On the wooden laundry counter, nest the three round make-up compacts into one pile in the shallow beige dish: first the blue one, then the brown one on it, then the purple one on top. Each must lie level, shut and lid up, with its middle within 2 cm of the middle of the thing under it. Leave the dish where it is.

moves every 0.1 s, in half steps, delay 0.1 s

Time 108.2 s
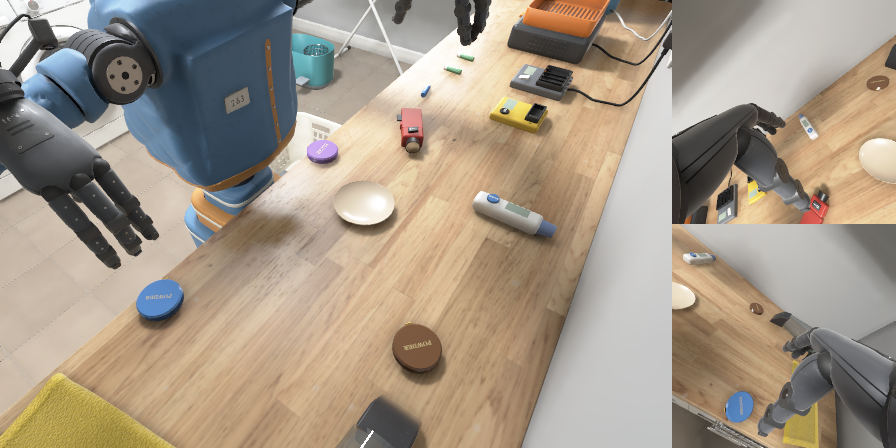C549 R433579323499600500583500444096t517487622i529606624m506607625r482607621e356584338 L534560404500600500417500556096t517513622i529394623m506393625r482393621e535537490

R498496504 L500498504
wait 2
R498510502500504500500t500501500i500499500r500496500
R496528504500512500500t500508502i500495501m500497500
R496538504500522500500t500502501i500498501r500498500 L498498502
R496540504500532500500t500501501i500499501m500497500
R494540504498536500500
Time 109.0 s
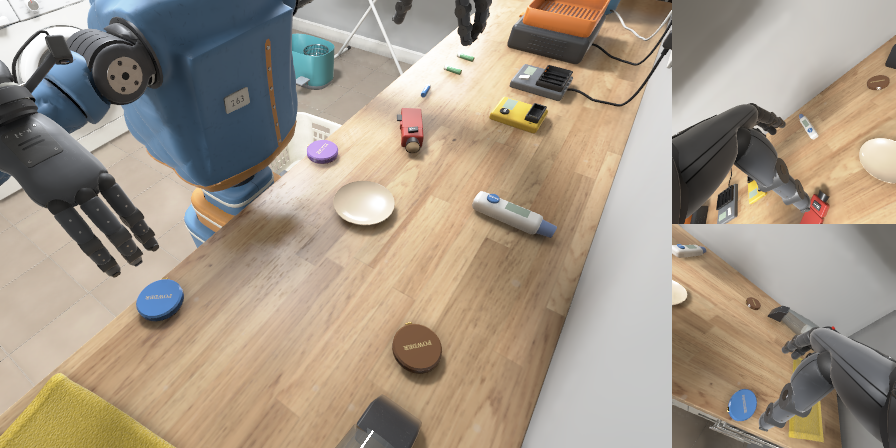C549 R432586323500600500575501434096t517491623i529603624m506604625r482603621e357591338 L534560404500600500417500556096t517513622i529394623m506393625r482393621e535537490

R494542504498536500500
R496540504500536500500
R494540504500536500500r500499500
R494540504500536500500e486494507
R494542504500538500500e484484507
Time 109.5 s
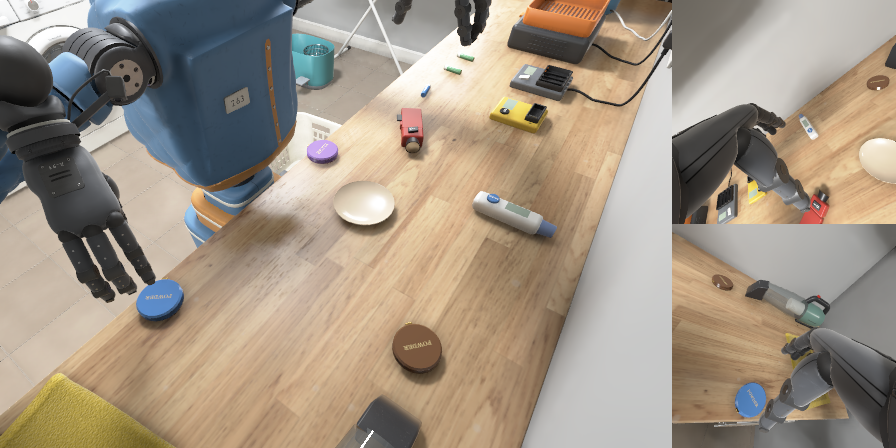C549 R431599323500600500547500412095t517491623i529601625m506604625r482603621e355596340 L534560404500600500417500556096t517513622i529394623m506393625r482393621e535537490

R496540504500536500500e492488502 L498496504
R496538504500536500500e500488498
R496540504500536500500
R496540504500536500500
R496540502500536500500
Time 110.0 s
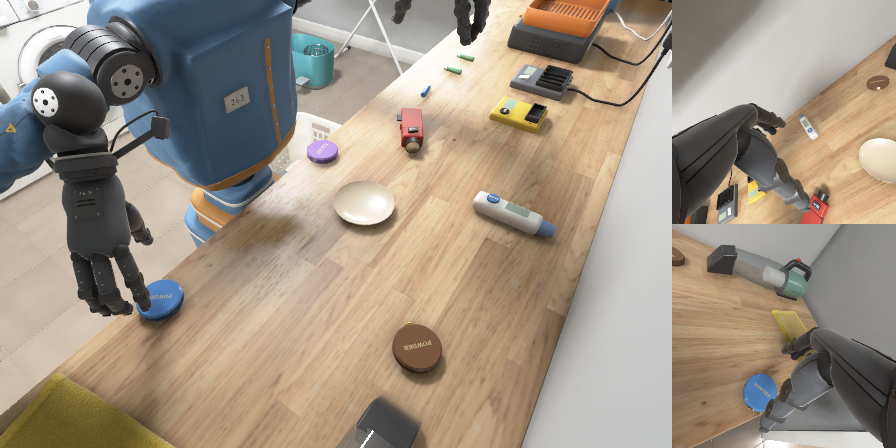C549 R430611323500600500514500401095t517491623i529601625m506604625r482603621e354593340 L534560404500600500417500556096t517513622i529394623m506393625r482393621e534537490

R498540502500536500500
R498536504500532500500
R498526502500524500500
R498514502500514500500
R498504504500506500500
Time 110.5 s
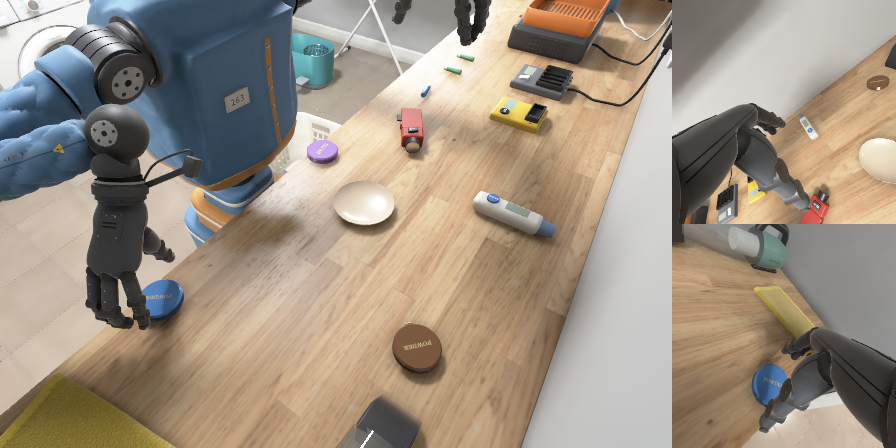C549 R429621323500600500485500401095t517491623i529601625m506604625r482603621e356584338 L534560404500600500417500556096t517513622i529394623m506393625r482393621e534537490

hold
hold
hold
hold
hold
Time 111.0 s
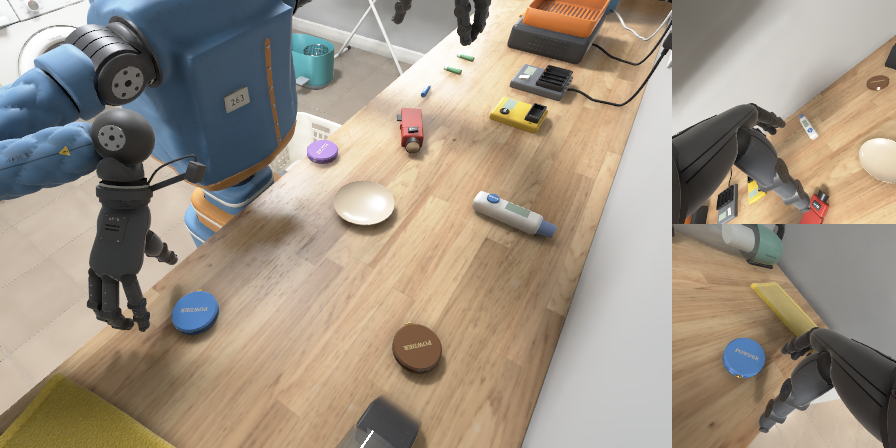C549 R429621324500600500484500401095t517491623i529601625m506604625r482603621e356584338 L534560404500600500417500556096t517513622i529394623m506393625r482393621e534537490

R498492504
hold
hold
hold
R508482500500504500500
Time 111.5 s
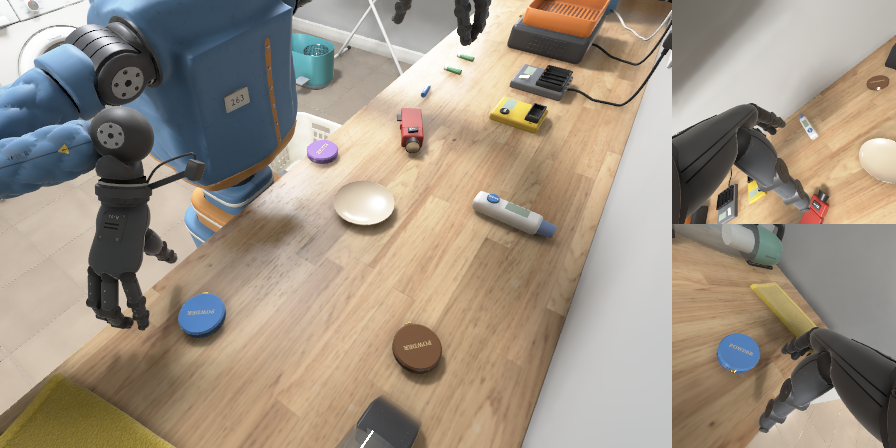C549 R429621324500600500484500401095t517491623i529601625m506604625r482603621e356584338 L534560404500600500417500556096t517513622i529394623m506393625r482393621e534537490

R520468495500508500500e525414483
R541470486498510500500e551380483
R561484479500512500500e575372484
R565496476500514500500e590390489
R559510481500514500500e588426491
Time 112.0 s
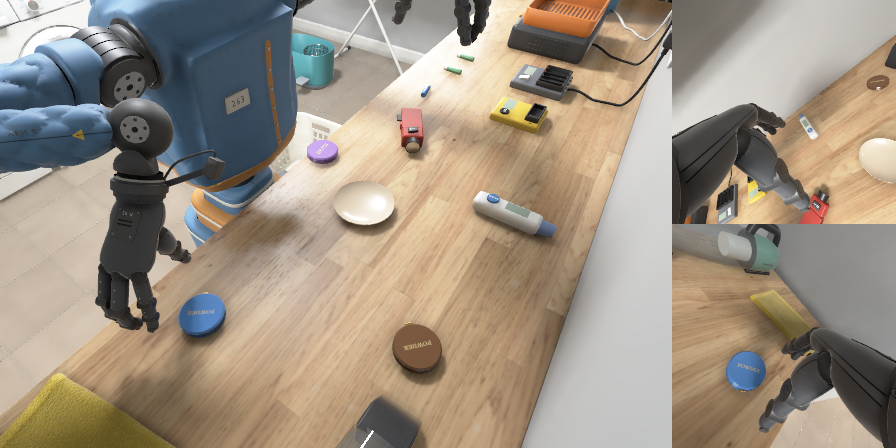C549 R440616320499600500475500403095t517491623i529601625m506604625r482603621e372555334 L534560404500600500417500556096t517513622i529394623m506393625r482393621e534537490

R539516488500512498500e562466493
R516518497498508498500e534490494
R500510502498504498500e514498497
R498502502
R500498502500500500500
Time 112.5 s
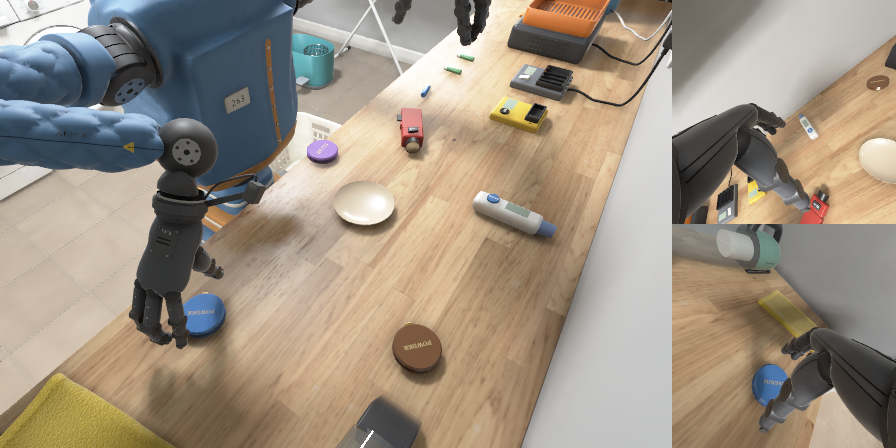C549 R447621317500600500467500406095t517491623i529601625m506604625r482603621e380550333 L533560404500600500417500556096t517513622i529394623m506393625r482393621e534537490

hold
Rt500501501i500500499m500498500r500499500
R498510502t500507501i499494500m500493500r501493500
R498530502t500511500i499491499m500488500r501488500
R498534502t500511500i499492499m500488500r501489500
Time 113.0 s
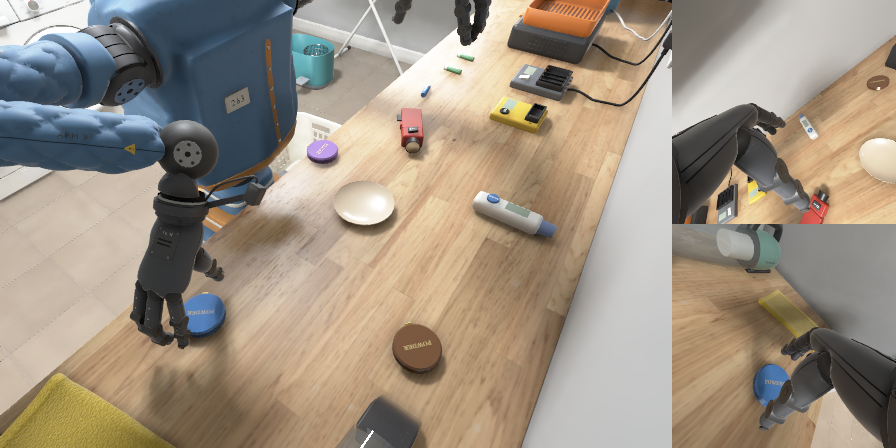C549 R448623317500600500467500406085t517496624i528596626m506599625r483598621e382551332 L534560404500600500417500556096t517513622i529394623m506393625r482393621e534537490

R500524502t500509499i499493499m500488500r501489500
R500512504t500503500i500499500m500499500r500495500
R498502502t500511500i499493500m500497500r501494500
Rt501523498i499487499m500492499
Rt502534494i499480498m500489499
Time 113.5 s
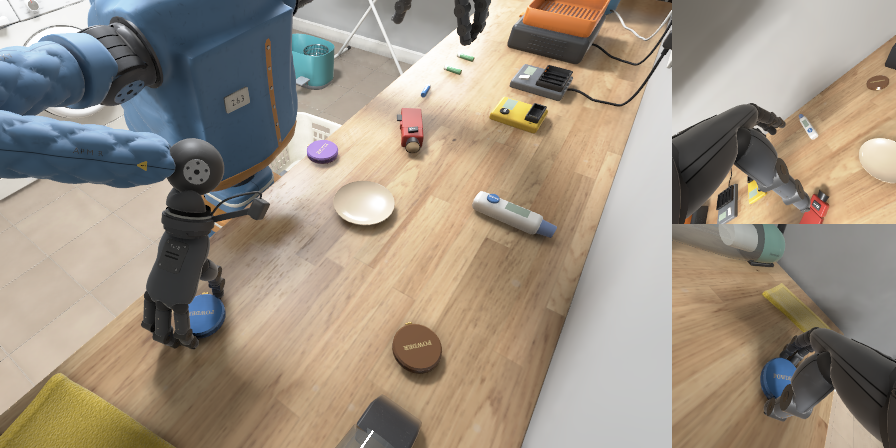C549 R448628317500600500467500406063t517508624i527586625m506588624r484585621e383552332 L533560404500600500417500556096t517513622i529394623m506393625r482393621e534537490

Rt502529496i499484499r500498500
Rt502526496i499484499m500489499r500496500
Rt502521497i499486499m500491499
Rt502517499i499489500m500492500
Rt502513499i499491500m500493500
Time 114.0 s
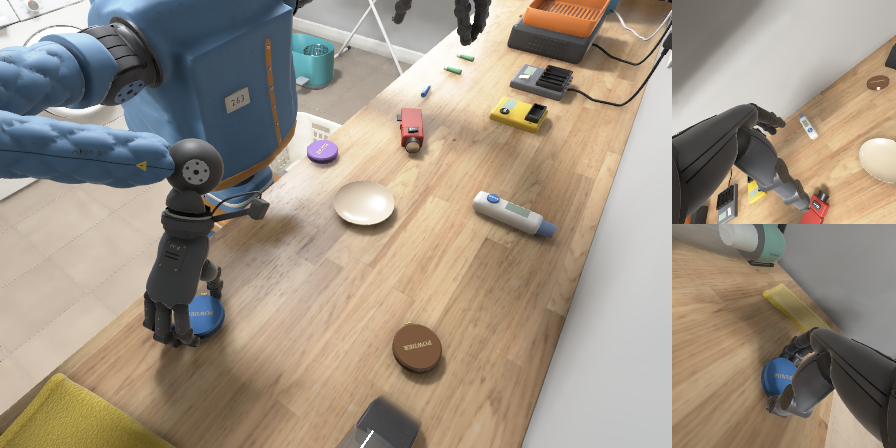C549 R448628317500600500467500406060t516510624i527585625m506587624r484580621e383552332 L534560404500600500417500556096t517513622i529394623m506393625r482393621e534537490

R498500502t502511500i499492500m500494500
R498496502
R498488504
R498476504t501515499i499491500m500494500
R502458508500486500500t501517498i499490499m500493499
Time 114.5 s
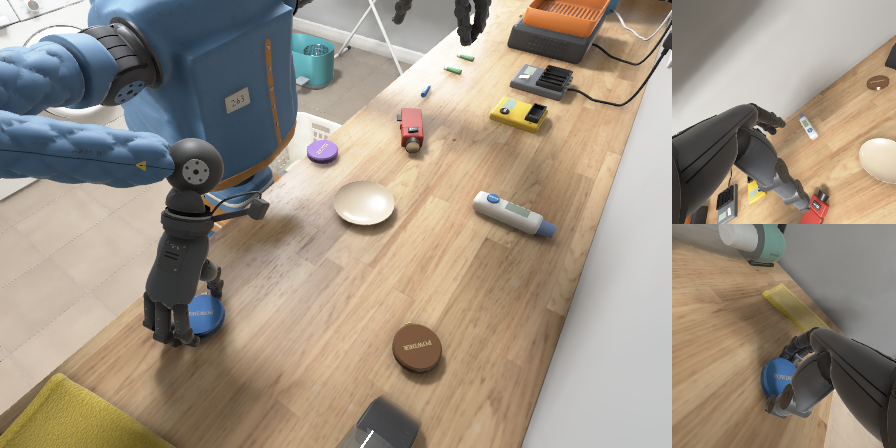C549 R448627317500600500467500406061t517509624i527585625m506586625r485579621e382551332 L534560403500600500417500556096t517513622i529394623m506393625r482393621e534537490

R511442513500470500500
R530442532500464500500
R553454553500462500500t502516499i499491500
R568470564500462500500t502514499i499492500m500494499
R572486568500462500500t502513500i499493500
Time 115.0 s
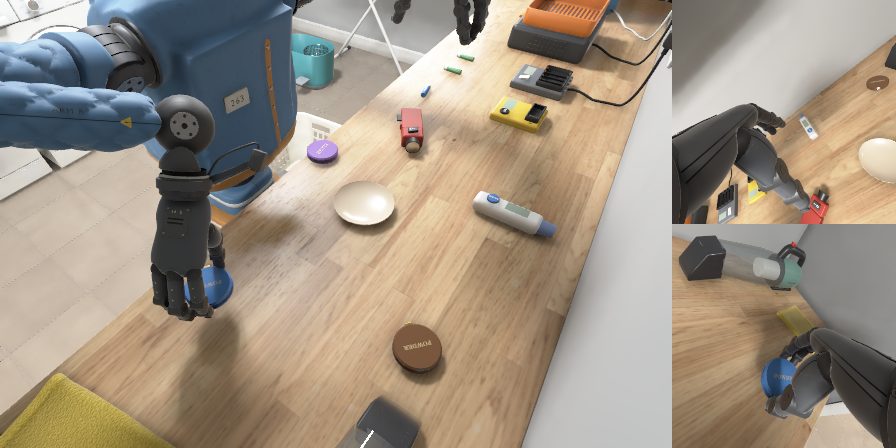C549 R454615324500600500492500400060t517509624i527585625m506586625r485579621e381546334 L533560404500600500417500556096t517513622i529394623m506393625r482393621e534537490

R572494570500462498500e568472506
R572496570500462498500m500495500e571478508
R572496570500462500500t501515499i499492500m500494500e573478512
R572496570500464500500t501517498i499490499
R572496570500464498500t501518498i499489499m500493499e569492510
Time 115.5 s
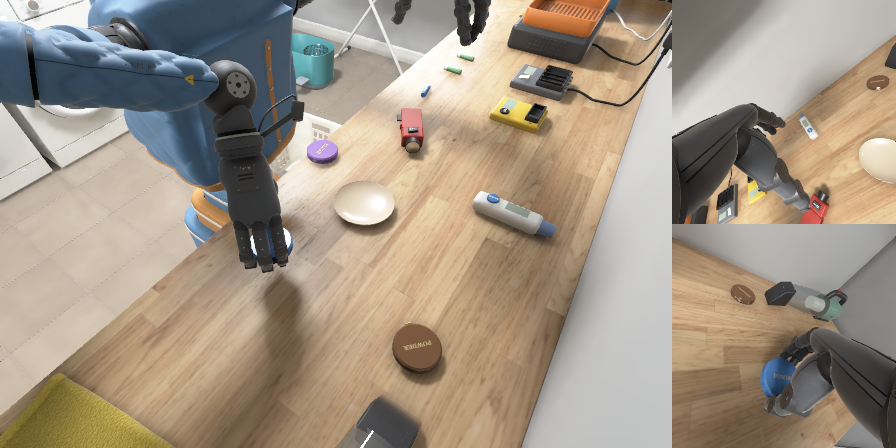C549 R477614345499600500532500405060t517509624i527585625m506586625r485579621e404536338 L534560404500600500417500556096t517513622i529394623m506393625r482393621e534537490

R572496570500462498500e564520497
R572498570502462500500t501516499i499491500e566532494
R572498568502462500500t501514499e564520505
R572498568500462498500i499492500m500494499e565508517
R570502568500462498500t501513499e564532507
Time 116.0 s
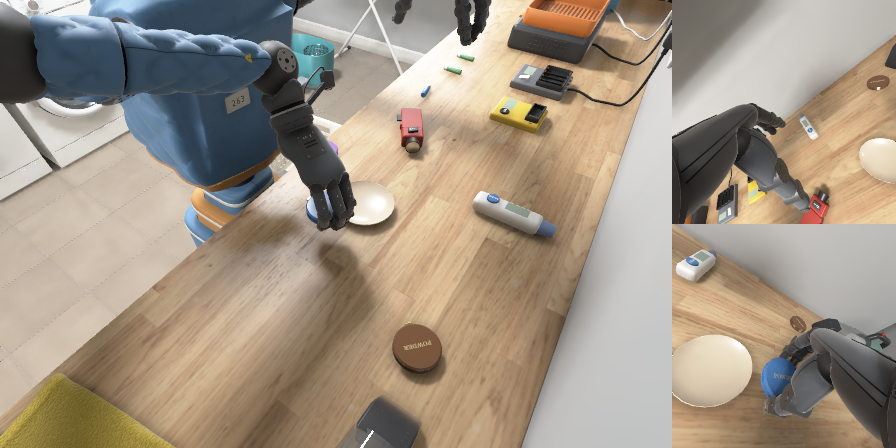C549 R495614362499600500561501421060t517510624i527585625m506586625r485579621e418540339 L534560404500600500417500556096t517513622i529394623m506393625r482393621e534537490

R557514557500462498500e551566487
R542526540500464498500e535578480
R523528523500470498500e517552487
R509524510500478500500e499522490
R500512502500488500500e494508492
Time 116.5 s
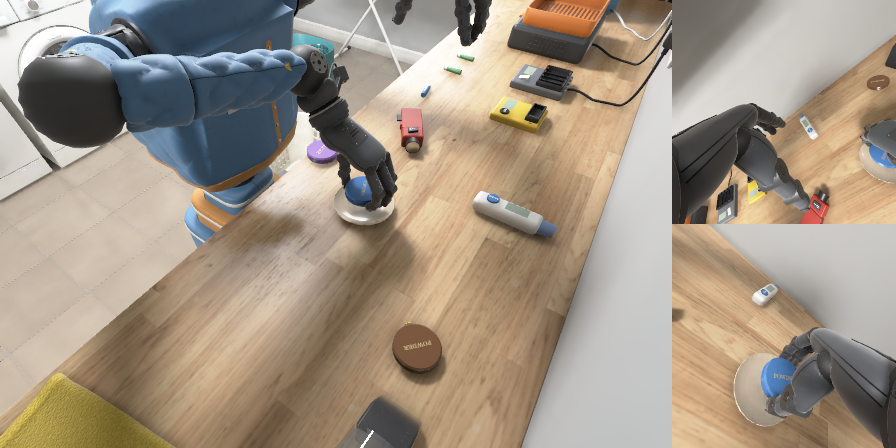C549 R510620376500600500585500448060t517509624i527585625m506586625r485579621e430553337 L534560404500600500417500556096t517513622i529394623m506393625r482393621e534537490

Re496506494
R498498500500500498500
hold
hold
R498496502
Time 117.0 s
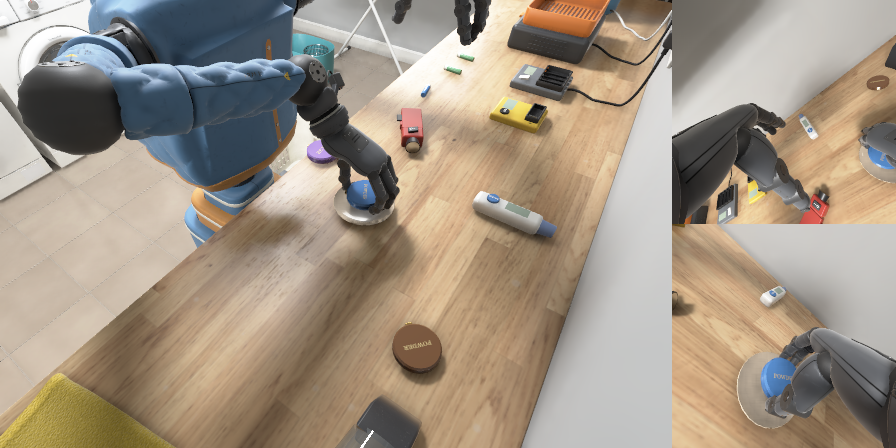C549 R510621376500600500587500451060t517509624i527585625m506586625r485579621e430553337 L534560404500600500417500556096t517513622i529394623m506393625r482393621e534537490

hold
R498500502
R498510502
R498518504
R498516504
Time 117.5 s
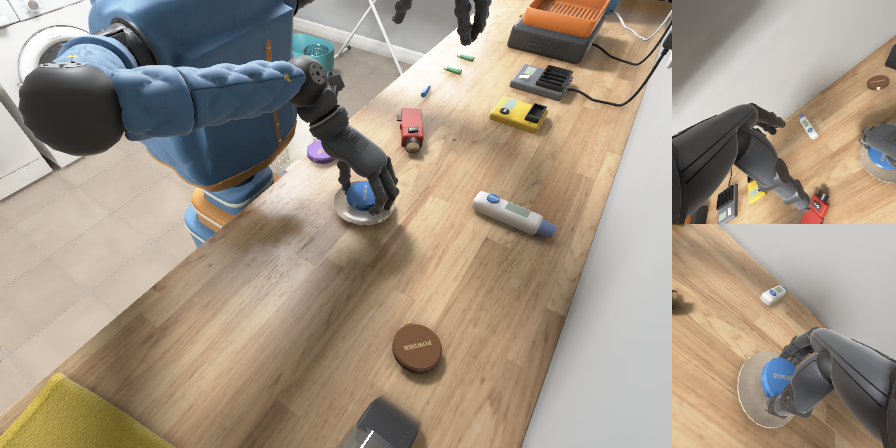C549 R509622376500600500587500451060t517509624i527585625m506586625r485579621e430554337 L534560404500600500417500556096t517513622i529394623m506393625r482393621e534537490

R498508502
hold
hold
hold
hold
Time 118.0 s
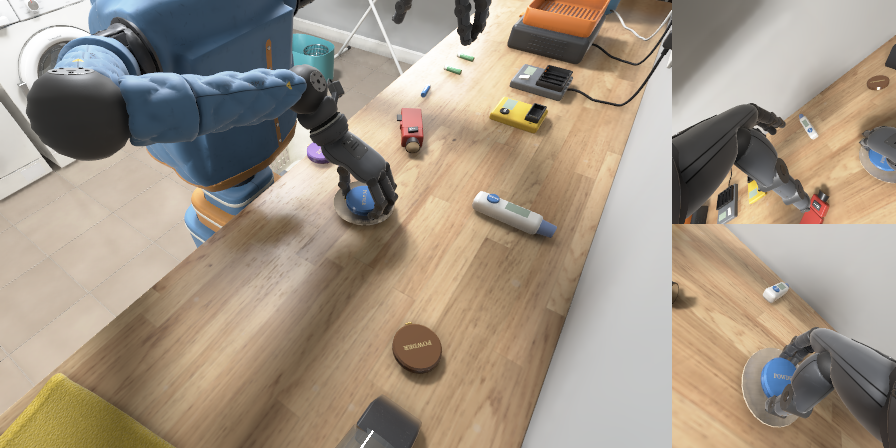C549 R509625376500600500587500451060t517509624i527585625m506586625r485579621e431555337 L534560404500600500417500556096t517513622i529394623m506393625r482393621e534537490

hold
hold
hold
hold
hold
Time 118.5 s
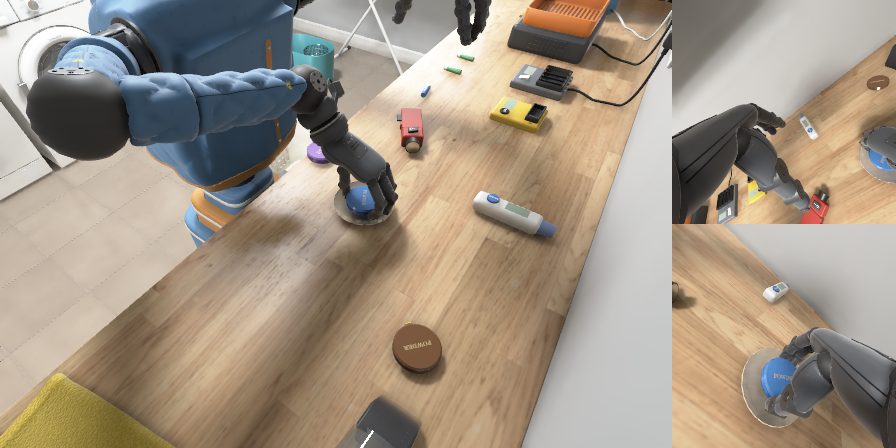C549 R509625376500600500587500451060t517509624i527585625m506586625r485579621e431555337 L534560404500600500417500556096t517513622i529394623m506393625r482393621e534537490

hold
hold
Rt501512499i500493499m500495499
R500494502t500505500i500497500m500498500
R500488502t500499500i500501500m500501500
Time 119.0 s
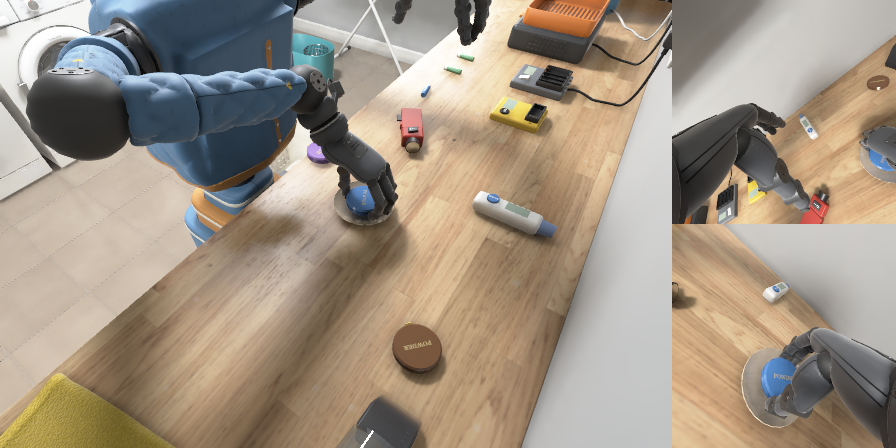C549 R509625376500600500587500451061t517509624i527585625m506586625r485579621e431555337 L534560404500600500417500556096t517513622i529394623m506393625r482393621e534537490

R498478500i500501500m500501500r500501500
R500464492t500499500i500502500m500502500r500503500
R503452480t500498500i500502500m500502500r500504500
R510454453t500495500i500505500m500505500r499506500
R516466425t500489500i501509500m500509500r499515500
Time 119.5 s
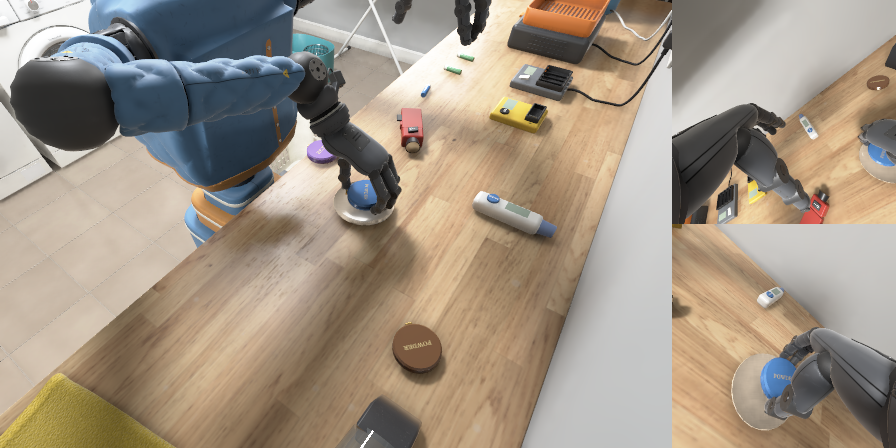C549 R510618374500600500587500451065t517507624i527588625m506589625r484582621e428551337 L534560404500600500417500556096t517513622i529394623m506393625r482393621e534537490

R519482411t500486500i501514500m500514500r498518500e473518483
R521492407t500489499m500510500r499512499
R521498407r499507499
R519498409500500500500e494506496
R519496409e500500500
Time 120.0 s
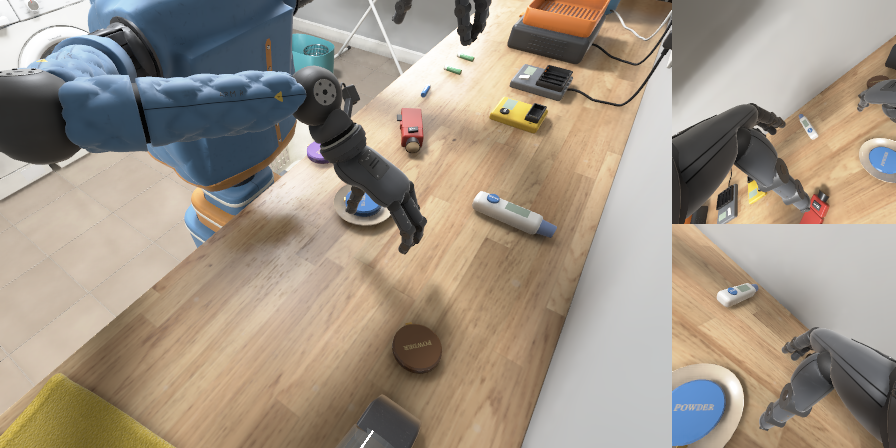C549 R517614347500600500587500451095t517491623i529603625m506603625r483601621e420554333 L534560404500600500417500556096t517513622i529394623m506393625r482393621e534537490

R521496407
R519498409
R519498409
R521500409
R519506413
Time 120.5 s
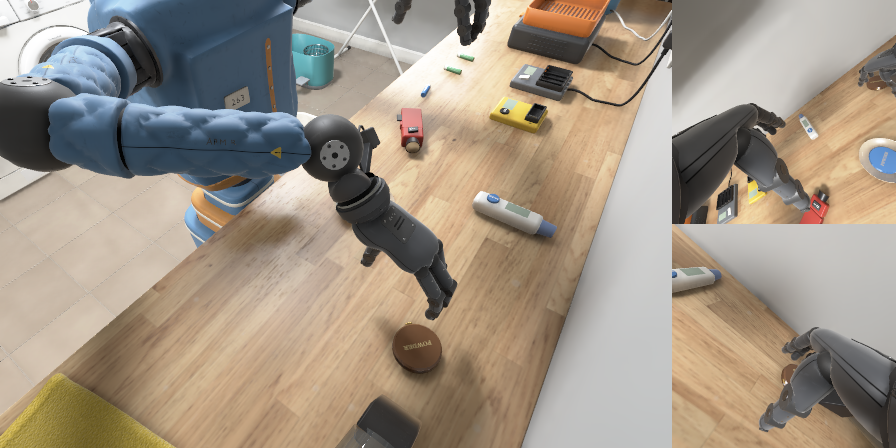C549 R523614320500600501587501451096t517491623i529603625m506603625r482602621e423557333 L534560404500600500417500556096t517513622i529394623m506393625r482393621e534536490

R516518431
R511526451
R505526476
R500520494
R498510502
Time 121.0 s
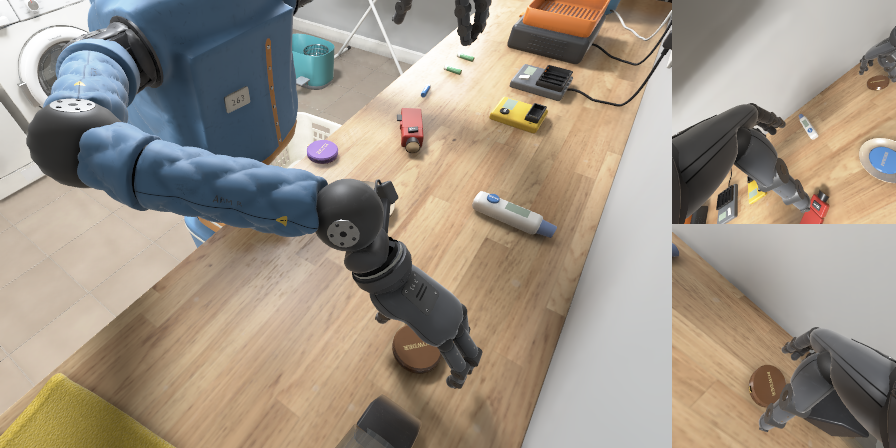C549 R527620306500600501587500451096t517491623i529603625m506603625r482602621e428563334 L534560404500600500417500556096t517513622i529394623m506393625r482393621e534536490

hold
R498498504
hold
hold
hold
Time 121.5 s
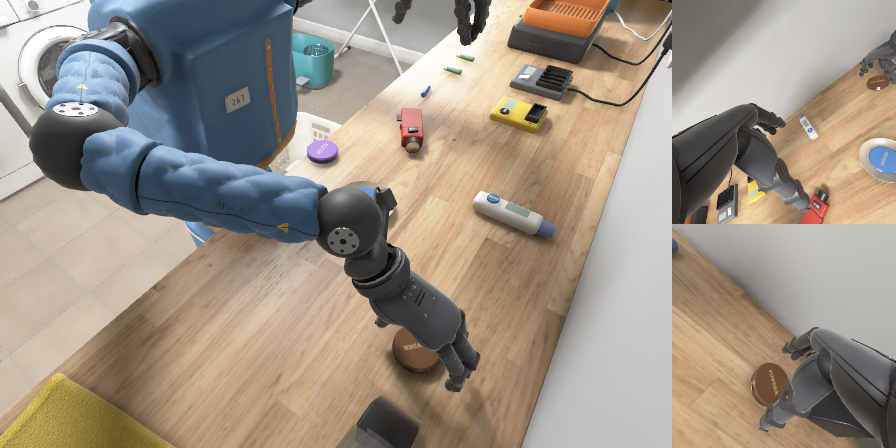C549 R526622306500600500587500451096t517491623i529603625m506603625r482602621e428563334 L534560404500600500417500556096t517513622i529394623m506393625r482393621e534536490

R500510504t500509501i500495500m500495500r501493500
R500526506t500514501i499489500m500489500r501488500
R498528506t500513501i499489500m500489500r501487500
R498518504t500511500i499490500m500488500r501488500
R498506502t500504500i499491500m500490500r501494500
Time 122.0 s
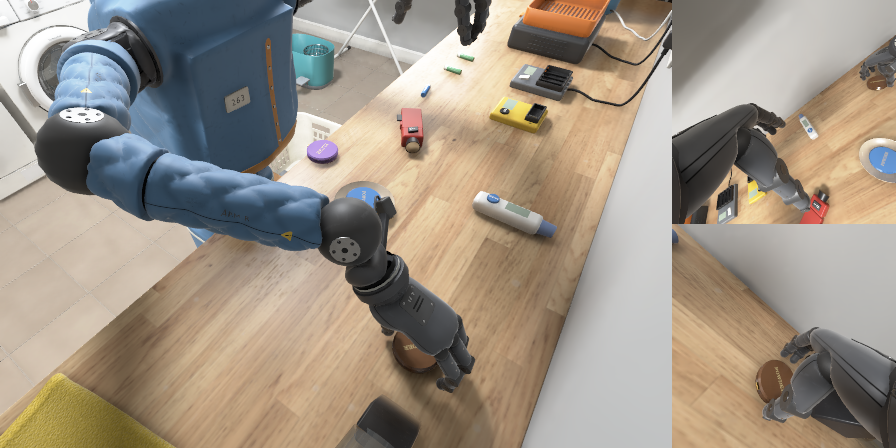C549 R527627306500600500587500451071t517505624i528591625m506592625r484590621e429565334 L534560404500600500417500556096t517513622i529394623m506393625r482393621e534536490

Rt500505500i500496500m500495500r500496500
Rt500501500i500501500m500501500r500497500
Rt501514499i500496500m500499499
Rt502526497i499488500m500494499
Rt502533494i499482499m500490499
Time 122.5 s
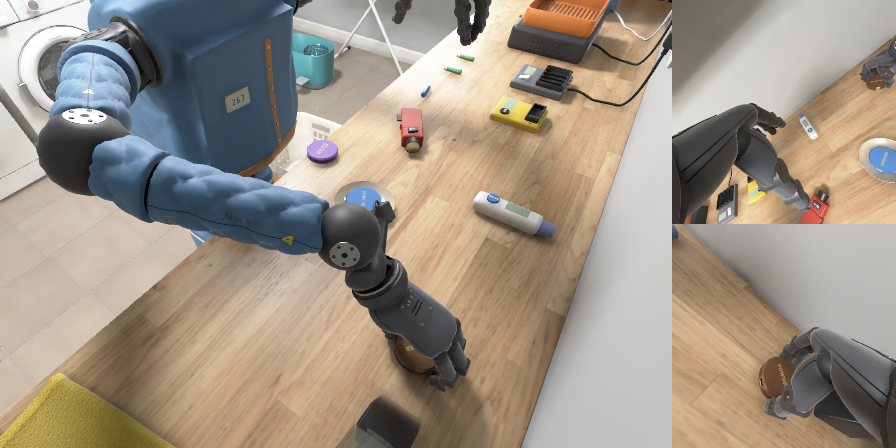C549 R527628306500600500587500451061t517510624i527587625m506587624r484583621e429565334 L534560404500600500417500556096t517513622i529394623m506393625r482393621e534536490

Rt502527496i499483499m500490499
Rt502524496i499482499m500488499r500497500
R498494504t503519498i499487499m500490499
R498486504t503516498i499489499m500491499
R498474504500498500500t503514498i499490499m500492499
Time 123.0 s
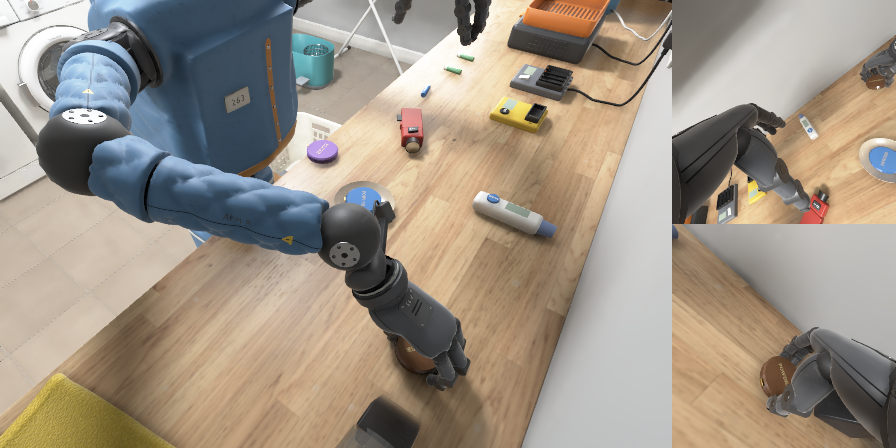C549 R527627306500600500587500451060t516511624i527587625m506587625r484580621e429565334 L534560404500600500417500556096t517513622i529394623m506393625r482393621e534536490

R498456508500490500500t502513499i499491500m500493499
R495442518498482500500t501512499i499493500m500495499
R488440545498480500500t501511500
R482448573500478500500
R479466589500478500500t500510500i500494500
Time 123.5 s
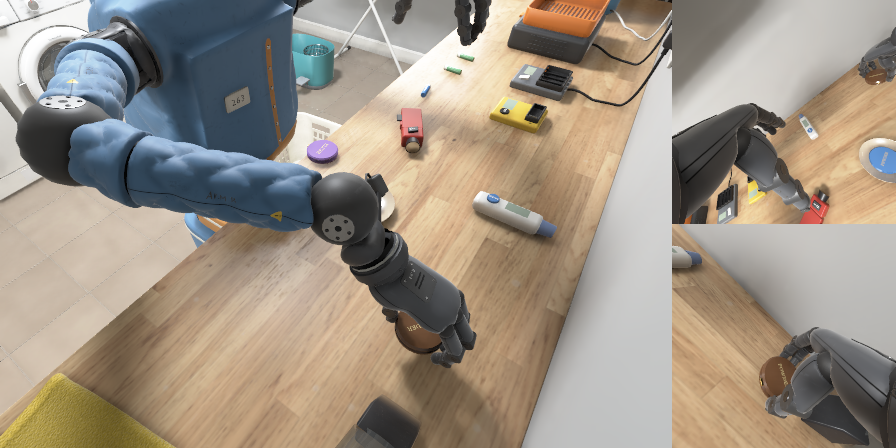C549 R525615313500600499593500463061t517509624i527586625m506586624r484580621e423558333 L534560404500600500417500556096t517513622i529394623m506393625r482393621e534536490

R477486595500480500500t501512499i500493500
R477496597502480502500t501514499i499492500m500495500
R477498597502478502500
R475498597500478500500
R475496597500480500500
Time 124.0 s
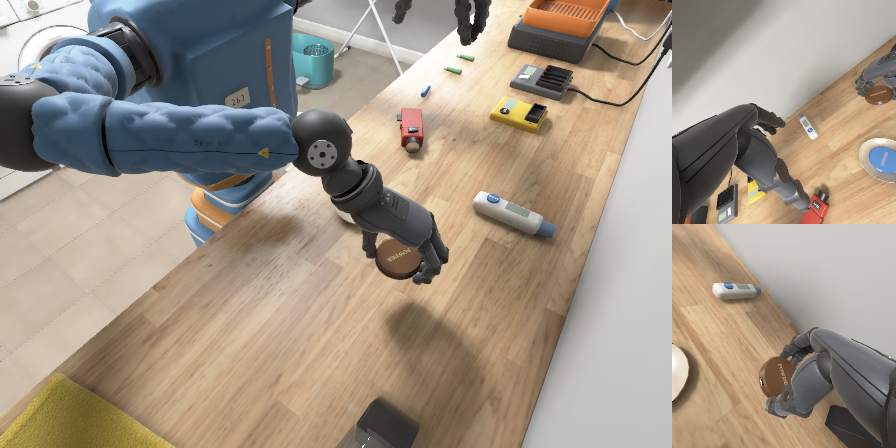C549 R519612339500600500599500483061t517510624i527586625m506586625r484580621e417554332 L534560404500600500417500556096t517513622i529394623m506393625r482393621e534536490

R477496599502480500500
R477498597502478500500
R477500597500478502500
R477502595500478500500e516500505
R480512579500478500500
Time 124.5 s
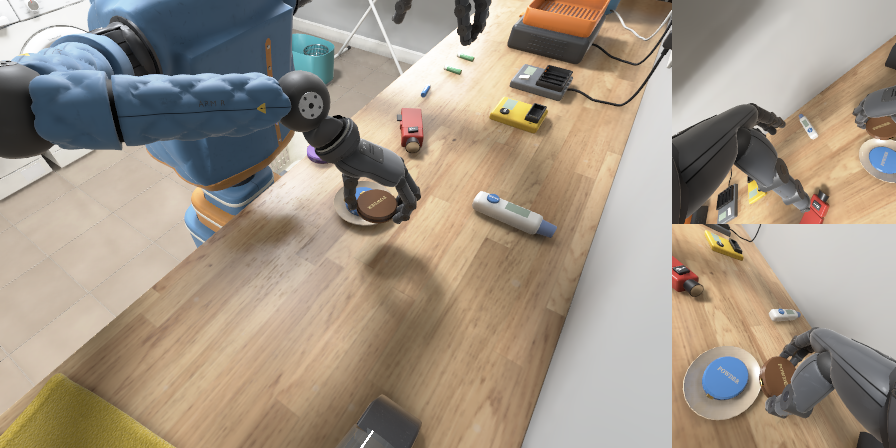C549 R512612366500600499600500503061t517510624i527586625m506586625r484580621e417551333 L534560404500600500417500556096t517513622i529394623m506393625r482393621e534537490

R485522559502480500500
R492522534502484500500
R495520514500488500500t500512499i500493500
R498510504
hold
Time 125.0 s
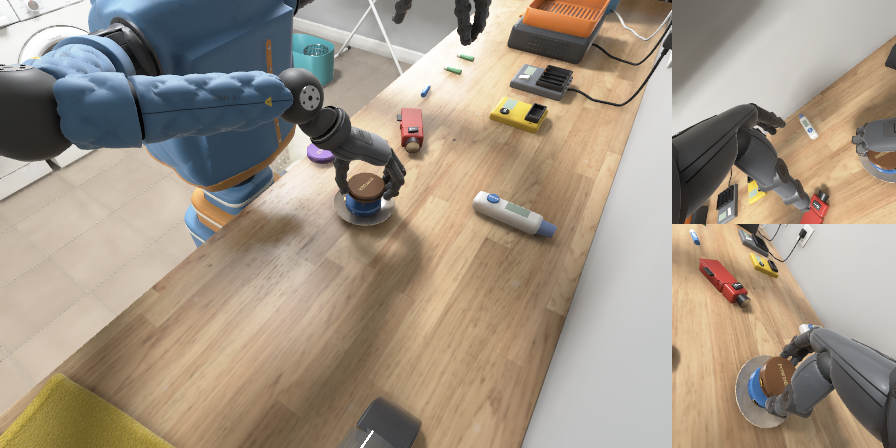C549 R509618376500600500598500518061t516510624i527586625m506586625r484580621e419553333 L534560404500600500417500556096t517513622i529394623m506393625r482393621e534537490

hold
hold
R496508502
R496518502t502512499
R496518502
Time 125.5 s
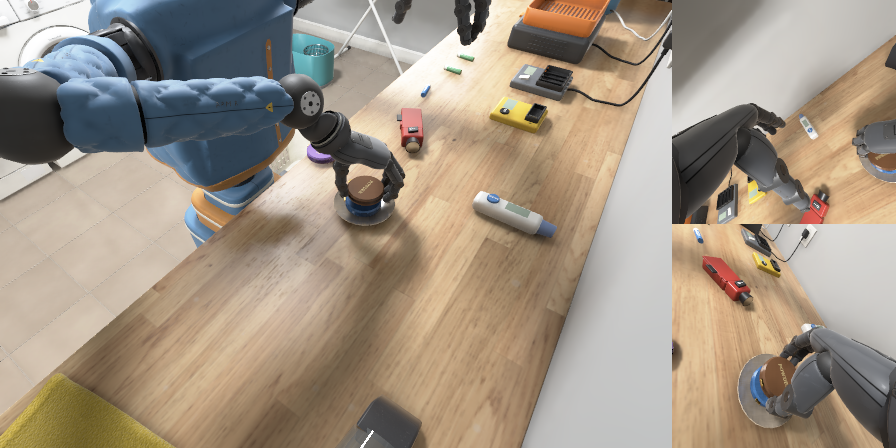C549 R509621376500600500598500518061t516510623i527586625m506586625r484580621e419554333 L534560404500600500417500556096t517513622i529394623m506393625r482393621e534537490

R498512502
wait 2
Rt501511499
hold
Rt501508500i500495500m500496500
R498498502t500503500i500498500m500499500
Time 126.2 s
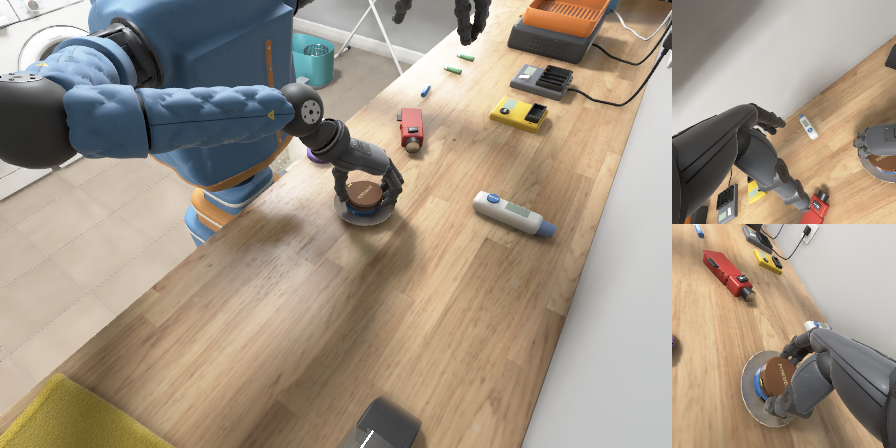C549 R509623376500600500598500518061t517509623i527586625m506586625r484580621e420555333 L534560404500600500417500556096t517513622i529394623m506393625r482393621e534537490

Rt500499500i500501500m500501500r500501500
Rt500499500i500502500m500502500r500502500
R498496502t500499500i500502500m500502500r500503500
R498488504t500498500i500502500m500503500r500503500
R498478506500498500500t500493500i500505500m500505500r499507500
R491466517500496500500t500489500i501510500m500510500r499514500
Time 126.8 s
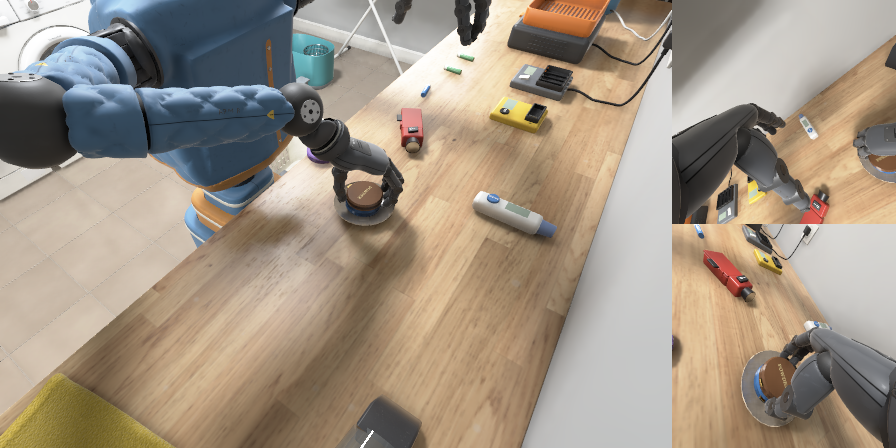C549 R509621377500600500598500518067t517506623i527590625m506590625r484583621e419554333 L534560404500600500417500556096t517513622i529394623m506393625r482393621e534537490

R482460531500494500500t500486500i501513500m500514500r498517500
R469466556500492500500t500489500i501509500m500509500r499513500e502484508
R458478580500492500500i500503500r499507500e506484508
R453488591500492500500e515482511
R451496593500492500500e523482515
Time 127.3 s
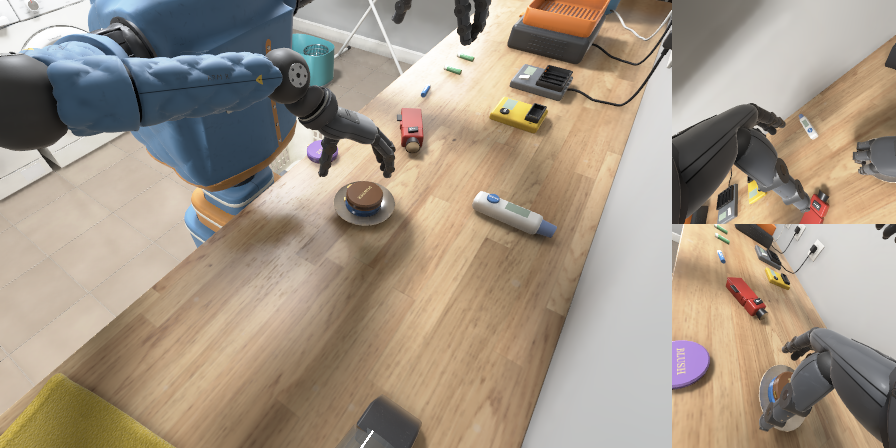C549 R501614391500600500597500525096t516491623i529603624m506603625r482602621e419548335 L534560404500600500417500556096t517513622i529394623m506393625r482393621e534537490

R451500593500492502500e531482516
R453506589500492502500e539486520
R462518572500490500500e541506514
R471532552500492500500e540550494
R483530527500494500500e529564486
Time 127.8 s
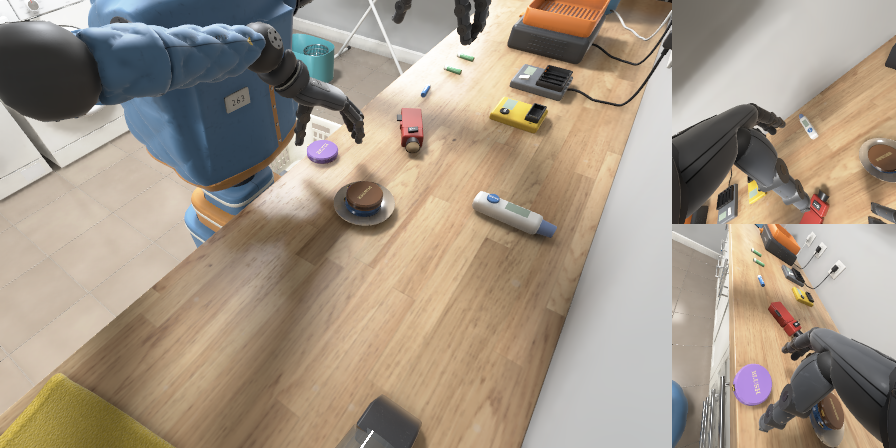C549 R489617413500600499594500533096t516491623i529603625m506603625r482603621e430549338 L534560404500600500417500556096t517513622i529394623m506393625r482393621e534537490

R493524510500494500500
R498512504
R498502502
hold
hold
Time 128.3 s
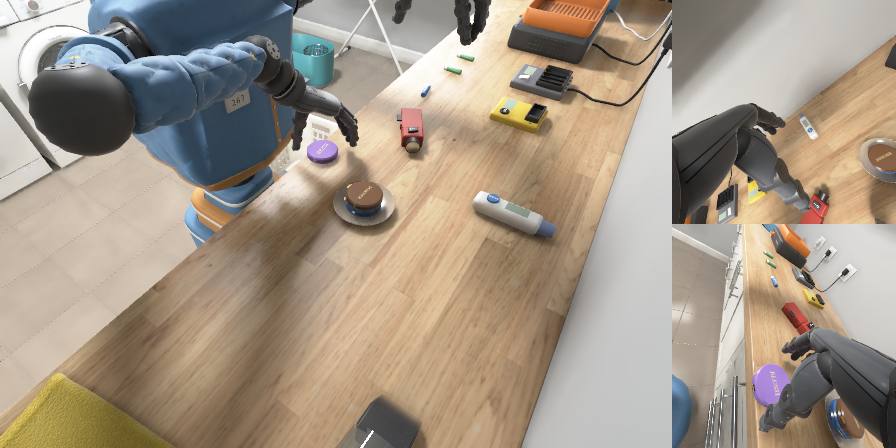C549 R488621415500600500593500536096t516491623i529603625m506603625r482603621e431554337 L534560404500600500417500556096t517513622i529394623m506393625r482393621e534537490

hold
hold
R498500500
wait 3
R498512502t500509501i500495500m500495500r500495500
R498528502t500515501i499489500m500490500r501489500e508534492
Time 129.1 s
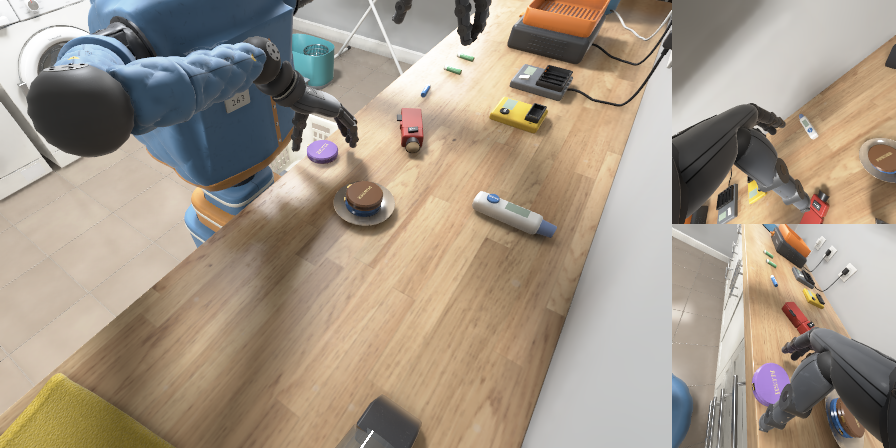C549 R488622415500600500593500536096t516491623i529602625m506603625r482603621e432555337 L534560404500600500417500556096t517513622i529394623m506393625r482393621e534537490

R498528502t500514501i499489500m500489500r501488500e508538492
R498518502t500511500i499490500m500489500r501488500e506528496
R498508502t500505500i499491500m500490500r500495500
Rt500504500i500497500m500495500r500495500
Rt500501500i500502500m500500499r500496500
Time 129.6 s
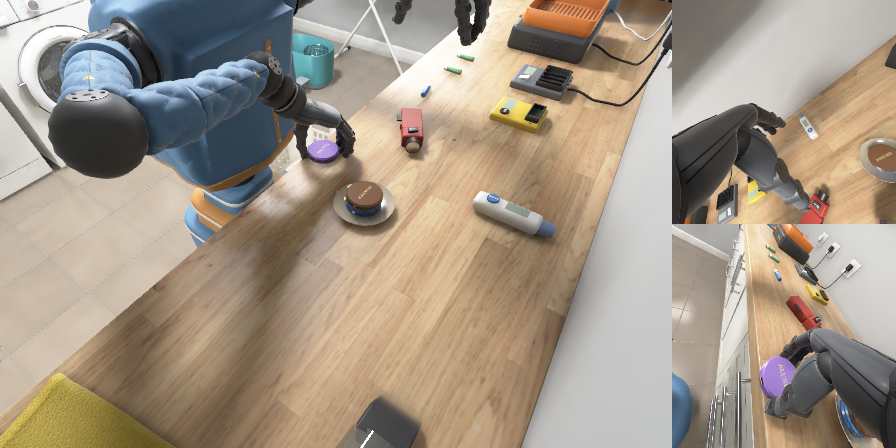C549 R488628415500600500593500536063t517507624i527586625m506587625r484587621e433561336 L534560404500600500417500556096t517513622i529394623m506393625r482393621e534537490

Rt501513499i500497500m500499499
Rt502524497i499489499m500494499r500498500
Rt502532495i499482499m500490499
Rt502526496i499484499
Rt502523497i499485499m500489499r500497500
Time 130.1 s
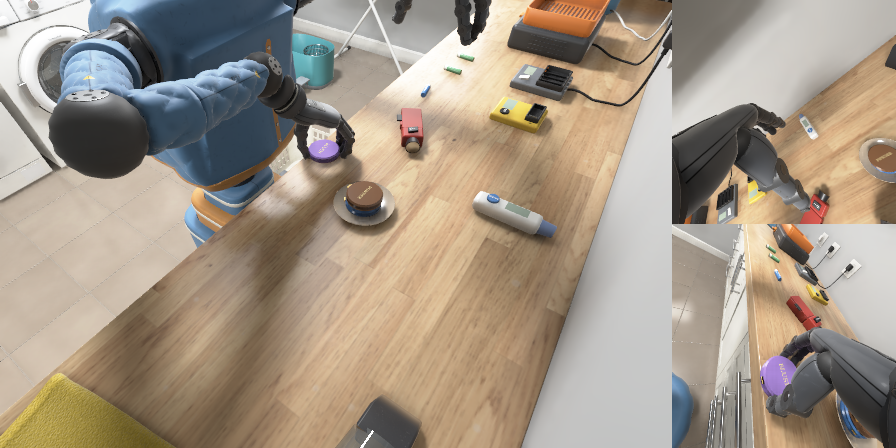C549 R488628415500600500593500536059t516512623i527587625m506588624r484583621e433561336 L534560404500600500417500556096t517513622i529394623m506393625r482393621e534537490

R498496502t502517498i499488500m500492500
R498488502t502515499i499490500m500493500
R498476500t502512499i499491500e492474502
R500458500500502500500t502511499i499492500e486456507 Le500502496
R502440496500504500500e479438511
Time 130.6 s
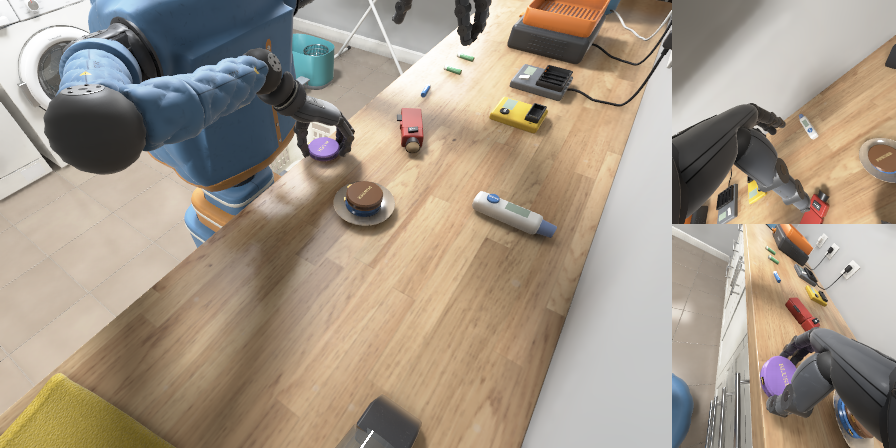C549 R488625415500600500594500535060t516511624i527587625m506587625r484581621e432556337 L534560404500600500417500556096t517513622i529394623m506393625r482393621e534537490

R511430479500504500500m500494499e460432506
R522432459500504500500
R533450438t501513499
R540472426500502500500
R544488420500504500500e475524481
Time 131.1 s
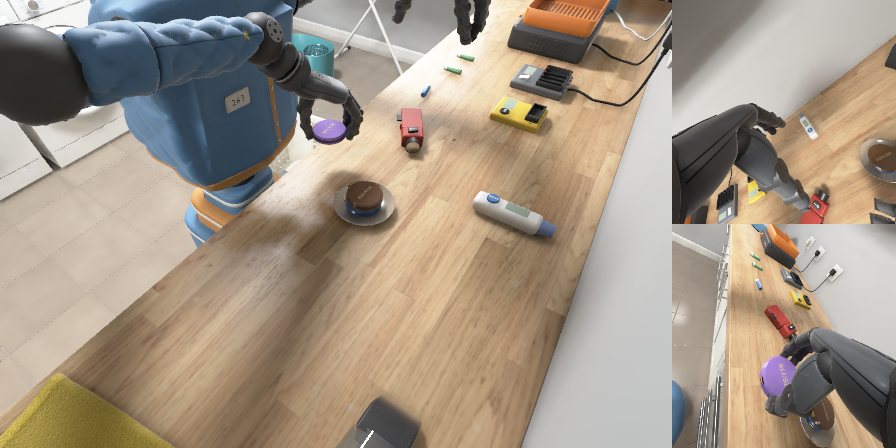C549 R494609404500600500595500533061t517510624i527587625m506587625r484580621e420546336 L534560404500600500417500556096t517513622i529394623m506393625r482393621e534537490

R544496420500504500500
R542502420500504500500
R542504422498504500500
R535512436498504500500
R525520453e508508500
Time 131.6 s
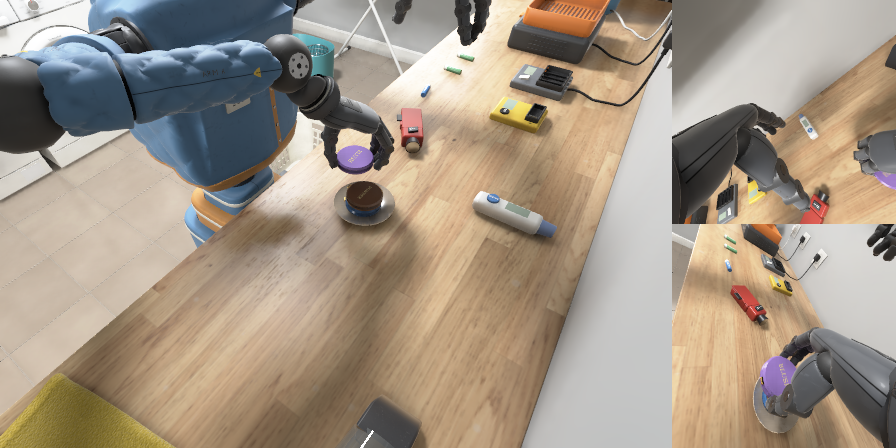C549 R507610381500600500596500529061t517510624i527587625m506587625r484580621e417552333 L534560404500600500417500556096t517513622i529394623m506393625r482393621e534537490

R513522475500502498500e506500502
R504518494500502498500e506500502
R498508502e506506500
R498502502498502500500
hold
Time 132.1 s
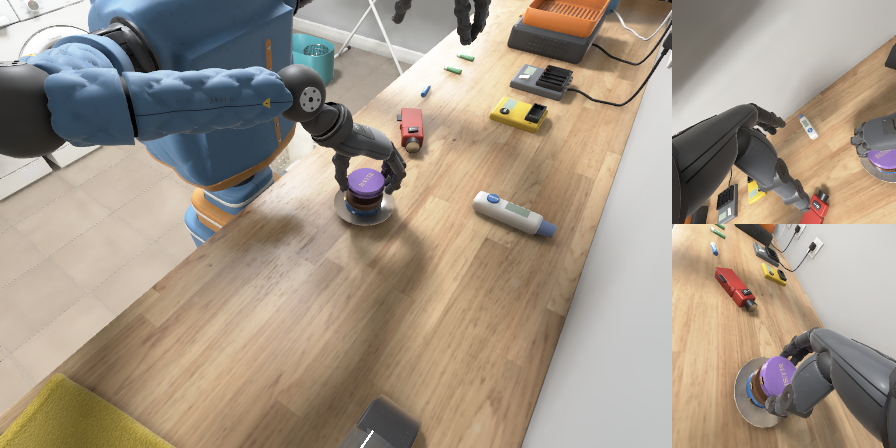C549 R509615376500600500596500527061t517510624i527587625m506587625r484580621e418552333 L534560404500600500417500556096t517513622i529394623m506393625r482393621e534537490

hold
R498506502
R496516500
R496516500
R498510502
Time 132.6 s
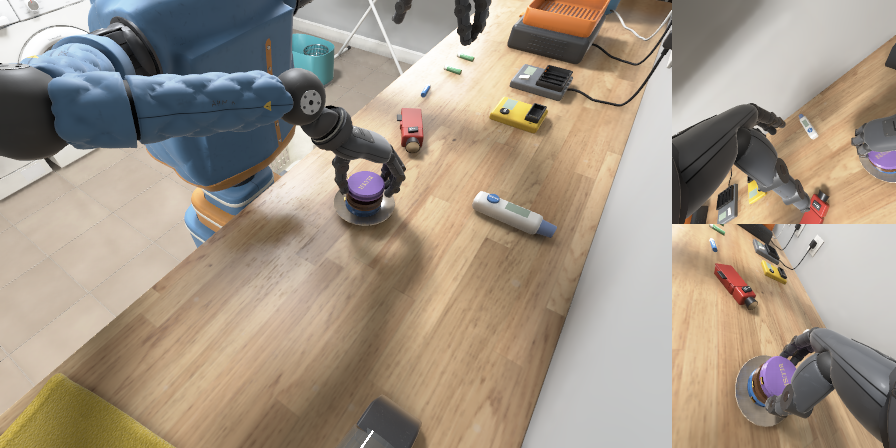C549 R509618376500600500596500527061t517510624i527587625m506587625r484580621e418553333 L534560404500600500417500556096t517513622i529394623m506393625r482393621e534537490

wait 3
R498498502t500507500i500496500m500497500
Rt500501500i500499500m500499500
Rt500499500i500501500m500501500r500501500
R500496502t500499500i500502500m500502500r500502500
R500488502t500498500i500503500m500503500r500503500
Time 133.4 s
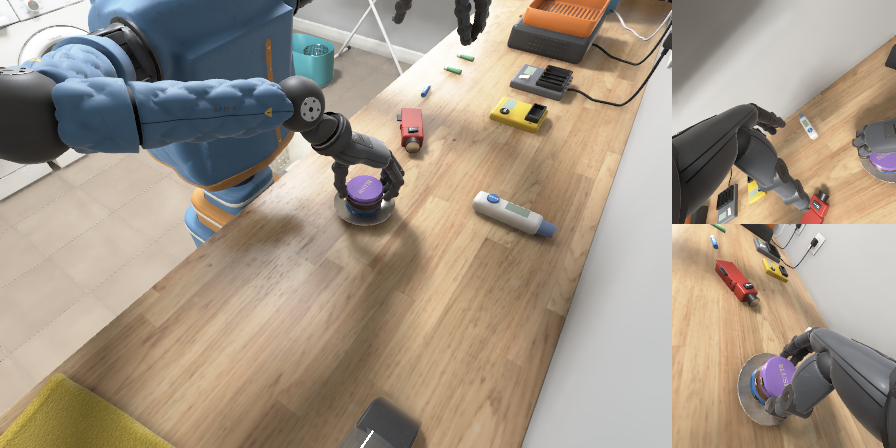C549 R509619376500600500596500527064t516508624i527588625m506588625r484581621e418553333 L534560404500600500417500556096t517513622i529394623m506393625r482393621e534537490

R498478502t500497500i500503500m500503500r500504500
R492462504t500490500i501508500m500508500r499513500
R484448507t500486500i501512500m500512500r499515500
R465436512t501486499i501511499m500512499r499516500
R443434517i500505499m500506499e452484497
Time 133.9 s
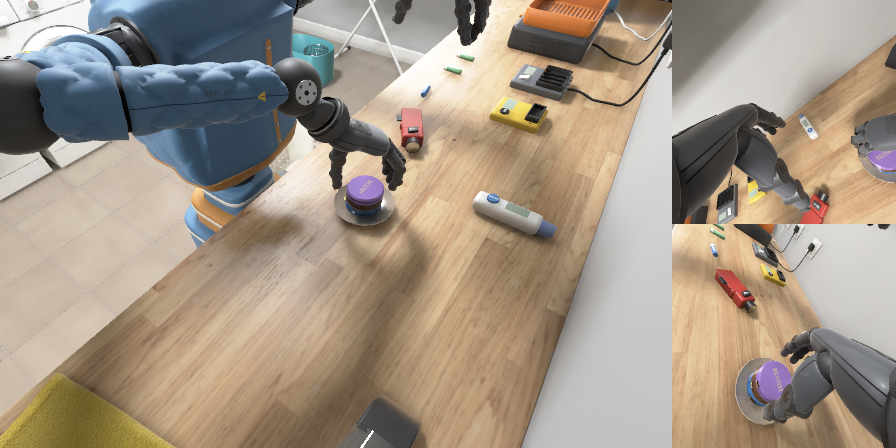C549 R507610377500600500596500527088t516496624i529601625m506599625r483596621e413548334 L534560404500600500417500556096t517513622i529394623m506393625r482393621e534537490

R431446522m500502500
R431460522t500499500
R445472517i500503499
R461480514
R478490509
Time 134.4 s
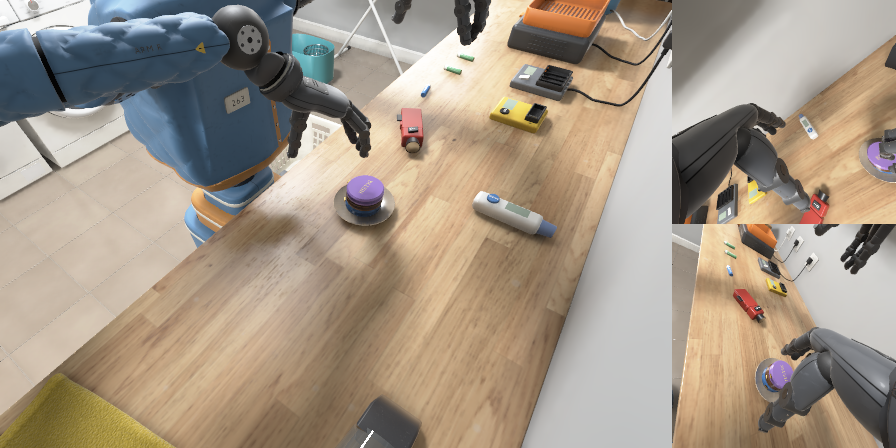C549 R490598381500600499596500527095t517490623i528599626m506603625r482603621e400546333 L533560404500600500417500556096t517513622i529394623m506393625r482393621e534537490

R492496504
hold
hold
hold
hold
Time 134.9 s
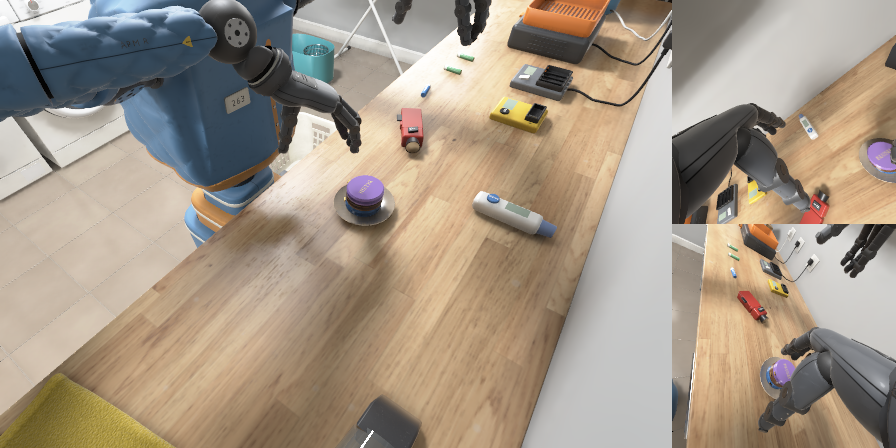C549 R488598382500600500596500527095t517491623i528599626m506603625r482603621e399546333 L534560404500600500417500556096t517513622i529394623m506393625r482393621e534537490

hold
hold
hold
hold
hold
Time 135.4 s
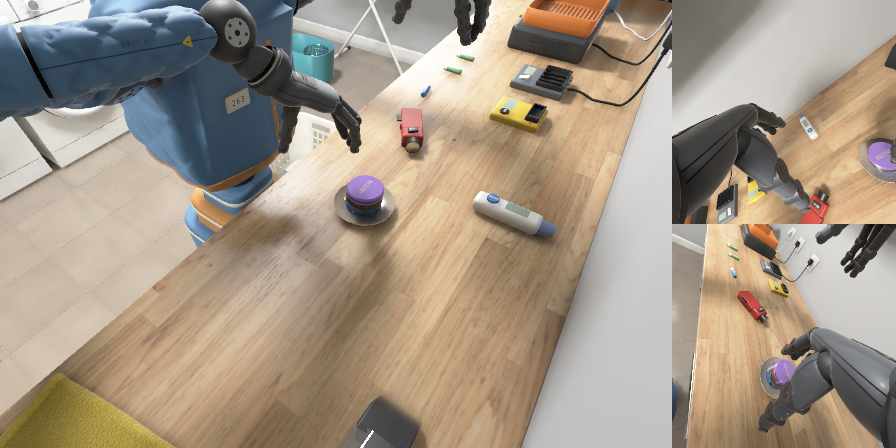C549 R488598382500600500596500527095t517491623i528599626m506603625r482603621e399546333 L534560404500600500417500556096t517513622i529394623m506393625r482393621e534537490

done
